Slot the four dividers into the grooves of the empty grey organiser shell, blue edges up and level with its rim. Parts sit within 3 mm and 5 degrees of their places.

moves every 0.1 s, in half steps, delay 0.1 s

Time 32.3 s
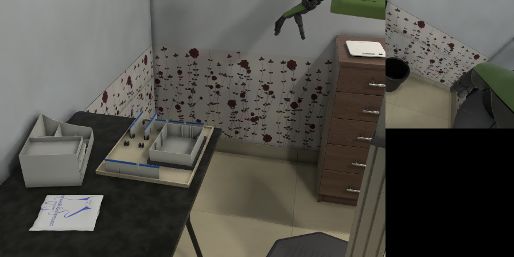C529 R600643708500600500414500551096t515488623i521606624m504606625r487607622e663537679

hold
B500500501
B500500505
B500500510
B500500516
B500500521
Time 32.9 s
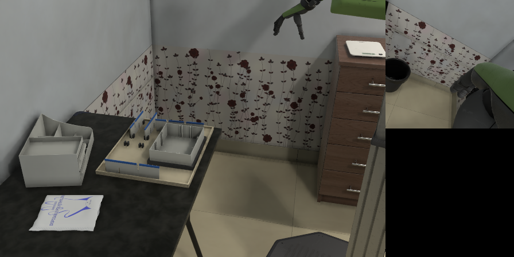C529 R598643708500600500413500550096t515488623i521606624m504606625r487607622e661537679

R498498500 B500500526
B500500531
B500500535
R499500498 B500500540
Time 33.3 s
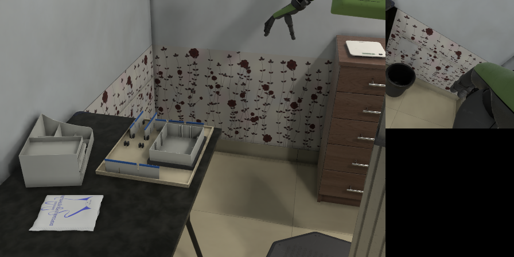C529 R587643705500600500410500544096t515488623i521606624m504606625r487607622e652537681

B500500545
B500500549
B500500553
B500500557
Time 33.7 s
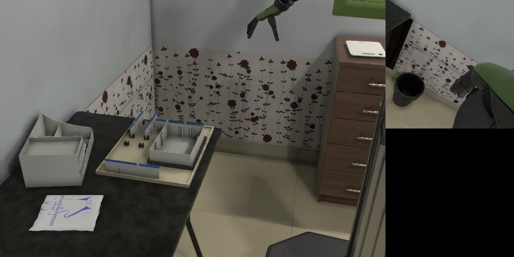C529 R568643698500600500405500532096t515488623i521606624m504606625r487607622e635537683

R498498500 B500500562
B500500566
B500500569
B500500571
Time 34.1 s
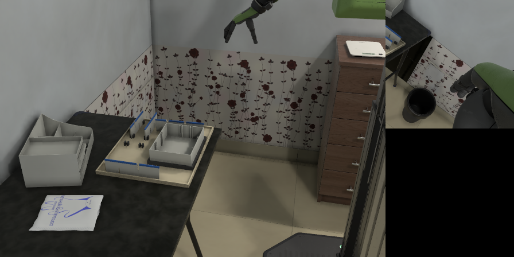C529 R543643686500600500401500514096t515488623i521606624m504606625r487607622e612537683

R500500498 B500500575
B500500577
B500500581
B500500583
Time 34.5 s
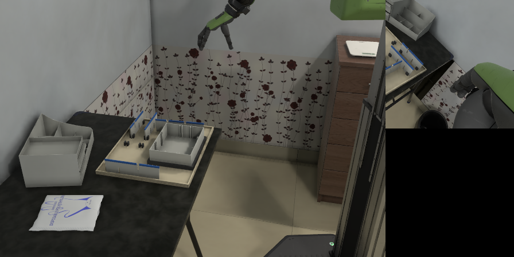C529 R513643661500600500400500490096t515488623i521606624m504606625r487607622e577537674

B500500585
B500500586
R500498498 B500500587
B500500589
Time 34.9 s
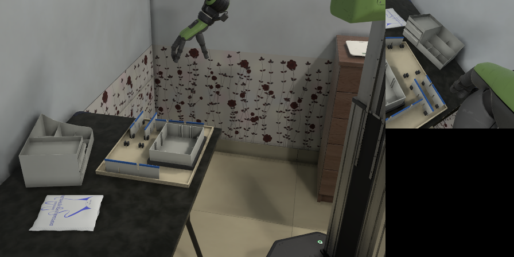C529 R490643630500600500406500466096t515488623i521606624m504606625r487607622e549537657

B500500589
B500500590
B500500590
B500500590
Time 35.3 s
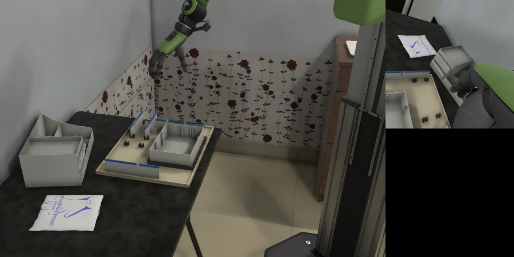C529 R476643596500600500416500445096t515488623i521606624m504606625r487607622e530537640

B500500591
B500500589
B500500589
B500500587
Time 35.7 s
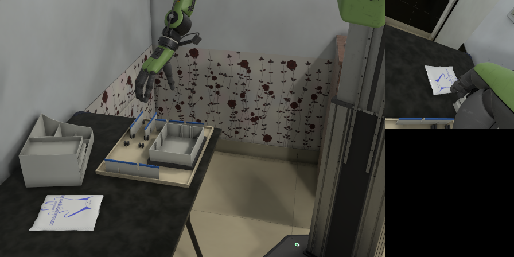C529 R471643550500600500436500423096t515488623i521606624m504606625r487607622e507537604

B500500586
B500500583
B500500581
B500500579
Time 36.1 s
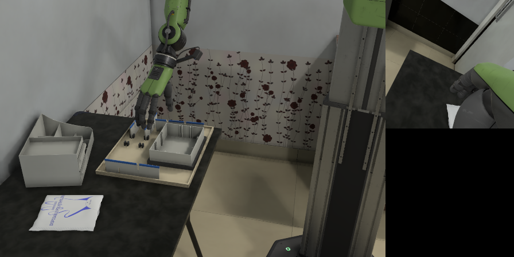C529 R475643516500600500454500411096t515488623i521606624m504606625r487607622e500537581

B500500576
B500500573
B500500570
B500500567
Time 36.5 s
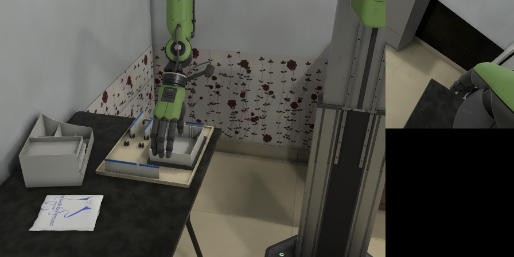C529 R487643483500600500475500403096t515488623i521606624m504606625r487607622e497537551

R500500502 B500500562
B500500558
B500500555
B500500551
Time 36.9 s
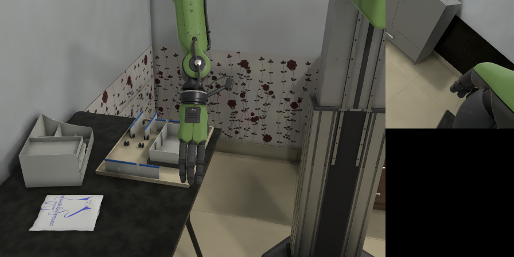C529 R504643456500600500495500400096t515488623i521606624m504606625r487607622e501537522

B500500546
B500500542
B500500537
B500500532
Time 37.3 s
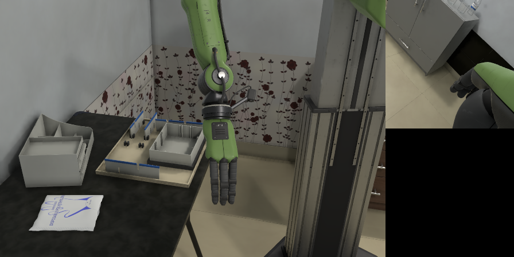C529 R517643442500600500507500400096t515488623i521606624m504606625r487607622e504537510

R500500502 B500500527
B500500523
B500500518
R498500500 B500500512
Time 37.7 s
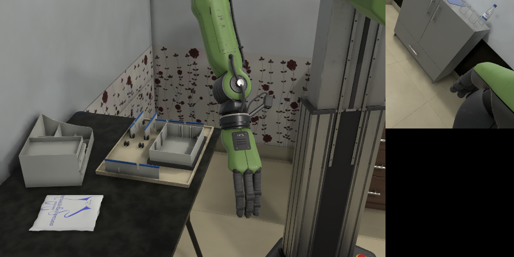C529 R527643433500600500516500401096t515488623i521606624m504606625r487607622e509537498

B500500506
R500500502 B498500502
B491500500
B479500500
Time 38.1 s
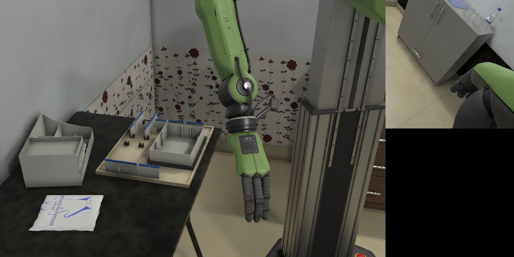C529 R529643431500600500518500402096t515488623i521606624m504606625r487607622e510537497

B466500500
B455500500
B447500499
B439500499
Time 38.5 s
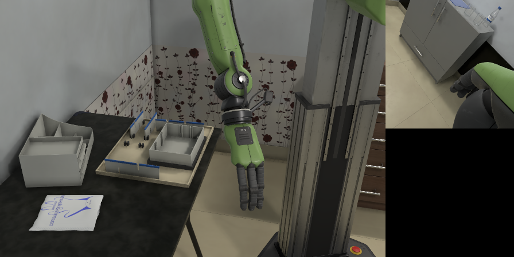C529 R527643443500600500518500402096t515488623i521606624m504606625r487607622e507537510

B435500500
B433500500
B434500500
B436500500
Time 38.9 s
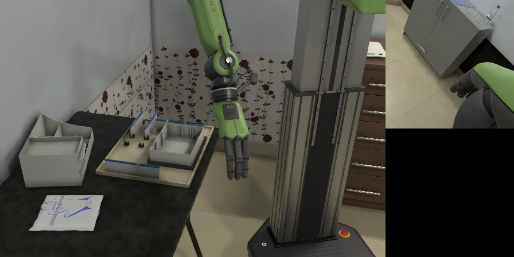C529 R522643470500600500518500402096t515488623i521606624m504606625r487607622e503537536

B442500500
B451500500
B461500500
B472500500
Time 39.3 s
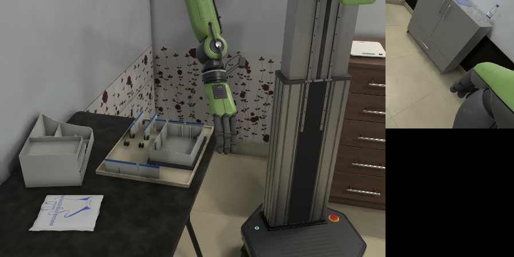C529 R517643495500600500518500402096t515488623i521606624m504606625r487607622e498537560

B485500500
B495500497
B500500488
B501500474
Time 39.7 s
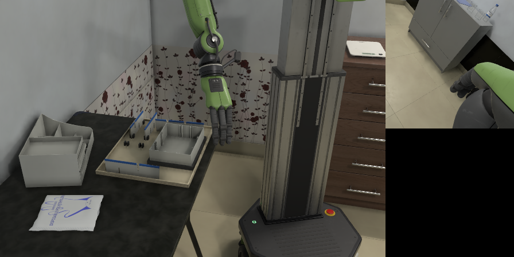C529 R516643503500600500518500402096t515488623i521606624m504606625r487607622e497537568

R498500501 B501500461
B500500449
R497500505 B500500439
B500500431
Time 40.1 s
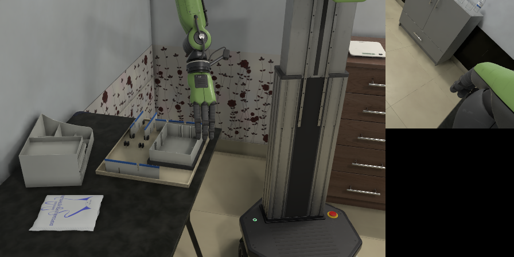C529 R504643512500600500508500400096t515488623i521606624m504606625r487607622e492537580

B500500425
B500500423
B500500422
B500500423
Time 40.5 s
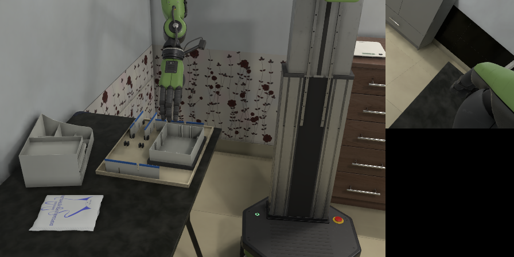C529 R483643538500600500486500401096t515488623i521606624m504606625r487607622e485537607

B500500427
B500500434
B500500444
B500500454
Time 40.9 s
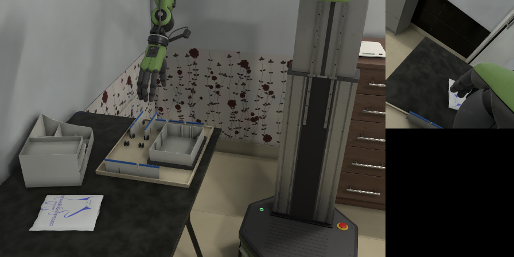C529 R468643568500600500466500406096t515488623i521606624m504606625r487607622e485537635

B500500466
B500500480
R501498496
hold
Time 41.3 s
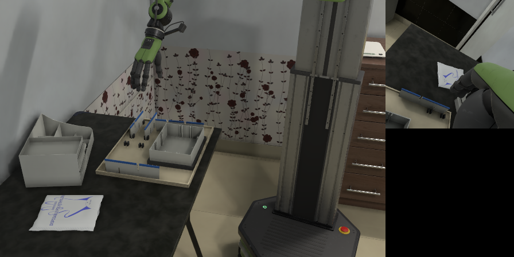C529 R463643584500600500456500410096t515488623i521606624m504606625r487607622e487537649

hold
R502500499
hold
hold
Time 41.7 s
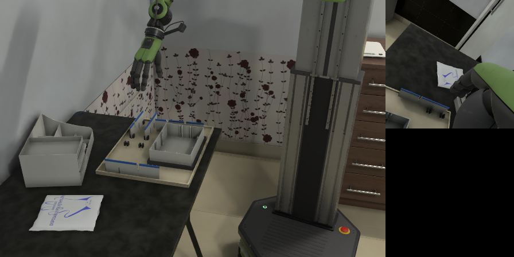C529 R463643584500600500456500410096t515488623i521606624m504606625r487607622e487537648

hold
hold
hold
Rr500497501
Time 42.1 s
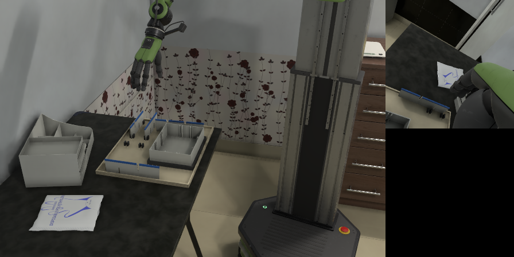C529 R463643584500600500456500410096t515488623i521606624m504606625r487607622e487537648

Ri501500500m501500500r500476499
Ri502500500m502500500r501442481
Ri502500500r502440455
Rr503462450
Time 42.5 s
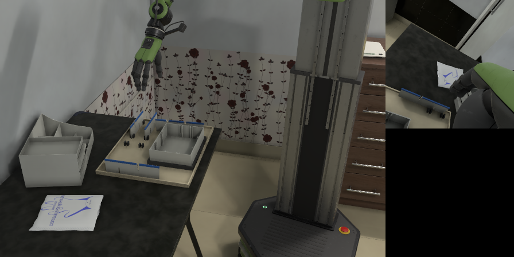C529 R463643584500600500456500410096t515488623i523605624m506606625r488550602e487537648

hold
Rr501500486
Rr500501494
hold
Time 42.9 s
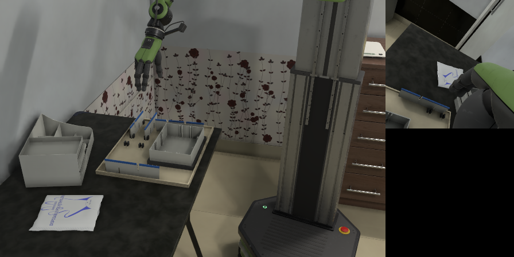C529 R463643584500600500456500410096t515488623i523606624m506606625r490540569e487537648

R500496500
R500494500
hold
hold
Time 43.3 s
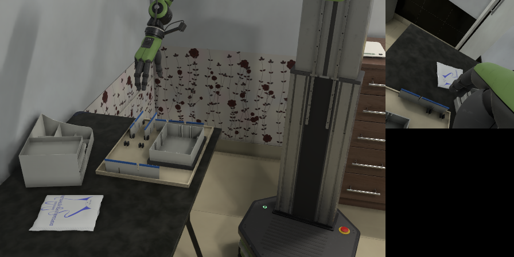C529 R463642584500600500456500410096t515488623i523606624m506606625r490540566e487536648

hold
R506512518498496501500t500508501i500489501m500492500
R512528536495494503500t500512501i500485501m500488500
R521542552494492507500t500512501i501487500m500488500
R525552559492488508500t500512500i501489500m500488500
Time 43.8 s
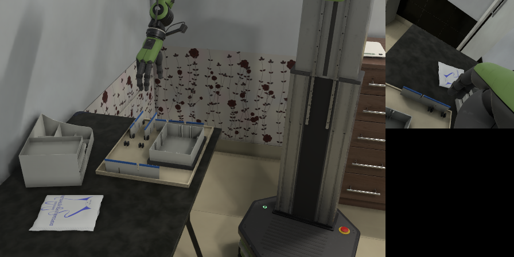C529 R464646588498600498459497409083t515497624i523593625m506597625r490540566e490544658

R532558557492488508500t500513500i500488500m500488500
R535564553492488508500t500513500i500487500m500488500
R536566549491488510500t500512500i500488500m501488500
R537572552493490513500t500511500i500488500m501488500
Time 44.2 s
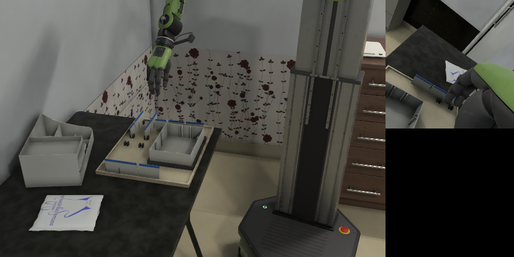C529 R470657599493599493466491406057t515510624i524580625m506584625r490540566e499558671

R539574552493490513500t500509500i500488500m500488500
R541576553493490513500t500509500i500489500m500488500
R542576551494490515500t500510500i500495500m500489500
R544576547494490515500t500509500i500497500m500494500
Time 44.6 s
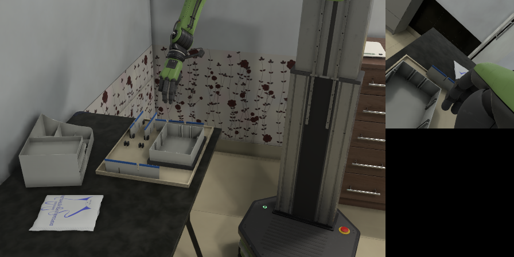C529 R478672609485598486474483405030t515522624i524565626m506569626r490540566e515576681

R542564539495492513500t500504500m500497500
R536550529497494512500
R521528517t501506498i499496499m500496498r500500499
R507510506500498502500t500502500i500499500m500499500r500500499
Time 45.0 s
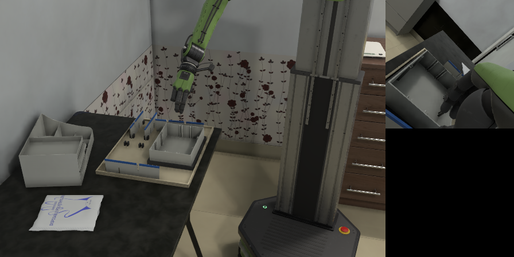C529 R486686617476595482482477404018t515530625i524562626m506563626r490540566e530589684

Rt500505499i500497499m500498499
Rt500508498i500496499m500496499r500500497
Rt500499500i500501500m500501500r500500501
R499498504i500503501
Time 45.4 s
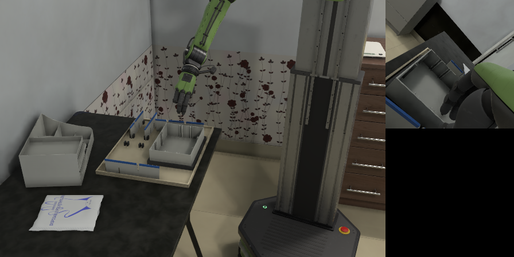C529 R487687618475595481483477404008t515536623i524559625m507559624r490540565e531590684

R497498503r500500502
hold
hold
R500500500
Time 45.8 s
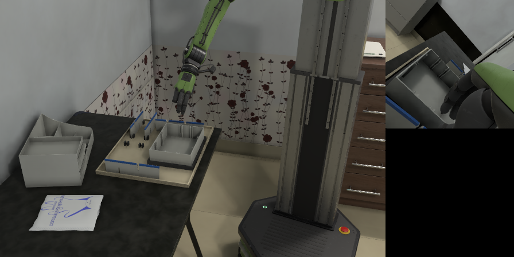C529 R487687618476595481483477404014t515532624i524562626m507562625r490540566e531590684

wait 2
R500510500e500510500
R500526500e500526500
R500542500e502542499
R500546500e500546500
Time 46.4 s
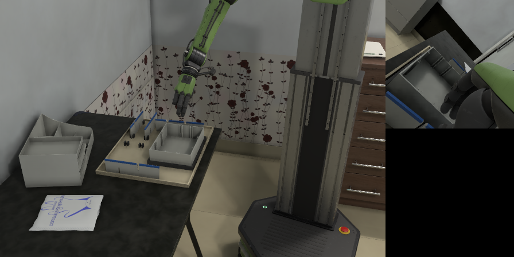C529 R487691619476595481483477404014t515532624i524562626m507562625r490540566e531592684

R500538498e498540500
R500522498e498522500
hold
hold
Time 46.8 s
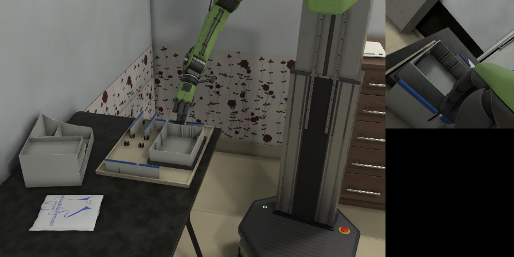C529 R486697618476595481483477404014t515532624i524562626m507562625r490540566e530600684

hold
R500504502500500502500
R500508502
R502512500501500504500
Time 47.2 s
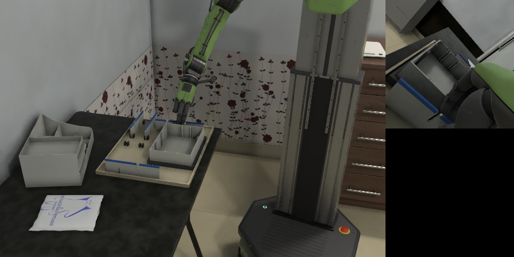C529 R486698619475595481483477404014t515532624i524562626m507562625r490540566e531600684

R502514500501500506500
R502510499
hold
R500500500
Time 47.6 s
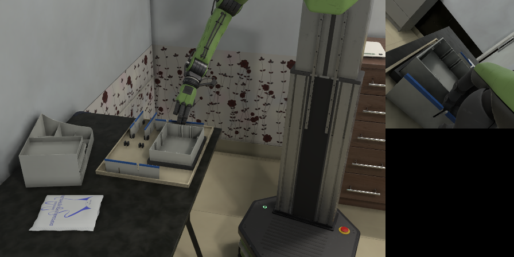C529 R487700619472594481484476404014t515532624i524562626m507562625r490540566e533603683

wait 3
Rt501511500i497491499m497493501
hold
Rt501509499i498492499m498494500
Rt500506498i499495498
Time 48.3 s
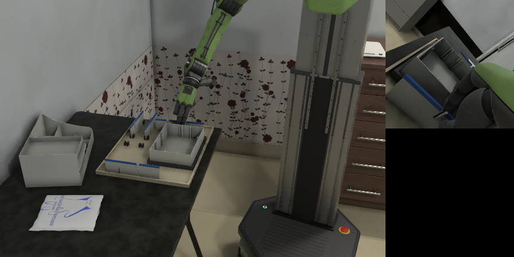C529 R487700619472594481484476404002t516539624i521556625m504557626r490540566e533603683

Rt501509496i500492497m501497498
Rt501512495i499490496m501495498
Rt501515494i499488495m501494497
Rt501518493i499487494m500494497
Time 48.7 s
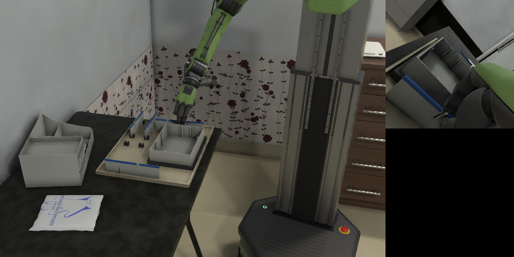C529 R487700619472594482484477404000t516540624i521554625m504555626r490540566e533603683

Rt502520492i499485493m500494497
Rt502523491m500494497
hold
hold
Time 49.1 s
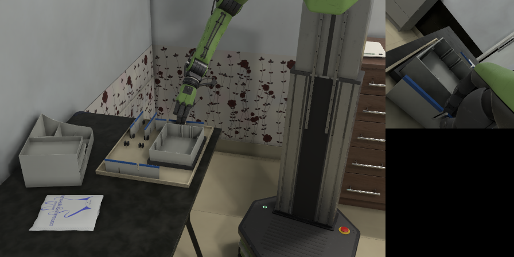C529 R487700619472594482484477404000t515540624i520553624m504555625r490540566e533603683

R500496500
R500482500e500484500
R500464500e500466500
R502450500e498450501
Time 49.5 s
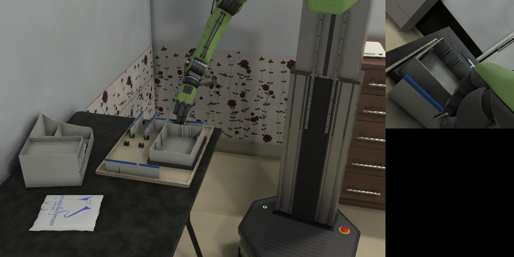C529 R486699619473594482484477404000t515541624i519554625m504555625r490540566e533602683

R502444500e495446505
R502444500e493446503
R502452500e500454500
R502466500e507468496
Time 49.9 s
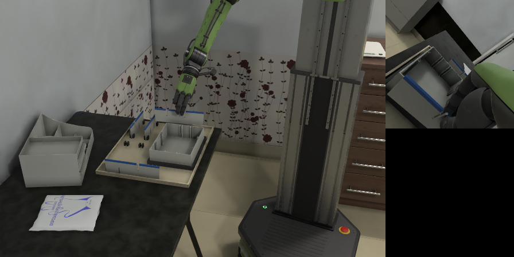C529 R487688619473595482484477404000t515541624i519554625m504555625r490540566e532590683

hold
hold
hold
hold
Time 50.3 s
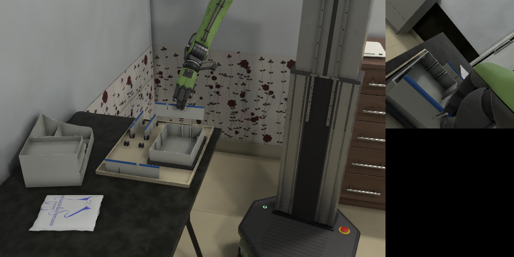C529 R487683619472594481484476404000t515541624i519554625m504555625r490540566e533586683

hold
R494480499500490502500
R490458498499480506500
R489444493501472506500
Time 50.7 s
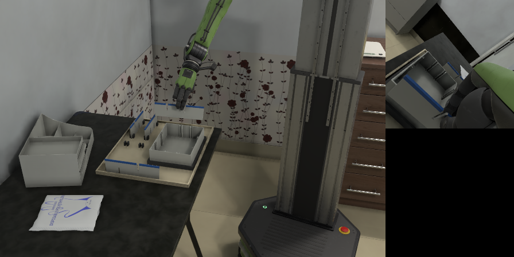C529 R486682619472594481486476404000t515541624i519554625m504555625r490540566e532585683

R492438490501466506500
R495436485499464504500
R498440483500464502500
R500444482501464502500
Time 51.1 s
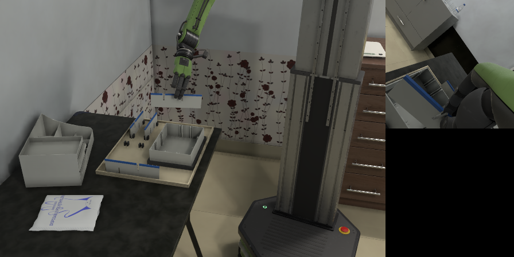C529 R484670616474593474510476403000t515541624i519554625m504555625r490540566e521573685

R499446479501462502500
R500448475501462502500
R498450475504462501500
R498452475504464501500
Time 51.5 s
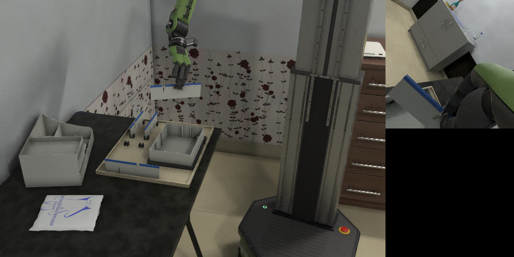C529 R484658612479593469536478409000t515541624i519554625m504555625r490540566e509560680

R494454472504464501500
R494454472505464503500
R492454472505462503500
R493456470506462501500
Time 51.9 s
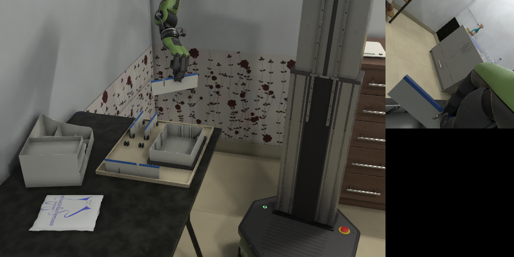C529 R483648606487594468561482423000t515541624i519554625m504555625r490540566e495544667

R491458467506464501500
R491458467506464501500
R491458467505464503500
R494458466505464503500
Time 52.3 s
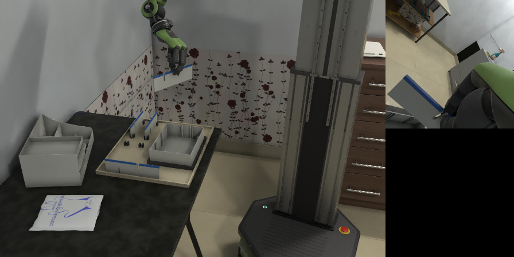C529 R482640600494595469578485439000t515541624i519554625m504555625r490540566e489537656

R496460466506464501500
R497460467506464501500
R498460465506464501500
R499466469504468501500
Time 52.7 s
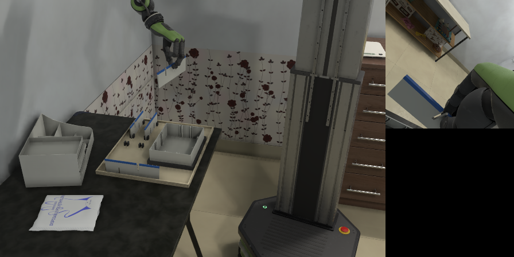C529 R481631593500596472591489461000t515541624i519554625m504555625r490540566e485528641

R502474476504476501500
R501484486502486500500
hold
hold
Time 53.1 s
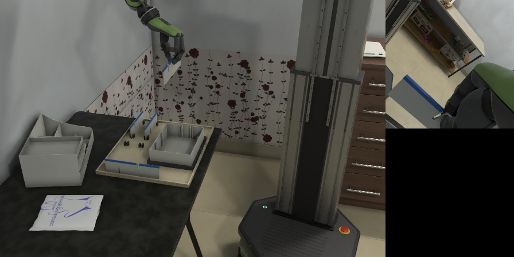C529 R481626588504597475597490478000t515541624i519554625m504555625r490540566e484523630

hold
hold
R502504499
R502514499e500514498
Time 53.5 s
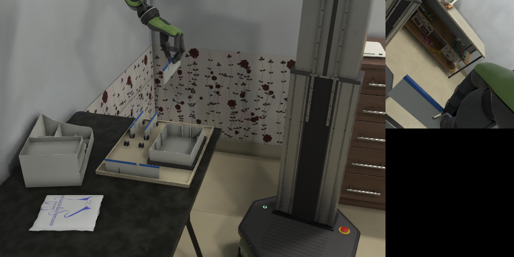C529 R481626588505597475597490478000t515541624i519554625m504555625r490540566e484523630

R500526500e500528498
R498536500e500538498
R498542500e500540498
R500552498e500544498
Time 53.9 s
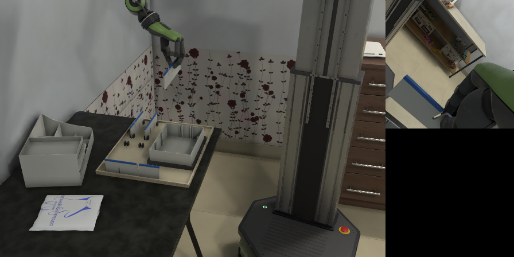C529 R481631588504597475597490478000t515541624i519554625m504555625r490540566e484528630

R500556498e500546498
R500554498e500546498
R499548498e500546498
R499550498e500546498
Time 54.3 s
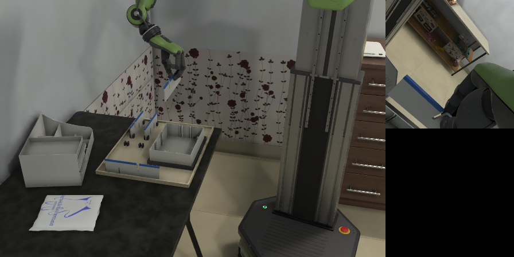C529 R481643588503597475597491478000t515541624i519554625m504555625r490540566e484541630

R499548498e500546498
R500548498e500546498
R499548498e500546500
R499548498e500546500
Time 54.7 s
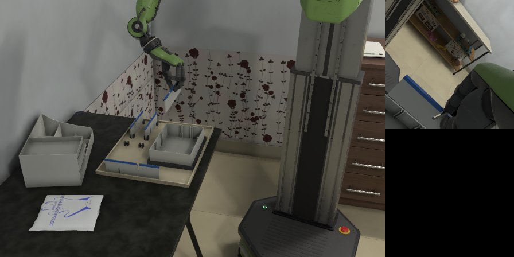C529 R481652588503597475597491478000t515541624i519554625m504555625r490540566e484548630

R499550498e500546498
R499550498e500546498
R500550498e500546498
R500548498e500546498
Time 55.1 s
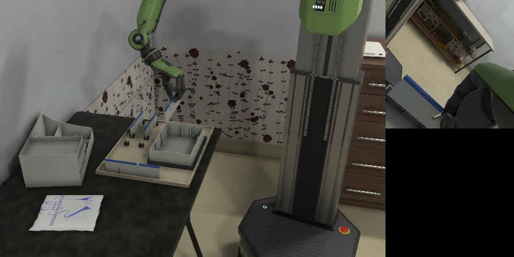C529 R481662588503597475597491478000t515541624i519554625m504555625r490540566e484558630

R499546498e500546500
R499548498e500546498
R499550498e500546498
R500550498e500546498
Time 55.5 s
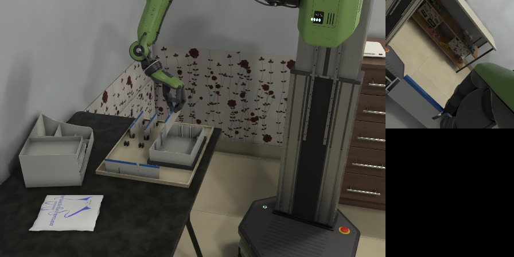C529 R481671588503597475597491478000t515541624i519554625m504555625r490540566e484568630

R499546498e500546500
R499538498e500544500
R498528500e500534500
R500516500e500520500
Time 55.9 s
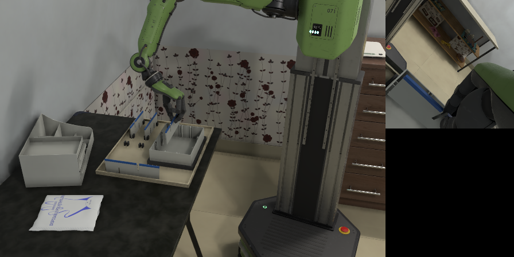C529 R481681588504597475597490478000t515541624i519554625m504555625r490540566e484578630

hold
hold
hold
hold
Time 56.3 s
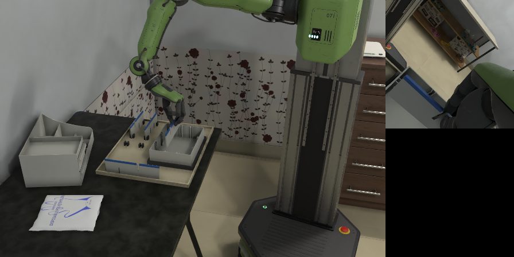C529 R481683588505597475597490478000t515541624i519554625m504555625r490540566e484580630

R500502502
R500502502502500500500
hold
hold
R500502500
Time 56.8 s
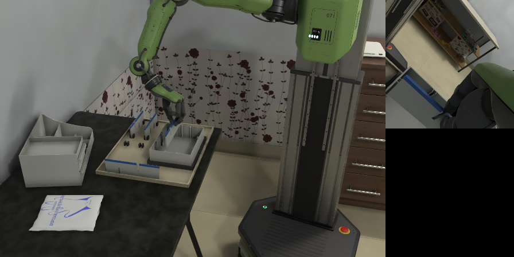C529 R481683588504597476597490478000t515541624i519554625m504555625r490540566e484580629

R500510500e500512502
R500524500e500526502
R500532500e500534502
R500528500e500530500
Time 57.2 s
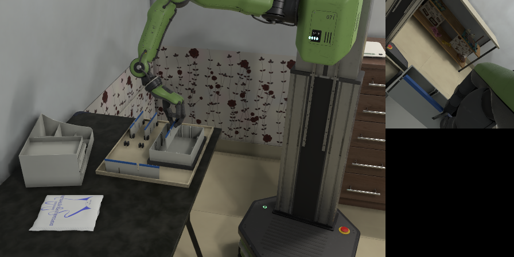C529 R481685588504597476597490478000t515541624i519554625m504555625r490540566e484583629

R500514498e500516500
hold
hold
hold
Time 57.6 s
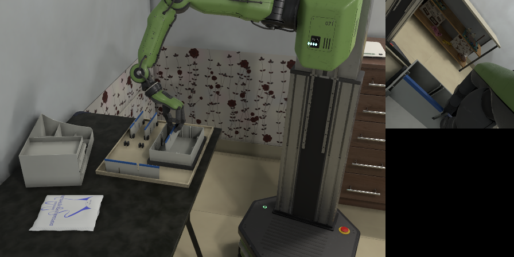C529 R481689588504597476597490478000t515541624i519554625m504555625r490540566e484587629

hold
R501502502
R502510500e500512502
R500526500e500526502
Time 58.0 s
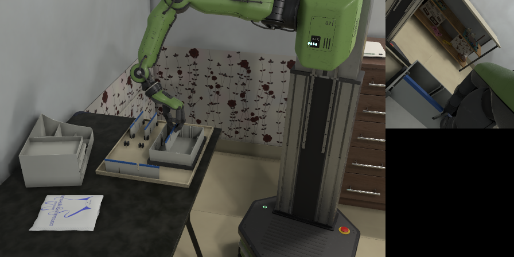C529 R481689588504597476597490478000t515541624i519554625m504555625r490540566e484587629

R500540500e500540500
R500544500e500544500
R500538498e500538500
R500520498e500522500
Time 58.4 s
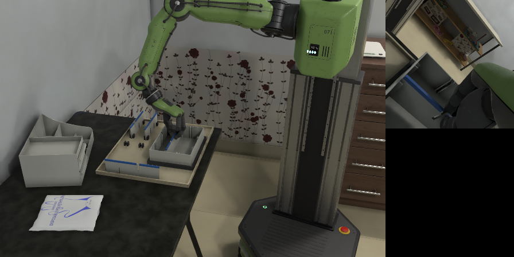C529 R481698588504597476597490478000t515541624i519554625m504555625r490540566e484594630

hold
Rt499504498i502497499m500499500
Rt500506498i502495499
Rt500508496i502493498
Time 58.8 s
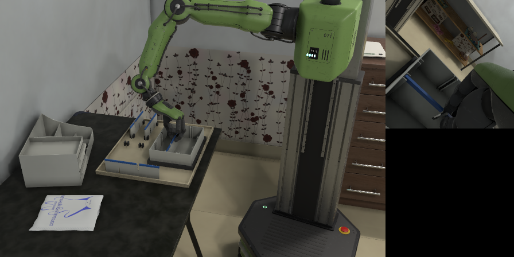C529 R481699588504597476597490478000t515540624i521555625m504555626r490540566e484596629

Rt501510496i500492497
Rt500505499i500497499m500499500
Rt499500500i499501500m500501500
Rt499498500i499503500m500502500
Rt499497500i499504500m500503500
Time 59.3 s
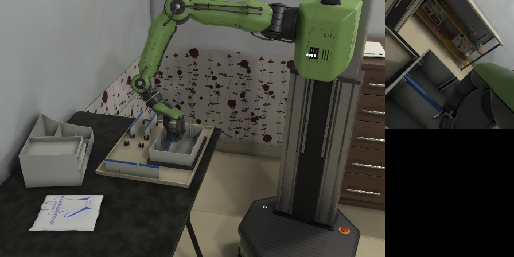C529 R481699588504597476597490478001t516539624i522555625m504555626r490540566e484596629

Rt500496500i500504500m499504500
R500500500t500496500i500503500m500504500
Rt500497500i501502500m501503500
Rm502501500
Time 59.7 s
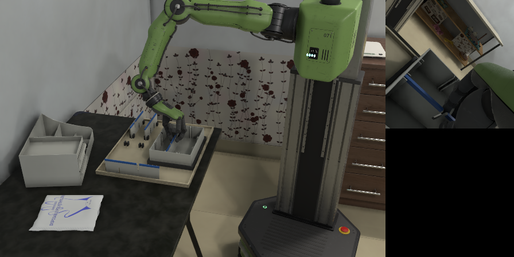C529 R481699588504597476597490478009t515535624i522559625m503560626r490540566e484596629

Rt500499500i501501500
Ri501501500m501500499
hold
Rm501500500
hold
R500496500
R500484500e500484502
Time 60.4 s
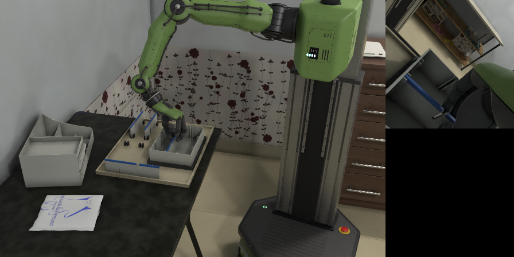C529 R481699588504597476597490478013t515533624i523561625m506561625r490540566e484596629

R500468500e500466502
R502452500e500456502
R504442501e500452502
R502442500e500452502
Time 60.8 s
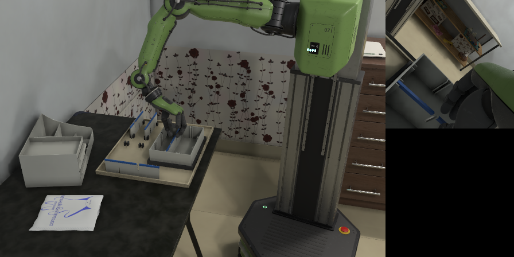C529 R481693588505597476597490478013t515533624i523561625m506561625r490540566e484591629

R501450502e500454502
R501452502e500456502
R501450502e500454500
R501448502e500454500
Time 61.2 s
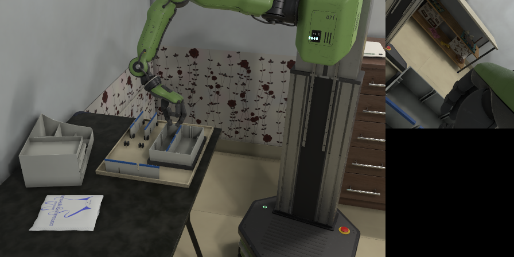C529 R481682588506597476597489478013t515533624i523561625m506561625r490540566e484580630

R501450502e500454500
R501456502e500456500
R501466502e500458500
R502480500e500474500
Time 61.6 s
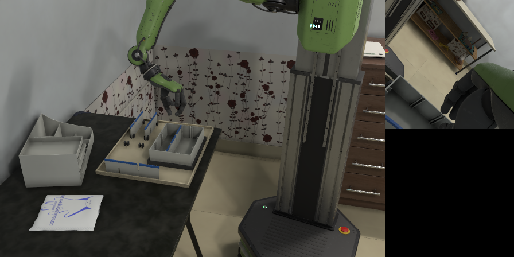C529 R480672588505597476597489478013t515533624i523561625m506561625r490540566e484570630

hold
hold
hold
hold
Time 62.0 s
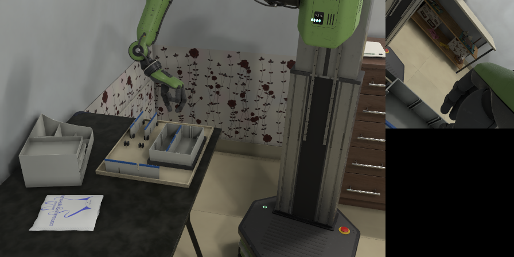C529 R481670588504597476597490478013t515533624i523561625m506561625r490540566e484567629

R500498500500502500500t500498500i500501500m500501500
R497500503500510500500t500496500i500503500m500504500
R490504506502520499500
R486506509504530499500
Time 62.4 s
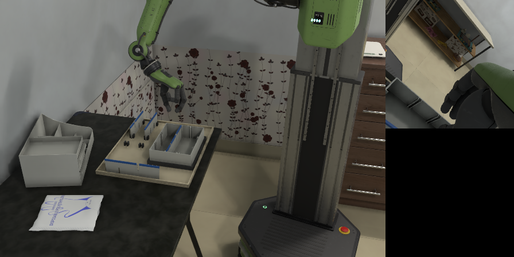C529 R480670588504597476596490474017t515531624i523563625m506563625r490540566e484568631

R484508509505536497500
R486508509503538497500
R484508509503540495500
R484510509503540495500
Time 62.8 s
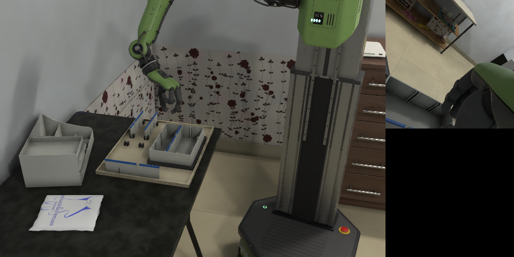C529 R477672590500598478586489450020t515529624i523564625m506565626r490540566e485570639

R484510507503538495500
R485512505501538494500
R485510503501538494500
R485512503502538492500
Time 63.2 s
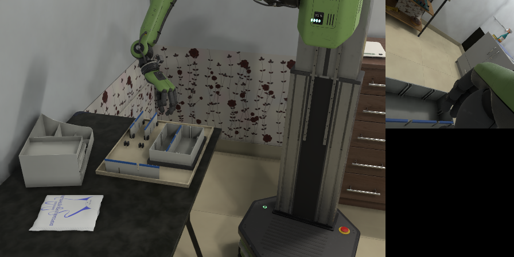C529 R473674592499598480567486427020t515529624i523564625m506565626r490540566e486574647

R483512502502538492500
R483512502502538492500
R481512502502538492500
R481512502502538492500
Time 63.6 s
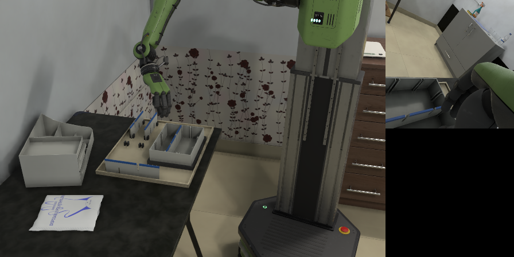C529 R470677592500598482544484412020t515529624i523564625m506565626r490540566e488578654

R481512502501538494500
R480512499501538494500
R479514501502538492500
R477514501500538492500
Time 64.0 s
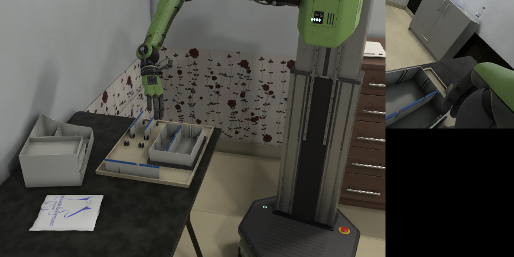C529 R465679593500599483517484403020t515529624i523564625m506565626r490540566e491582659

R477512501500538492500
R477512503502538492500
R476512505501538494500
R476512505501538494500
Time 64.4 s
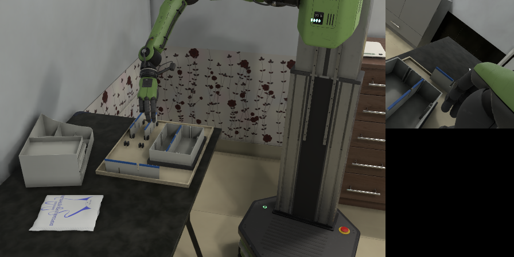C529 R461682594502599484489484402020t515529624i523564625m506565626r490540566e492586663

R478510505501538494500
R478510507500538492500
R477510509500538492500
R477512511499538494500
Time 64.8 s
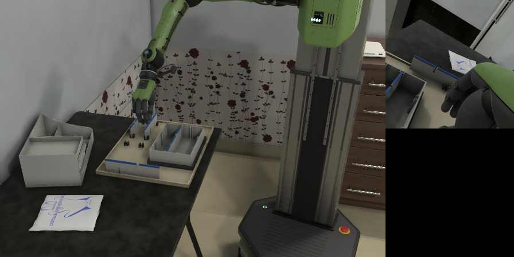C529 R456684595503599483461486409020t515529624i523564625m506565626r490540566e494589665

R477510509499536494500
R479510512499538494500
R480508514499538494500
R481510518499538494500
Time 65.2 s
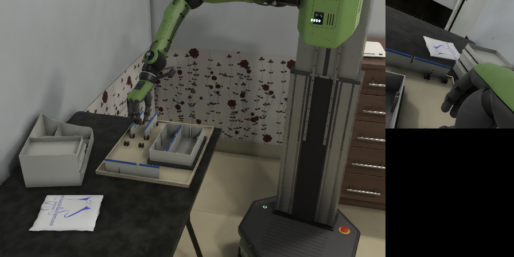C529 R451686598503598482437488423020t515529624i523564625m506565626r490540566e495591666

R483508519499538494500
R485508519499538494500
R485506519497538495500
R486508524497538495500
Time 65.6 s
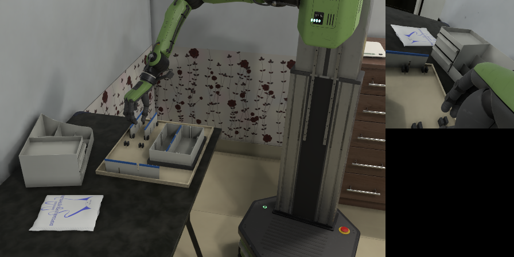C529 R448688601503598480418491444020t515529624i523564625m506565626r490540566e495591667

R488508526497538495500
R490506526495538497500
R492504525495538497500
R494504527495538497500
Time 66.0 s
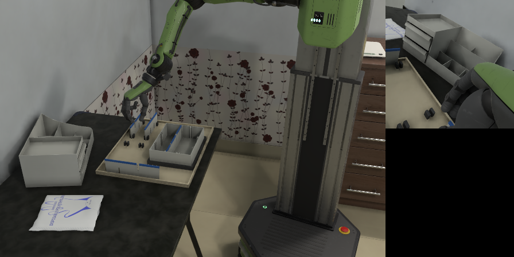C529 R445690607500597476405492469020t515529624i523564625m506565626r490540566e496592668

R493504529494538499500
R495504530494538499500
R495502532494538501500
R497500532492538500500
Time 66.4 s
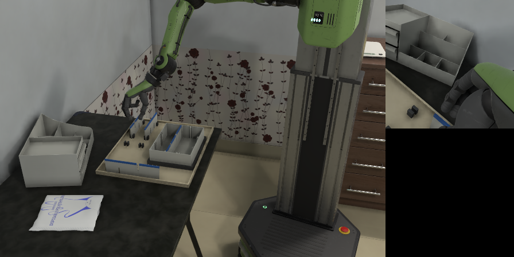C529 R443690614493596472400492500020t515529624i523564625m506565626r490540566e497592669

R499500533491538502500
R498498528491532502500
R500498525493526503500
R501498515498514501500
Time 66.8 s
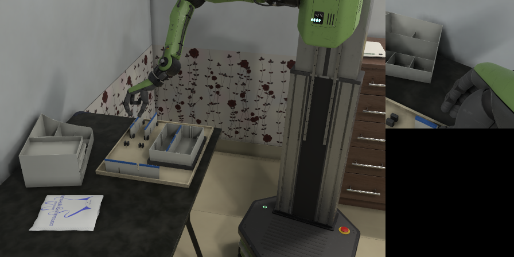C529 R442690619485594469403492522020t515529624i523564625m506565626r490540566e497591669

hold
hold
R500500500500500500500
hold
R500502500
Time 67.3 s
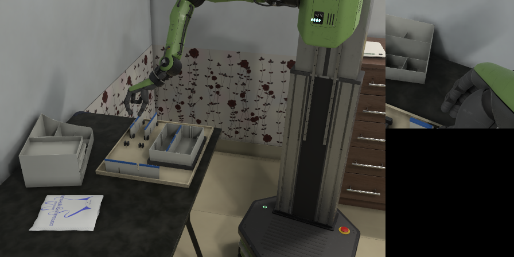C529 R442690620483594469404492526020t515529624i523564625m506565626r490540566e496591669

R500516502498502501500
R500532502
R502538499498502501500
R501534496
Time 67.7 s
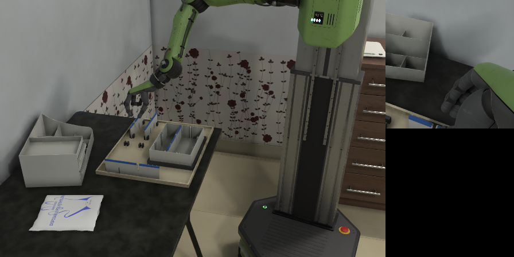C529 R442694621482593468404491527020t515529624i523564625m506565626r490540566e502599674

R499528496500500500500
R499520496
R499510498
hold
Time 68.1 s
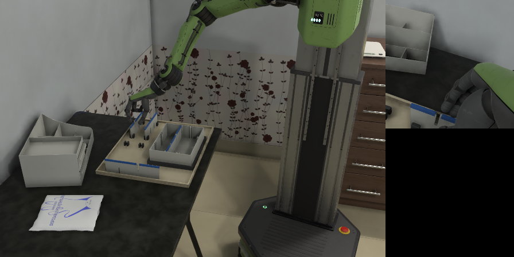C529 R443700620483593468404491527020t515529624i523564625m506565626r490540566e508611676

hold
R500500500
Rt501507500i498493500m498494500
Rt502514499i498492500m498490500
Ri498492499
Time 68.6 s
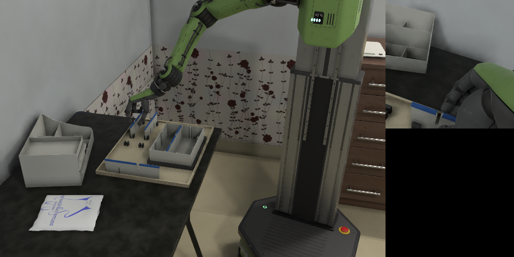C529 R442700620482593468404491527013t515533624i522561626m505562626r490540566e509612676

Ri499493498
Rt500505499i499493498m499497499
Rt500507498i499490497m499496498
Rt500510497i499490498m499495498
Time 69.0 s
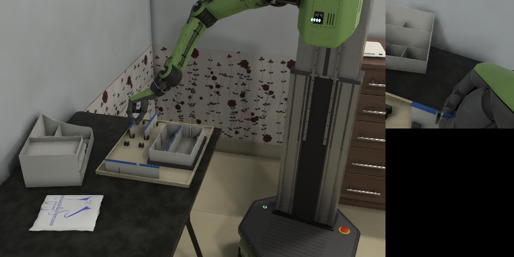C529 R442700620482593468404491527001t516540624i521555625m504556626r490540566e509612676

Rt500513496i500489497m500494498
Rt501517494i500488496m501494498
Rt501520492i500488495m502494497
hold
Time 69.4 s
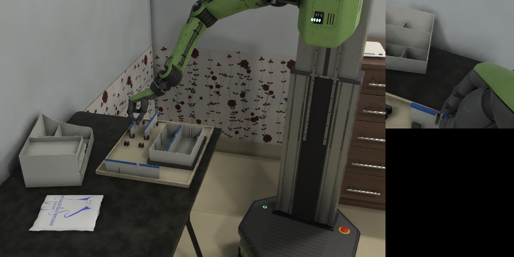C529 R442700620482593468404491527000t516540625i522553626m503554626r490540566e509612676

hold
R500492500
R500484500
R500476500
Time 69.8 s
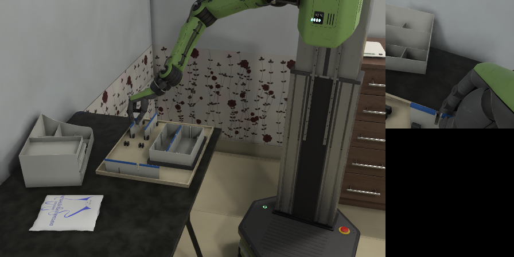C529 R442699620482593468404491527000t516540624i523553626m505554626r490540566e508611676

R502474500
R500468500
R500468500
R500480498
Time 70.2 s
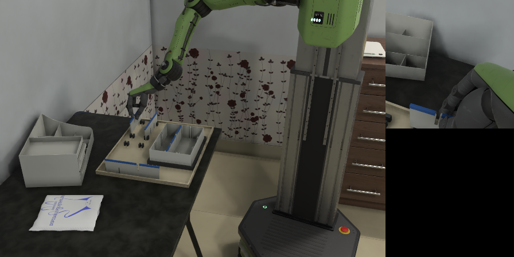C529 R442693620482593468404491527000t516540624i523553626m505555626r490540566e503602674

hold
hold
R501498502
hold
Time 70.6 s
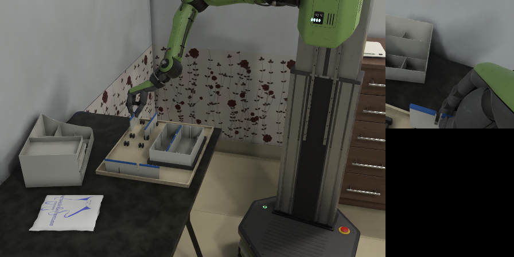C529 R442692620482593468404491527000t516540624i523553626m505555626r490540566e500596672

hold
R500498498
R500490500e497486497
R502474500e497472497
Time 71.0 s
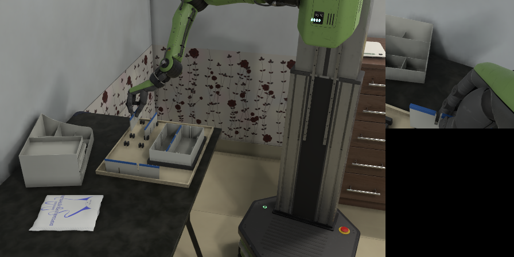C529 R442691620482593468404491527000t516540624i523553626m505555626r490540566e499595672

R502464500e500464500
R502468500e501468502
R501482502e501484502
Re500494500
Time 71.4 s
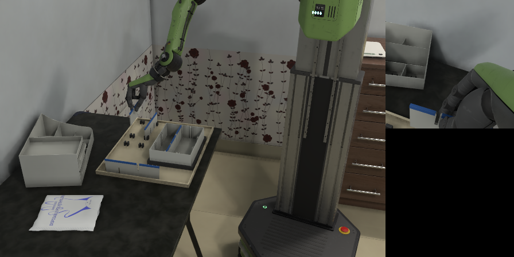C529 R443685620482593468404491527000t516540624i523553626m505555626r490540566e499589672

hold
hold
R500498498
hold
R504496484500492498500
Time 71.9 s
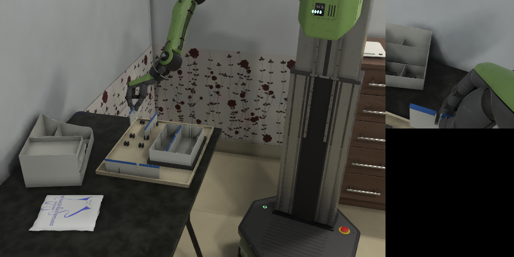C529 R442685620482593468404491527000t516540624i523553626m505555626r490540566e499588672

R509494469501482496500
R515492452501474496500
R519488443503468497500
R522486441503464497500
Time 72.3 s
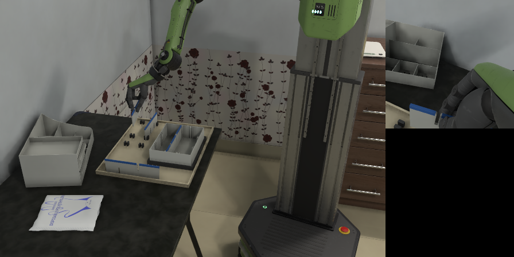C529 R444684614488594467402493516000t516540624i523553626m505555626r490540566e498587671

R526486442501462496500
R527488445501462496500
R528488449501462496500
R531488454501464496500
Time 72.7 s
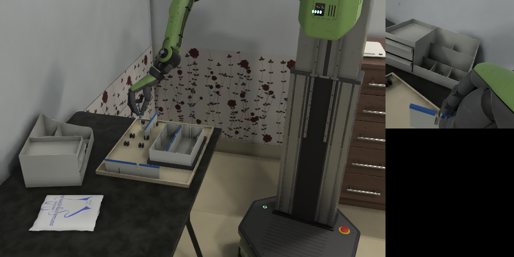C529 R450681602499594467401496490000t516540624i523553626m505555626r490540566e496585668

R533488454500464498500
R535488457500462498500
R534486459499462498500
R536484461499462498500
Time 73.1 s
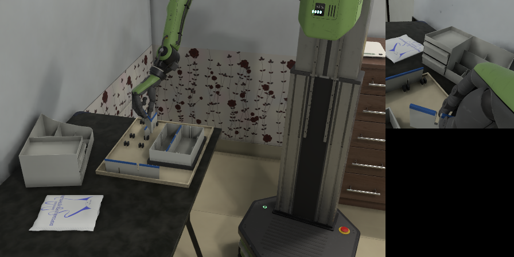C529 R457679593510594469407497464000t516540624i523553626m505555626r490540566e494582665

R537484465498464500500
R536482467498464500500
R538480468496464499500
R538478468496464499500
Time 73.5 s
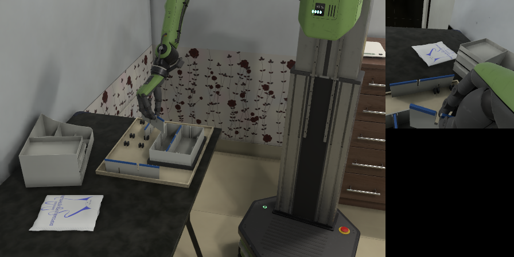C529 R465676585519594472420498440000t516540624i523553626m505555626r490540566e492579663

R538478468496462499500
R540476470498462500500
R541474473498464501500
R541472473496464501500
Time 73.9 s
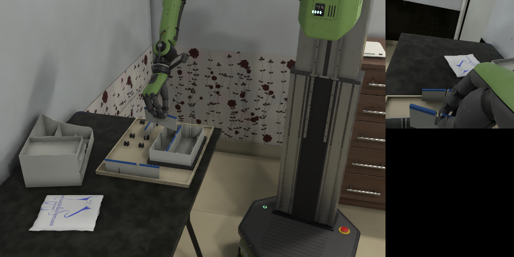C529 R473671579526593476439496421000t516540624i523553626m505555626r490540566e490576659

R541472475496464499500
R537476480498468500500
R530480484498472500500
R519486490498482500500
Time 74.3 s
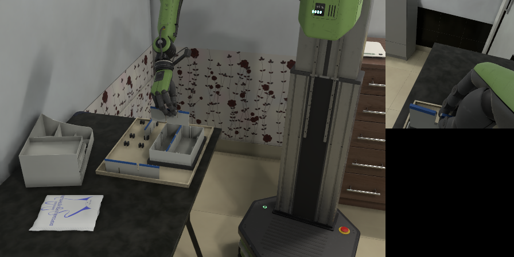C529 R481666574531593481461494408000t516540624i523553626m505555626r490540566e488571654

hold
hold
hold
R500502500
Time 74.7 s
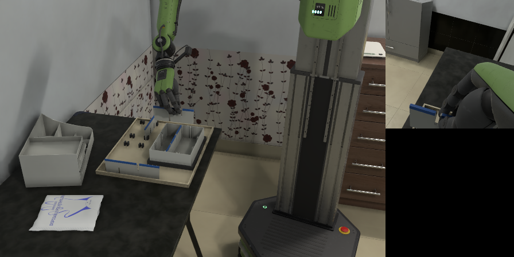C529 R484664573533593483469494405000t516540624i523553626m505555626r490540566e488569653

R500514500e500514502
R500530500e500530502
R500546500e501544502
R500554498e501550504
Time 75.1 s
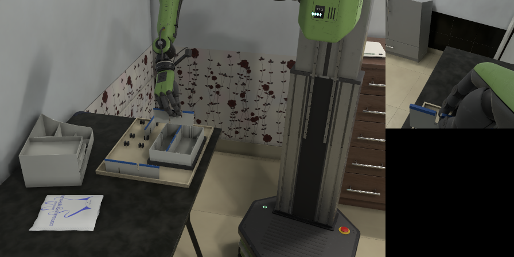C529 R484667573533593483468494405000t516540624i523553626m505555626r490540566e488572653

R500556498e501550504
R501554496e501548502
R499550496e500546502
R499542496e499544498
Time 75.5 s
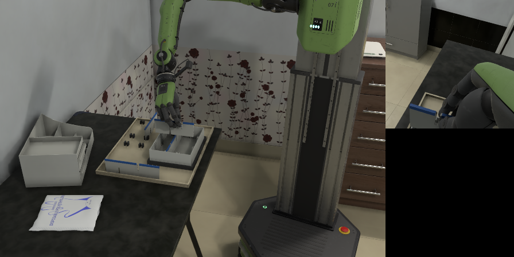C529 R484678573532593483468494406000t516540624i523553626m505555626r490540566e488583654

R497526495e499530496
hold
hold
hold
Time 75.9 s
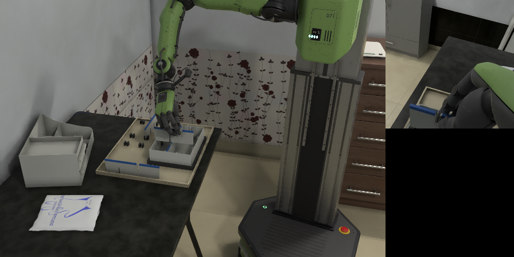C529 R484683573533593483468494405000t516540624i523553626m505555626r490540566e488589653

hold
hold
R502502500500502502500
R502504500
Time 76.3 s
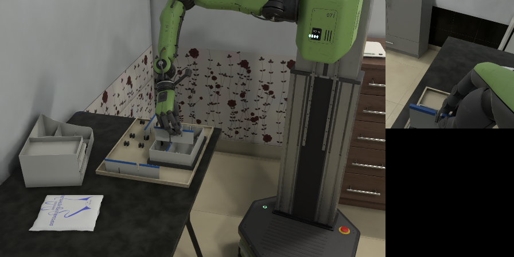C529 R484683573533593483468494405000t516540624i523553626m505555626r490540566e488589653

hold
hold
hold
R500500500
R500508502e500510502
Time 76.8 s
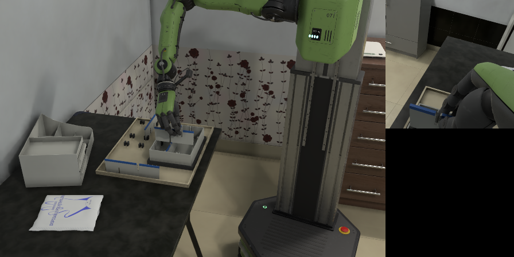C529 R484684573532593482468493406000t516540624i523553626m505555626r490540566e488590654

R500522502e500524502
R500530500e500532500
R500524498e500524500
hold
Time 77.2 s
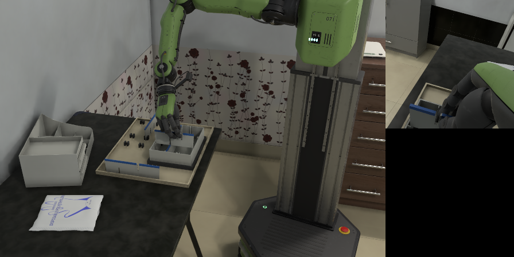C529 R484688573532593482468493406000t516540624i523553626m505555626r490540566e488594654

hold
hold
hold
hold
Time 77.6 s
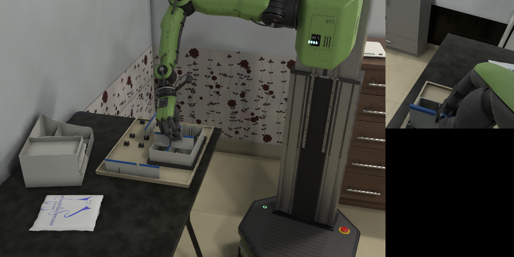C529 R484689573532593482468493406000t516540624i523553626m505555626r490540566e488595654

R500504500
R500516500e500516500
R500532500e500532500
R500544500e500544500
R500544498e500546500
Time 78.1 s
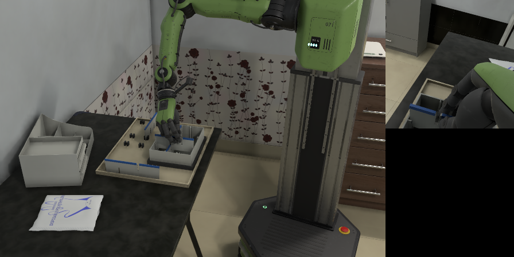C529 R484692573532593482468493406000t516540624i523553626m505555626r490540566e488598654

R500534498t498506497i497501499m499499499e500536500
R500516500t498508496i497503500m498499499
Rt498511494i497503499m498498498
Rt499514494i497499498m499496498
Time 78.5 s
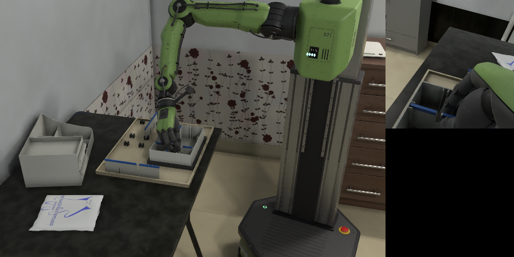C529 R484699573532593482468493406001t515540624i521555625m504556626r490540566e488605654

Rt501515495i498494497m501494498
Rt501516495i500489496m502491497
Rt500504500i502496500m501498500
Rt500501499i501499500m500499500
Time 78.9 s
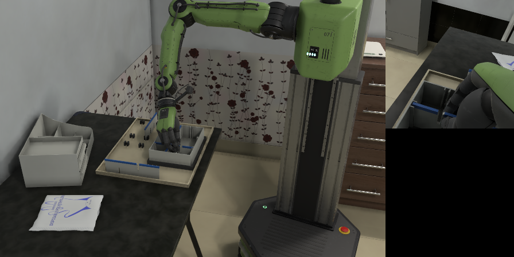C529 R484699573532593482468493406000t514542623i519556624m503557626r490540566e488605654

Rt500500499i499501500m499501500
Rt500499498i499503499m499502499
Rt500499499m499502499
Ri499502500
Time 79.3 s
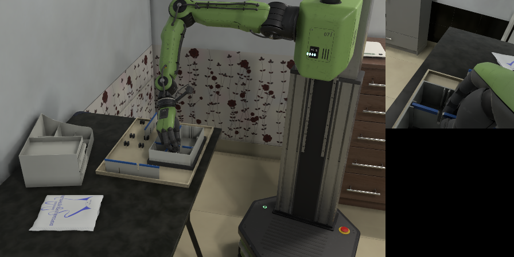C529 R484699573532593482468493406003t514540623i519558624m502558625r490540566e488605654

Ri500499500m499502500
Ri500498500
hold
Rm499502501
hold
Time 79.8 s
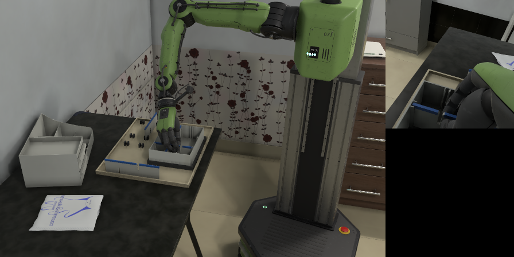C529 R484699573532593482468493406004t514539623i519557624m502559625r490540566e488605654

hold
R498498500m499502501
R498488500e500488500
R498472500m500502501e500472500
R498460500m500502500e500462500
R502462500m500500499e500464500
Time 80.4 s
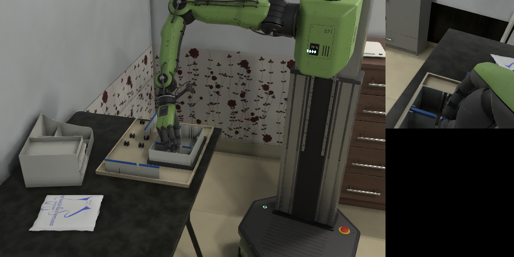C529 R484696573532593482468493406005t514539623i519557624m501560626r490540566e488603654

R502476500t500497501i502501500m502500499e500478502
Rt500495502i503502501m503500500
Ri503503501
Rt501496501i503502501m502500500
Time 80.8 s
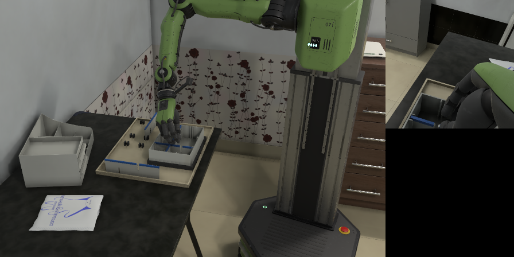C529 R484691573532593482468493406009t514536624i521559625m503561626r490540566e488597654

Rm502500499
Rm502500500
R492494492501500506500t500496500i500504500m501504500
R475486482505498515500i500504500
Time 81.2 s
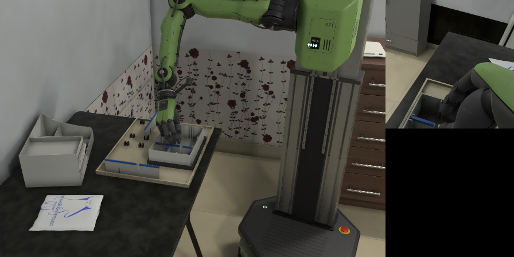C529 R484691573532593482468493406012t515533624i523560626m506561625r490540566e488597654

R460476470507498524500
R451468462509498531500
R446462459510498535500
R446460459510496537500
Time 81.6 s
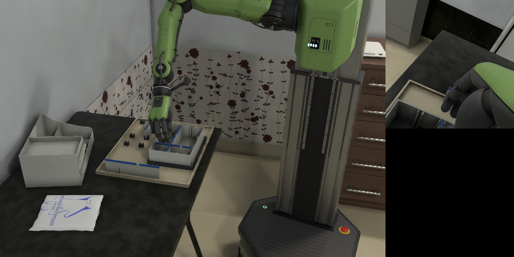C529 R474686567514598488470492405019t515530624i523564626m506564625r490540566e486590646

R446460459508498537500
R448462459508498537500
R449464462510498535500
R449466462510498537500
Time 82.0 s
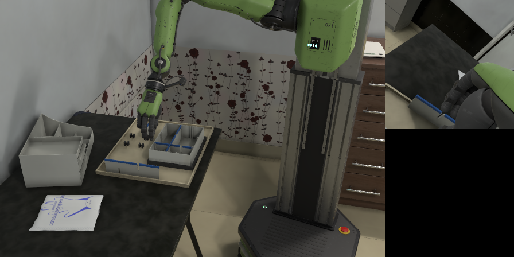C529 R462678559488599495474492404020t515530624i523564626m506565625r490540566e486579633

R449466462508498537500
R449468462508498537500
R455470463506498534500
R463474467503498530500
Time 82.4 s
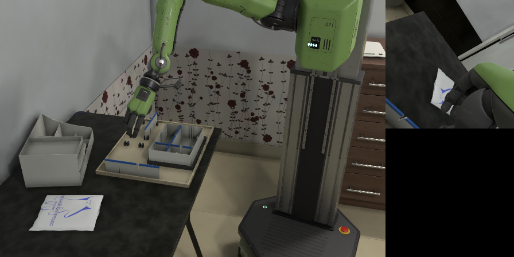C529 R450671551463593501478492403020t515530624i523564626m506565625r490540566e488571619

R478482479502498519500
R490490491
R498498500
hold
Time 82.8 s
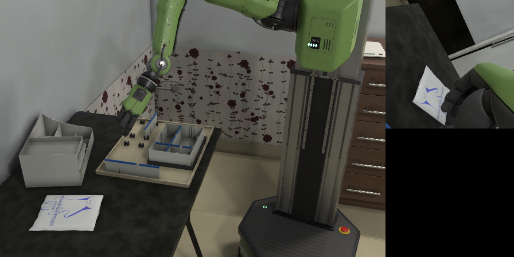C529 R445668547453588502479492402020t515530624i523564626m506565625r490540566e490569612

hold
R500504498e500506502
R500516500e500518502
R500534500e500534500
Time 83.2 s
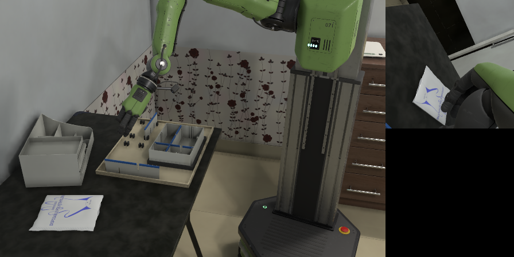C529 R445668547453588502480491402020t515530624i523564626m506565625r490540566e490570612

R500548500e501544496
R500558500e501550488
R500556500e500550490
R500552500e502548492
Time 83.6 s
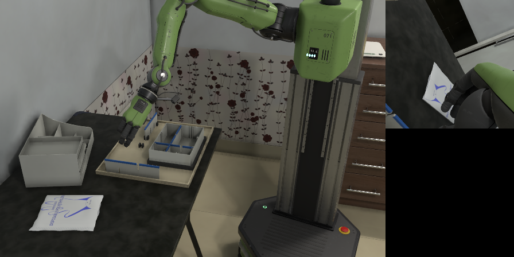C529 R445679547453588503479492403020t515530624i523564626m506565625r490540566e490578611

R500546500e500546498
R500544500e500546500
R500538500e500542508
R500524500e500530508
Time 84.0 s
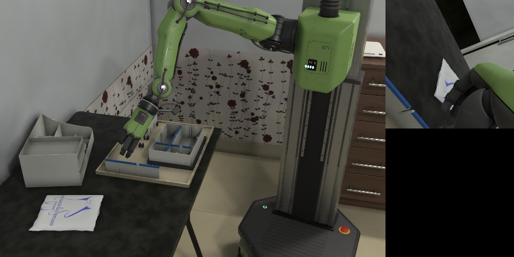C529 R445689547453588503479492403020t515530624i523564626m506565625r490540566e490588611

hold
hold
hold
hold
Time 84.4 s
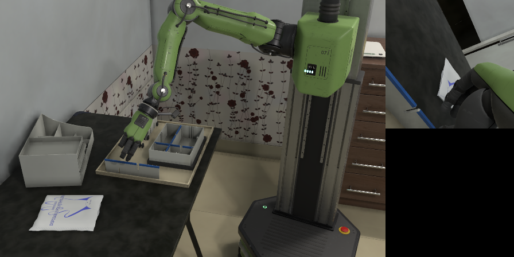C529 R445690547453588502480491402020t515530624i523564626m506565625r490540566e490592612

hold
R500504500
R500516500e500516498
R500532498e500534500
R500546500e500546500
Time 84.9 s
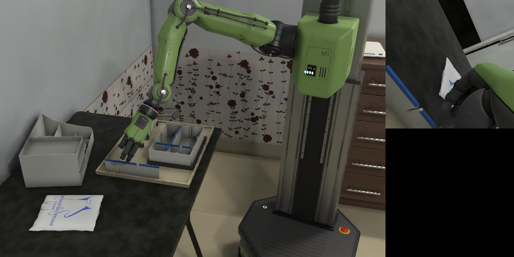C529 R445693547453588502479491403020t515530624i523564626m506565625r490540566e490593612

R500544500e500544500
R500532500e500532500
R500514500
hold
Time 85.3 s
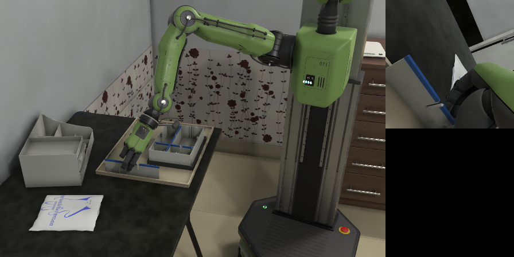C529 R445701547453588502480491402020t515530624i523564626m506565625r490540566e490602612

hold
hold
hold
Rt502513499i498492500m498491500
hold
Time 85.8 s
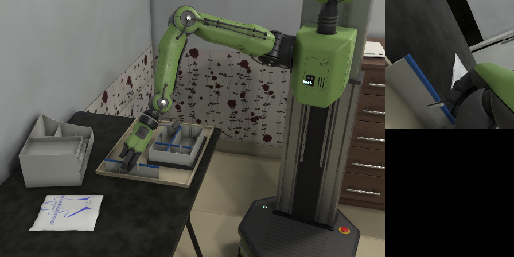C529 R445701547453588502479491402016t515532624i523563626m505563626r490540566e490602612

Ri498490499m499492500
Ri499493498
Rt500506498i499494498m500495499
Rt500509497i499491496m500494498
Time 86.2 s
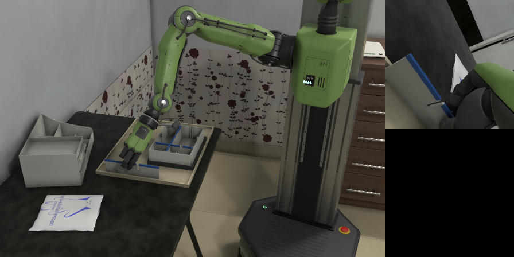C529 R445701547453588502479491402001t516539624i521555625m504556626r490540566e490602612

Rt500512496i499489496m500493498
Rt500515494i499487494m500493497
Rt501518493i499486493
Rt501521491i499485493m500495496
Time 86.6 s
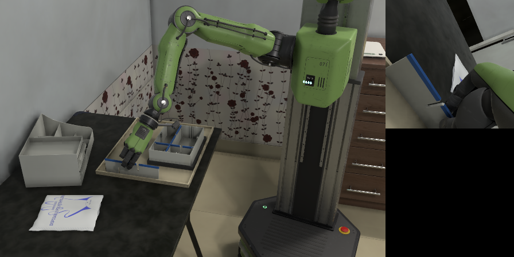C529 R445701547453588502479491402000t516540624i521553625m504553626r490540566e490602612

hold
hold
R500496498
R500488498t498504499i499498500m501500501e500488500
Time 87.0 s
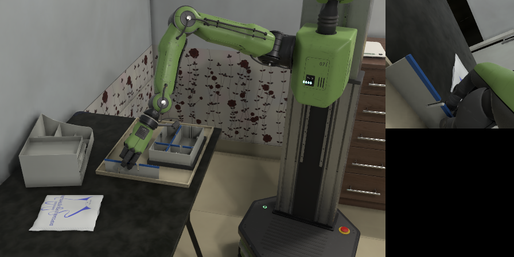C529 R445701547453588502479491403000t516540624i522554625m503554625r490540566e490602612

R502476500t498507498i498496499m502500501e500476500
R502462500t499510497i498494498m503500501e500462500
R502452500t500513495i499491496m502497499e499456504
R500442500t501516494m501496498e500452510
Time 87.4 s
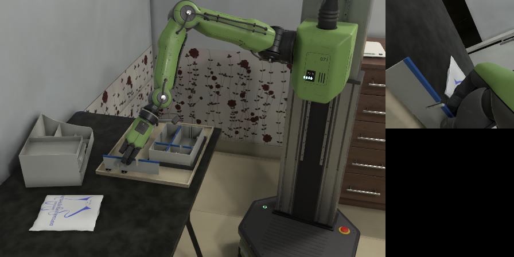C529 R445693547453588502480491402000t514540624i520554625m506556627r490540566e490595612

R500444500t502518492m499494496e500452510
R502448500502500500500e499452506
R502450500e499454504
R500452500e500454502
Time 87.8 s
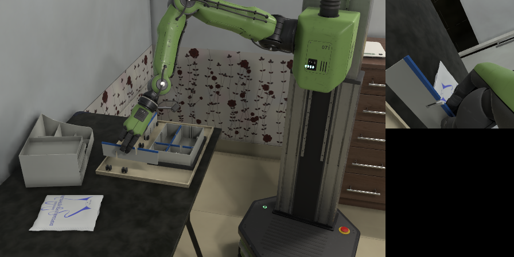C529 R445684547452588501481491402000t515542623i520555625m505556626r490540566e490588613

R500454500e500456500
R502452500e500454500
R502450500e500454502
R500450500e500454502
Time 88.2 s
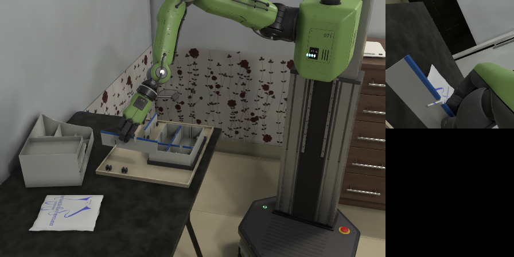C529 R445674547452588501481491402000t515542623i520555625m505556626r490540566e490578613

R500454500e500454500
R502452500e500454500
R502452500e500454502
R500456500e501456496
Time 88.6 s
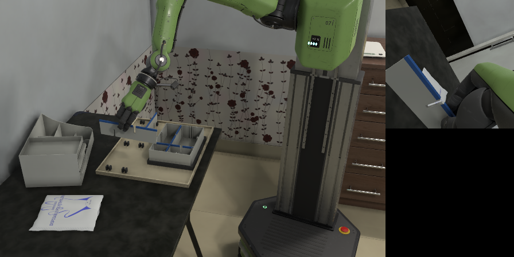C529 R445662547452588501481491402000t515542623i520555625m505556626r490540566e490565614

R500468500e501460488
R500482500e500476492
hold
R500500500
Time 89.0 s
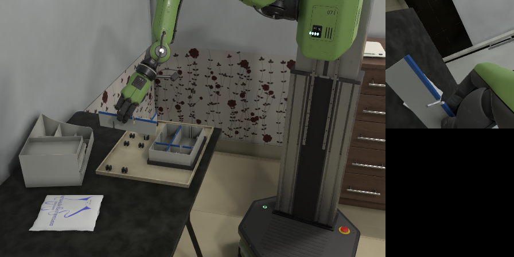C529 R445658547452588502480492402000t515542623i520555625m505556626r490540566e490560612

hold
hold
R508500508504492499500
R516502518507482496500
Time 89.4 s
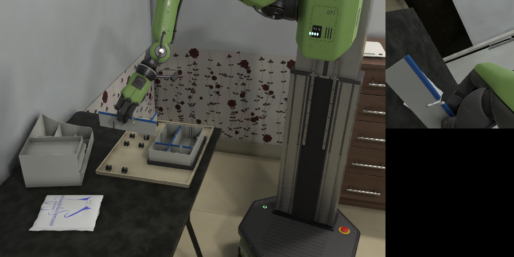C529 R445658547452588502480492402000t515542623i520555625m505556626r490540566e490560612

R525504526510472494500
R531504528508466492500
R535506527506462493500
R536508523504462493500
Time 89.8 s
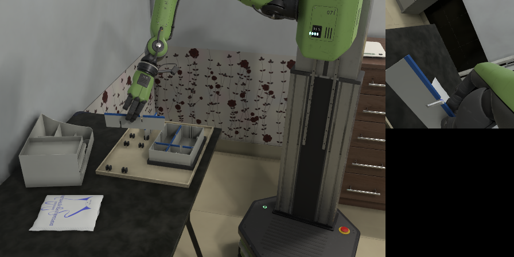C529 R451659552457590498501498400000t515542623i520555625m505556626r490540566e488561622

R536510521503462495500
R536512521501462494500
R536514521499462494500
R536518523497462493500
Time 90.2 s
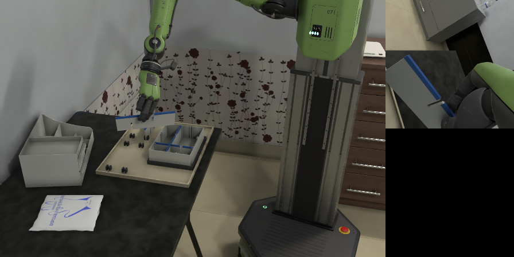C529 R459662556462592488529499404000t515542623i520555625m505556626r490540566e487566633

R533520524497462495500
R533520526497462495500
R535522527497462495500
R534522530497462495500
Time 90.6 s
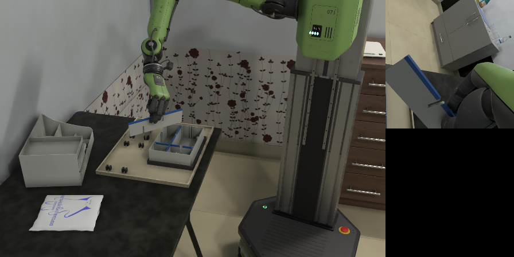C529 R466666561470592476554496416000t515542623i520555625m505556626r490540566e486572640

R534522532497462495500
R535524535497462495500
R535522535497462495500
R535520537497462495500
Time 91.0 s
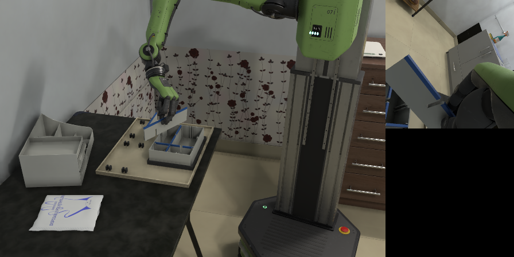C529 R474671568481592467575492434000t515542623i520555625m505556626r490540566e486576643

R535518537497462497500
R535516537495462497500
R537512535495462497500
R535512535495464497500
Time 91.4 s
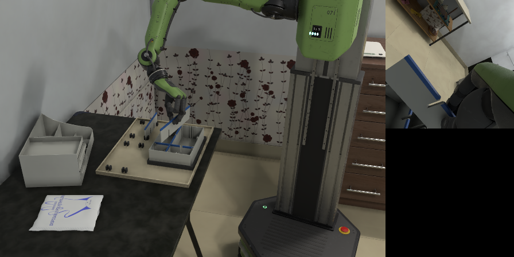C529 R482675575494591459590487458000t515542623i520555625m505556626r490540566e486579643

R530508530497468497500
R525504524497474495500
R515502514499484498500
hold
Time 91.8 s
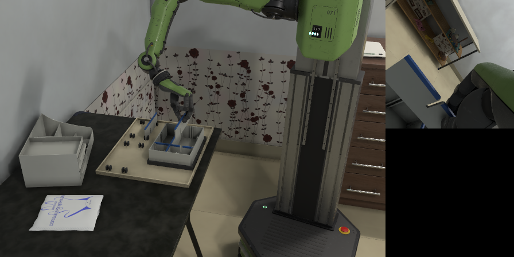C529 R488676581506590456596484479000t515542623i520555625m505556626r490540566e485579640

hold
hold
R500496500502500499500
R500492502503500497500
hold
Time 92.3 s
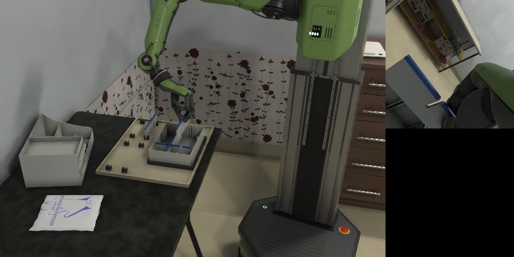C529 R489676581506590457597484480000t515542623i520555625m505556626r490540566e485579639

R500496500
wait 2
R500500500
R500510500e500510500
R502526500e500526500
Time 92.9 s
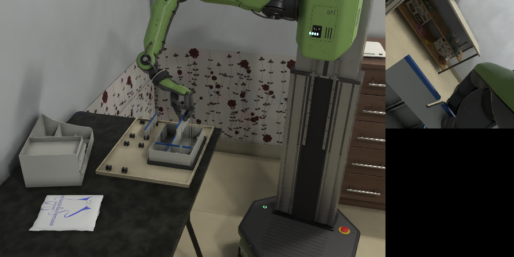C529 R488675581508590457596482480000t515542623i520555625m505556626r490540566e485579639

R502542500e500540502
R498550500e500546500
R499552498e500548500
R500546498e500546500
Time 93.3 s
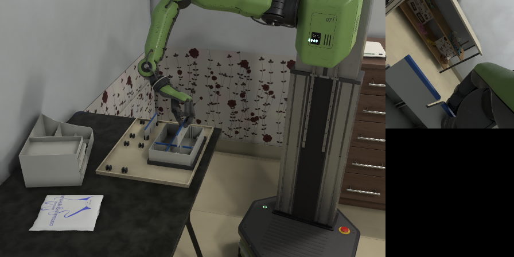C529 R489683581507590457596483480000t515542623i520555625m505556626r490540566e485586639

R500530498e500536500
R499512498e500518500
hold
hold
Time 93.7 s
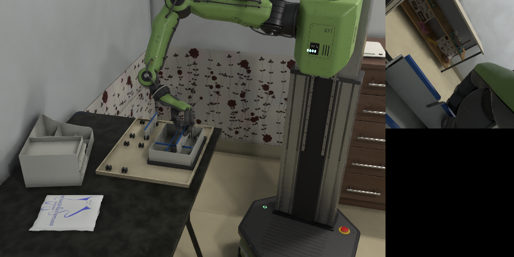C529 R488690581507590457596483480000t515542623i520556625m505556626r490540566e485593639

hold
hold
R502502500
R502512500e500514500
R500528500e500530500
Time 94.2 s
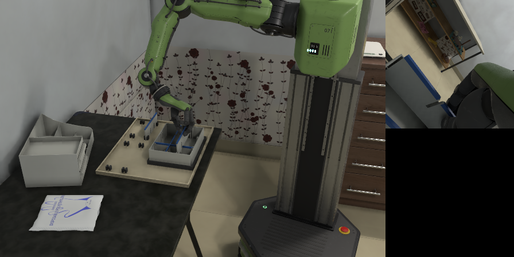C529 R489690581507590457596483480000t515542623i520556625m505556626r490540566e485593639

R498542500e500542500
R498544500e500546500
R500536498t499502500i501495499m499497500e500538500
R500520500t500503500i501491497m498495500e500524500
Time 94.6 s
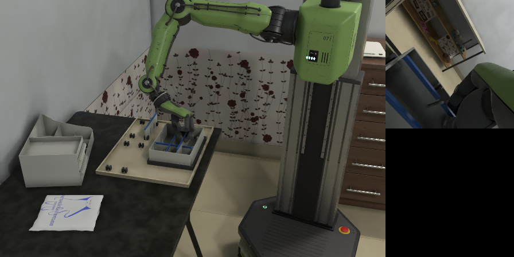C529 R489697581507590457596483480000t515542623i520556625m505557626r490540566e485601639

R500506500t500504499i501488495m498493498
Rt501507498i500487495m500492497
Rt502510496i499486494m501491495
Rt502514494i497486493m503492494
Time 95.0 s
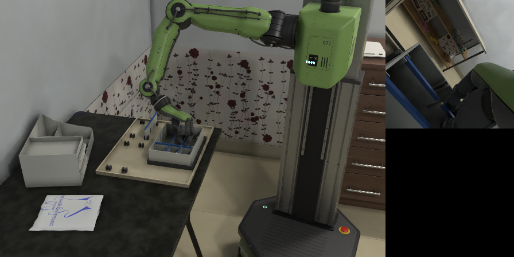C529 R489700581507590457596483480000t515540625i523553625m502555626r490540566e485603639

Rt502514493i496487494m502493495
Rt501507498i498495498m501497499
Rt500499501i502500500m499500501
Rt500498501i502502500m498502501
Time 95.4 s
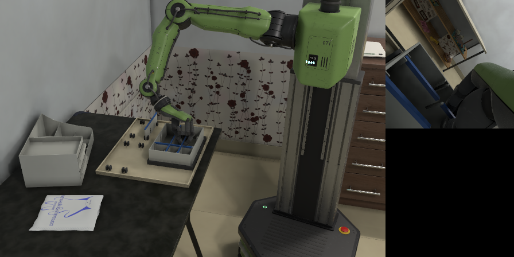C529 R489700581507590457596483480001t515539624i522555625m504556626r490540566e485603639

Rt500496500i501503500m498502500
Rt500496500i501503500m499504500
Rt500495500i501505500m500505499
Rm502504499
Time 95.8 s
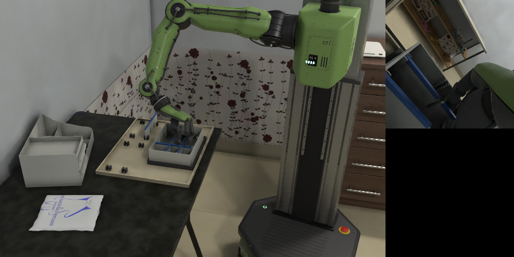C529 R488700581507590457596483480008t515536624i524558625m502559626r490540566e485603639

Ri500502500m503501499
Rm503500500
Rm502499500
hold
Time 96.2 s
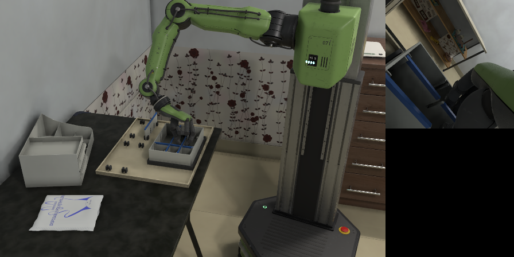C529 R489700581507590457596483480013t515533624i524561625m505561626r490540566e485603639

Rm501500500
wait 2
R500498500
R500492500e500492500
R500482500e500484500
R500482500e500482500
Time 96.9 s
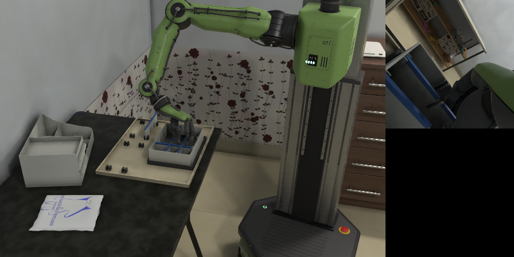C529 R488699581507590457596483480013t515533624i524561625m506561626r490540566e485602639

R502490500
hold
hold
R500500500
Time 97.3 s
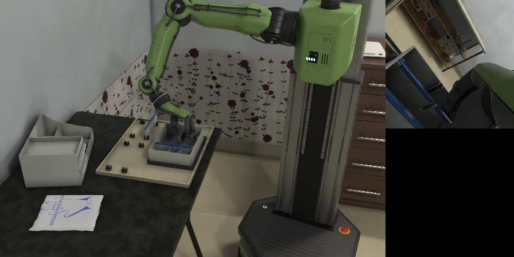C529 R489697581507590457596482480013t515533624i524561625m506561626r490540566e485601639

hold
R500498500500500500500t500496500i500503500m500503500
R500492500499500498500
R500486500499498496500i500503500
R500482500499498494500
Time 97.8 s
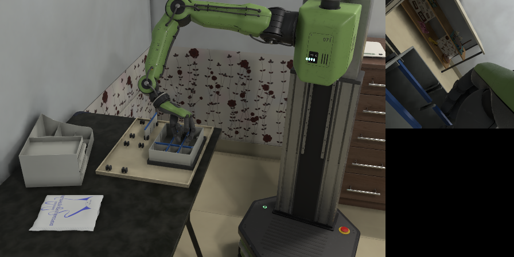C529 R488696581509590457596481480019t515530624i524563625m506564626r490540566e485601639

R500478500500498492500
R498474500498498489500
R491474504498498491500
R471482512
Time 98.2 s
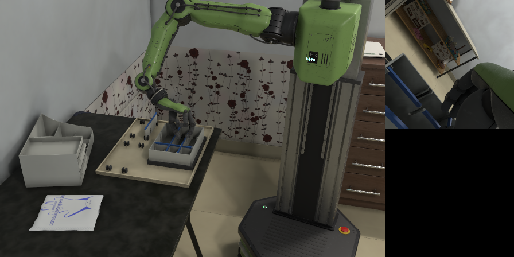C529 R488691581515589456595475482020t515529624i524564625m506564626r490540566e485600640

R448488523501500502500
R428490535501500506500
R419490547500500508500
R419494557502500511500
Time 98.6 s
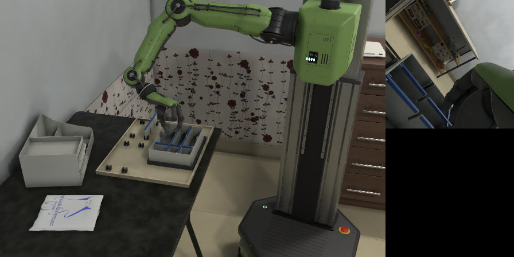C529 R476689587513589456596477482020t515529624i524564625m506564626r490540566e485600640

R424500562502502511500
R429506568503504513500
R437512569503504515500
R448512564503502513500
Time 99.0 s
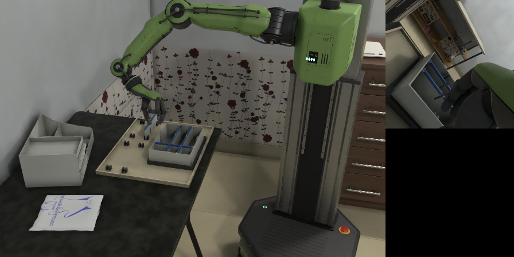C529 R459689602504590457597486480020t515529624i524564625m506564626r490540566e485605642

R464510549504502511500
R480506526
hold
hold
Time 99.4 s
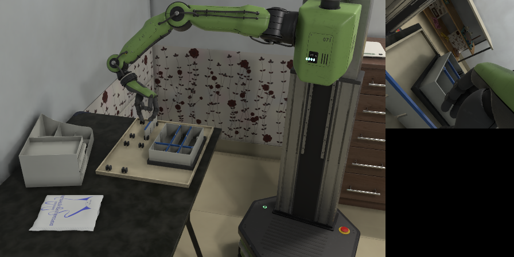C529 R454690609499591458597491479020t515529624i524564625m506564626r490540566e486606643

hold
R500506500e500506498
R500522500e500522500
R500538500e500538500
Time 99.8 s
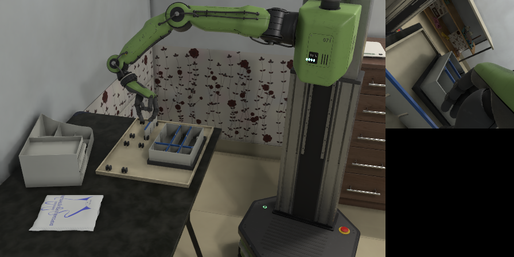C529 R454691609499591458597491479020t515529624i524564625m506564626r490540566e485607643

R500544500e500544500
R500540500e500540500
R500524498e500526500
R500508498
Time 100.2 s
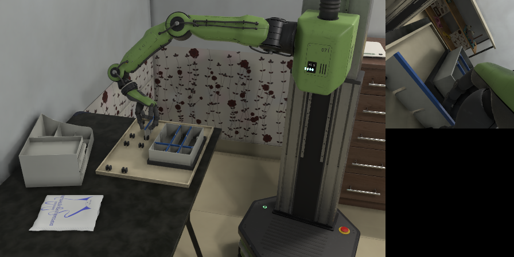C529 R454700609499591458597491479020t515529624i524564625m506564626r490540566e486615643

hold
hold
hold
Rt501506500i497495500m498495500
Rt502514499i497492500m498490500
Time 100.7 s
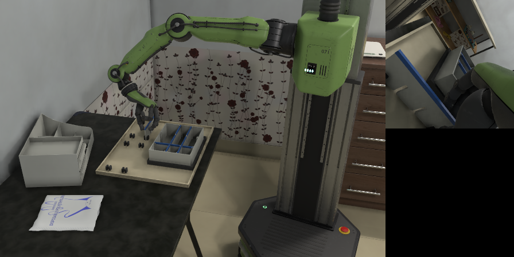C529 R454700609499591458597491479020t515529624i524564625m506564626r490540566e485616643

Ri498492500
Ri499492499
Rt500505499
Rt500508498i500493498m499496498
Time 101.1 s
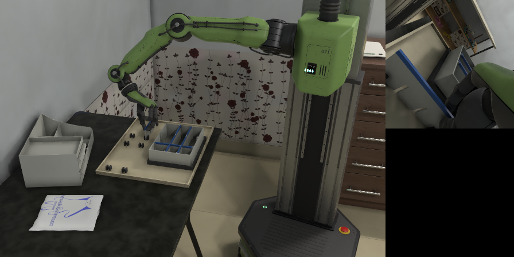C529 R454700609499591458597491479001t516540624i521556625m504556626r490540566e485616643

Rt500511496i500491496m499495497
Rt501514494i500488495m500494496
R500500500t501516493i499487494m501494496
Rt501518491i498486493
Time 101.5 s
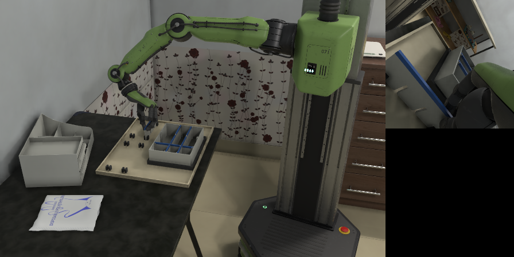C529 R454700609499591458597491479000t516540624i522554625m503555625r490540566e485616643

hold
hold
hold
R500494500
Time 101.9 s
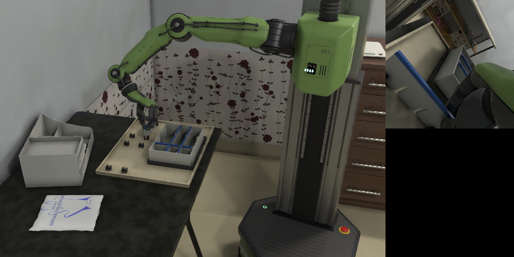C529 R454700609499591458597491479000t515540623i519553624m504554624r490540566e485616643

R500486500e500486500
R500474500e500472500
R502464499e500462500
R502456500e500458500
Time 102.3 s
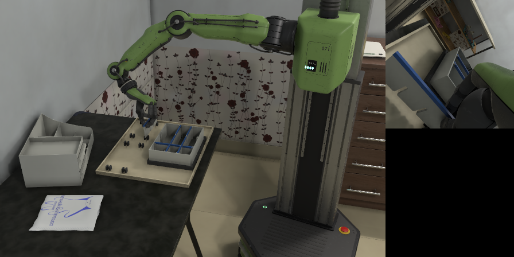C529 R454697609499591458597491479000t515540623i519553624m504554624r490540566e485614643

R502448500e500454498
R502444500e500452498
R502448500e500454498
R502450500e500454500
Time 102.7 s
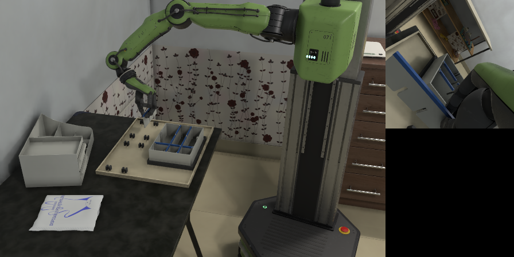C529 R454686609500591458597490479000t515540623i519553624m504554624r490540566e485604643

R502452500e500454500
R502450500e500454498
R504450501e500454500
R502450500e500454500
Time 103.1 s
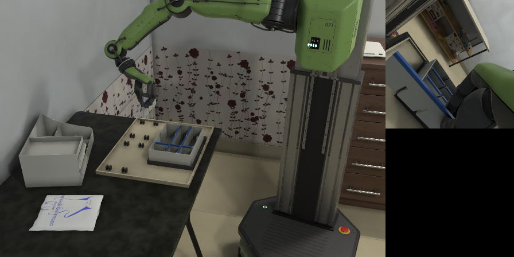C529 R454676609500591458597490479000t515540623i519553624m504554624r490540566e485594643

R502452499e500454500
R502454499e500454500
R504452501e500454500
R502452500e500454500
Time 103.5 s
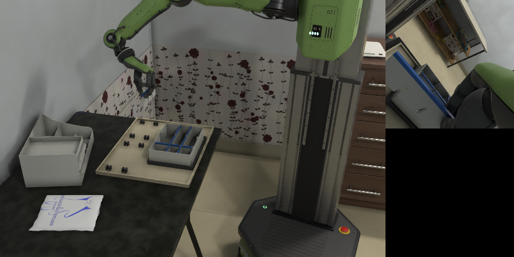C529 R454666609500591458597490479000t515540623i519553624m504554624r490540566e485584643

R502452500e500454500
R502452500e500454500
R502452500e500454500
R502452500e500454500
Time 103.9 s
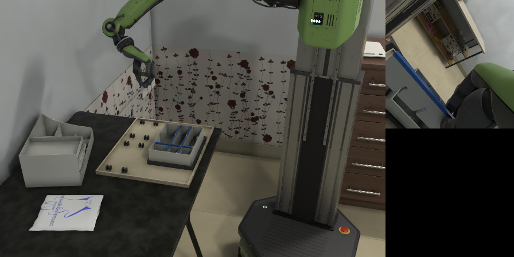C529 R454656609500591458597490479000t515540623i519553624m504554624r490540566e485574643

R502452500e500454500
R502456500e500454500
R502466500e500458500
R502476500e500470500
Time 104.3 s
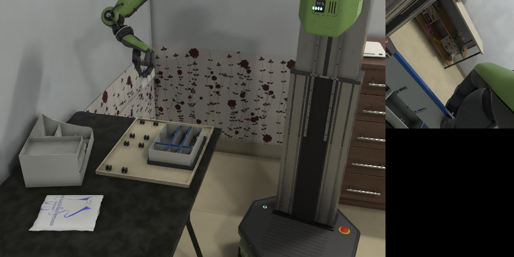C529 R454647609500591458597491479000t515540623i519553624m504554624r490540566e485564643

R500488500e500484500
hold
hold
R503512495500510500500
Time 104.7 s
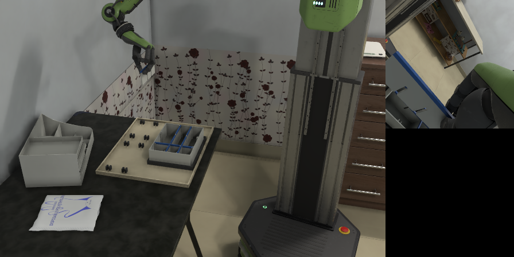C529 R454645609499591458597491479000t515540623i519553624m504554624r490540566e486560643

R507524487502520500500
R510536484502530500500
R511542480502534500500
R512544476502538500500
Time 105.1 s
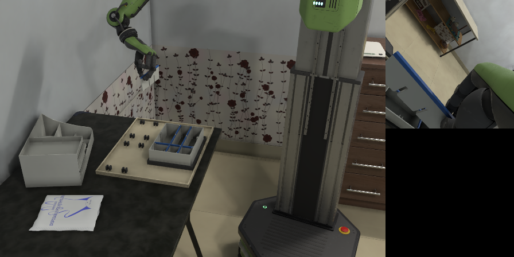C529 R455650607493591460593492463000t515540623i519553624m504554624r490540566e486561647

R513542472500538500500
R515540473500538500500
R517538473500538498500
R517538473500538498500
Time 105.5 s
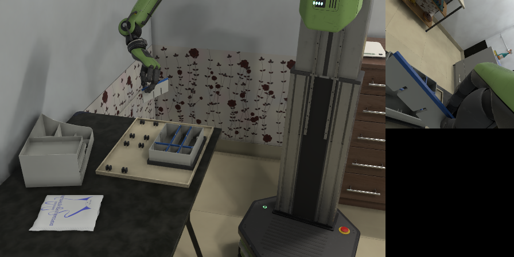C529 R457659601483592465579492440000t515540623i519553624m504554624r490540566e488565653

R516538475502538500500
R516534477502538500500
R518532477502538500500
R519530480500538500500
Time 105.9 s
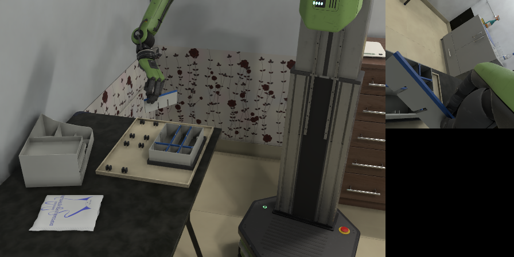C529 R460667597474593472560492420000t515540623i519553624m504554624r490540566e490569659

R518528484500538500500
R517524488502538500500
R519522488502538500500
R521520488502538500500
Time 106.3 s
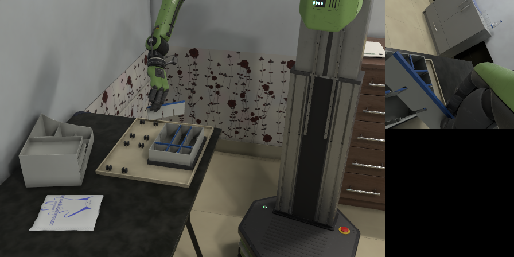C529 R464673594468593481535493407000t515540623i519553624m504554624r490540566e493574664

R521516490502538500500
R520512492501536502500
R522508495500538502500
R523504497500538500500
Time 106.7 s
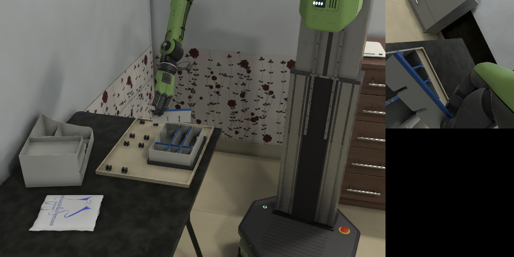C529 R468676592463593492508495400000t515540623i519553624m504554624r490540566e497580669

R525500498500536500500
R523500499500532500500
R518498500500526500500
R510498500500514500500
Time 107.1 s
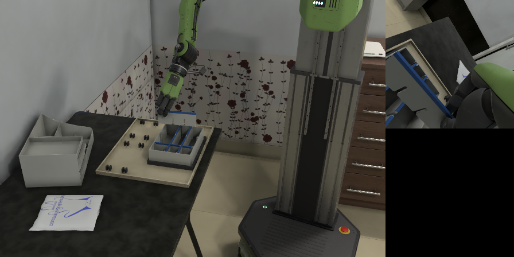C529 R473677592463593501483494402000t515540623i519553624m504554624r490540566e501587673

R504498501
hold
hold
R500502500500500500500
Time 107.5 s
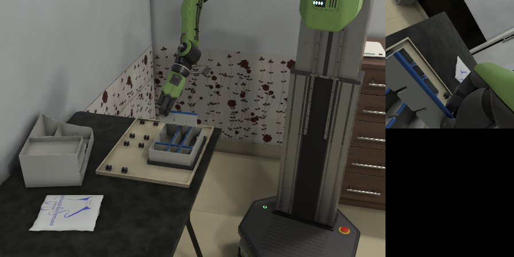C529 R474676592463593503479495402000t515540623i519553624m504554624r490540566e502588674

R500510500e498508500
R500526500e497524497
R500542500e500542500
R500550498e507554504
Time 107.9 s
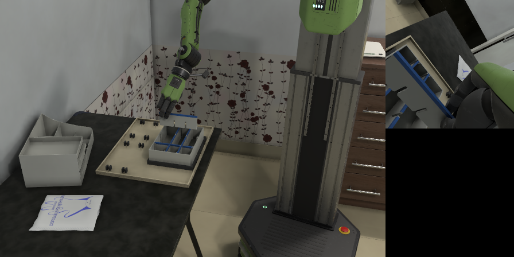C529 R474680593463593503479495402000t515540623i519553624m504554624r490540566e502591674

R500550498e505554503
R500542498e497540497
R500526498e491520494
Re495506497
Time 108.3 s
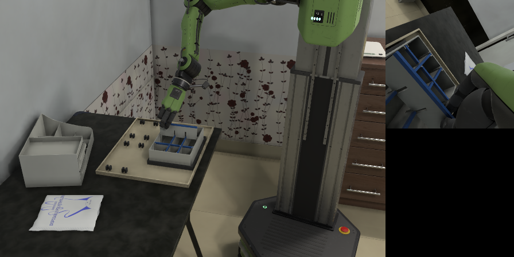C529 R474690592463593503479495402000t515540623i519553624m504554624r490540566e502602673

hold
R501500502
hold
hold
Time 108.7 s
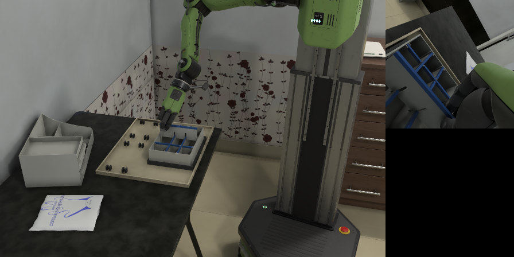C529 R474690593463593503479495402000t515540623i519553624m504554624r490540566e502602674

R500502500
R500514500e499514498
R500530500e498530500
R500542498e500544500
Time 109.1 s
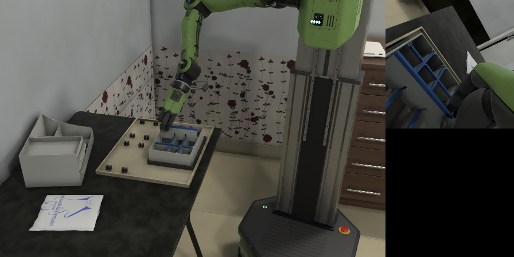C529 R474692593463593503479495402000t515540623i519553624m504554624r490540566e503603674

R500542498e499542498
R500534500e495530497
R498516500e497512497
hold
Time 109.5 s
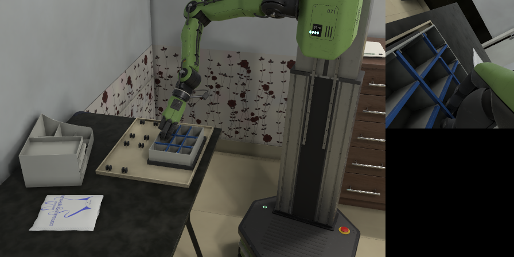C529 R474700592463593503479495402000t515540623i519553624m504554624r490540566e502612674

Rt500507500i502498501m501501503
Rt500510499i502497500
Rt501514498i502496500m501501503
Rt501512498i500496499
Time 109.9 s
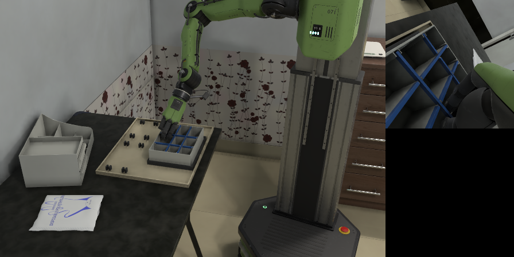C529 R474700592463593503479495402000t515539625i521554625m505555627r490540566e502612673

Rt500503499i499498499m500500499
Rt500498499i499500499
Rt500497499i499502500m499502499
Rt500496499i499503500m499503499
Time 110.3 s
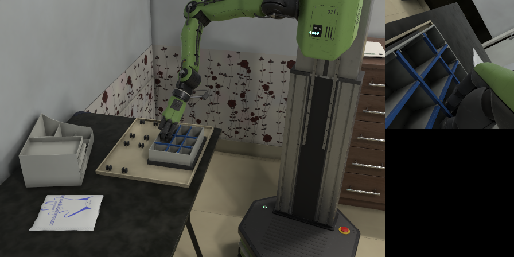C529 R474700592463593503479495402002t515538625i521555625m505555626r490540566e502612673

Rt500496499i499504500m499505500
Rt500496500i501504500m501504500
Ri502503500m502503500
Ri503502500
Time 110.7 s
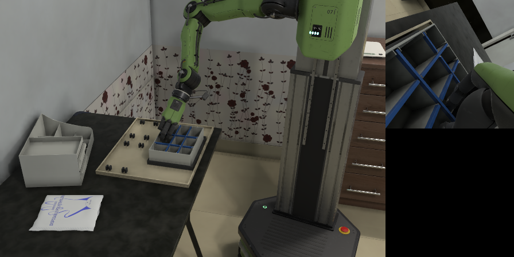C529 R474700592463593503479495402011t515534624i521559625m504560626r490540566e502612673

hold
hold
R502496500
R500486500e500486500
R500470500e498470500
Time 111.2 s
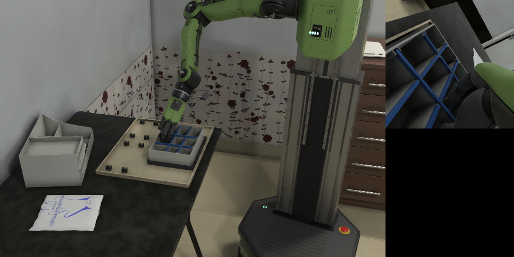C529 R474700592463593503479495402013t515533625i523561625m506561626r490540566e502612674

R500456500e495452497
R502446500e489438493
R501442502e486432489
R501446502e491440494
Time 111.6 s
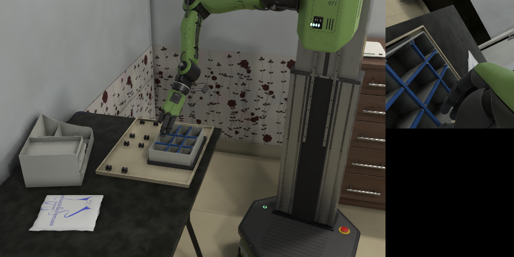C529 R474691592463593503479495402013t515533625i523561625m506561626r490540566e501603673

R501450502e497450497
R501450502e498452500
R501452502e500456500
R501454502e501458502
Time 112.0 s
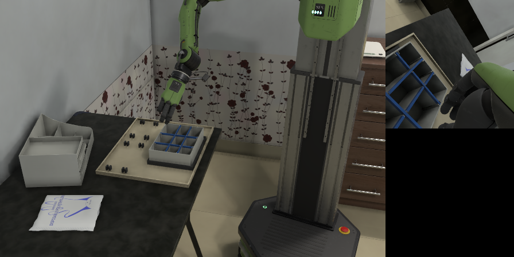C529 R474681592463593504479496402013t515533625i523561625m506561626r490540566e500591672

R500462502e510470509
R500474502e512484509
hold
hold
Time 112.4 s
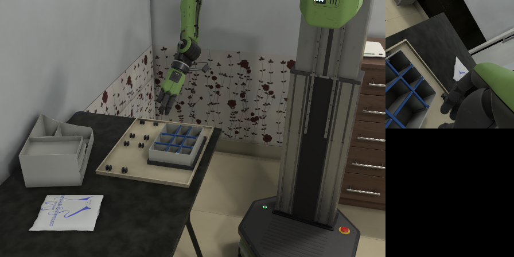C529 R474673593463593503479495402013t515533625i523561625m506561626r490540566e502584673

hold
hold
hold
Rt500495500i500505500m501505500
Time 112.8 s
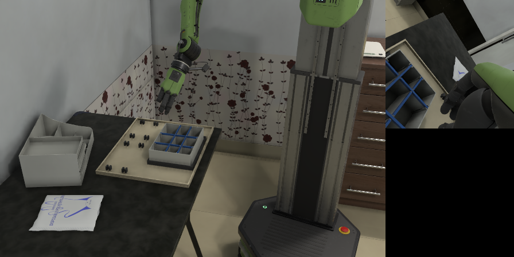C529 R473673592463593503479495402013t515533625i523561625m506561626r490540566e502584673

Rt500487500i500514500m501513500
Rt500479500i500521500m500521500
Rt500475500i500525500m500525500
Rt500473500i500526500m500526500
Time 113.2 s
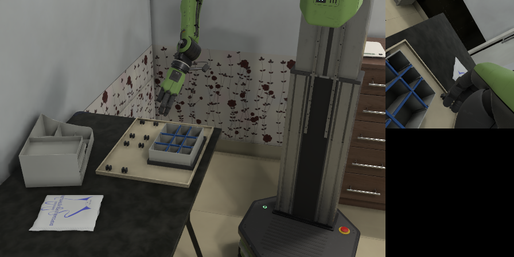C529 R474673593463593503479495402046t515517625i523578626m506578626r490540566e502584673

Rt500476498i500521499m500524499
Rt500484497i500512499
Rt500492498i500507499
Ri500504499
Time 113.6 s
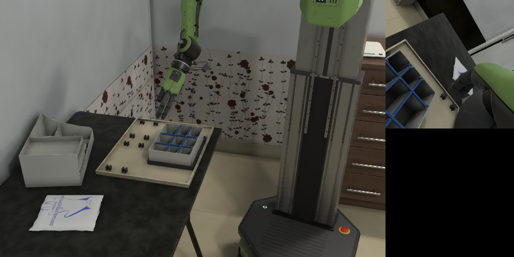C529 R474673593463593503479495402096t515489623i524604625m506606625r490540566e502584673

hold
hold
hold
hold
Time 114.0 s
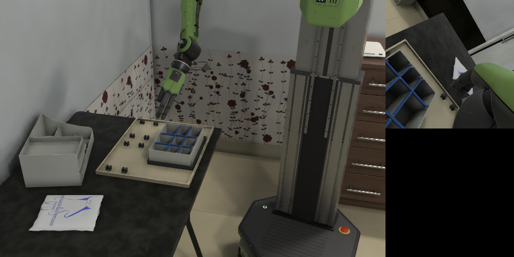C529 R474673593463593503479495402096t515487623i524606624m506606625r490540566e502584673

hold
hold
hold
hold
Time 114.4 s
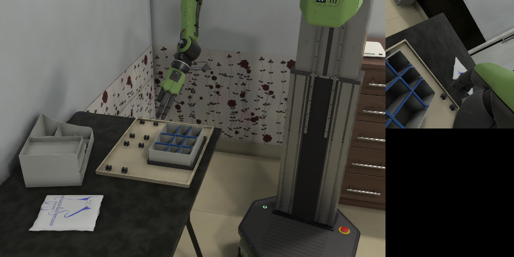C529 R474673593463593503479495402096t515487623i524606624m506606625r490540566e502584673

done
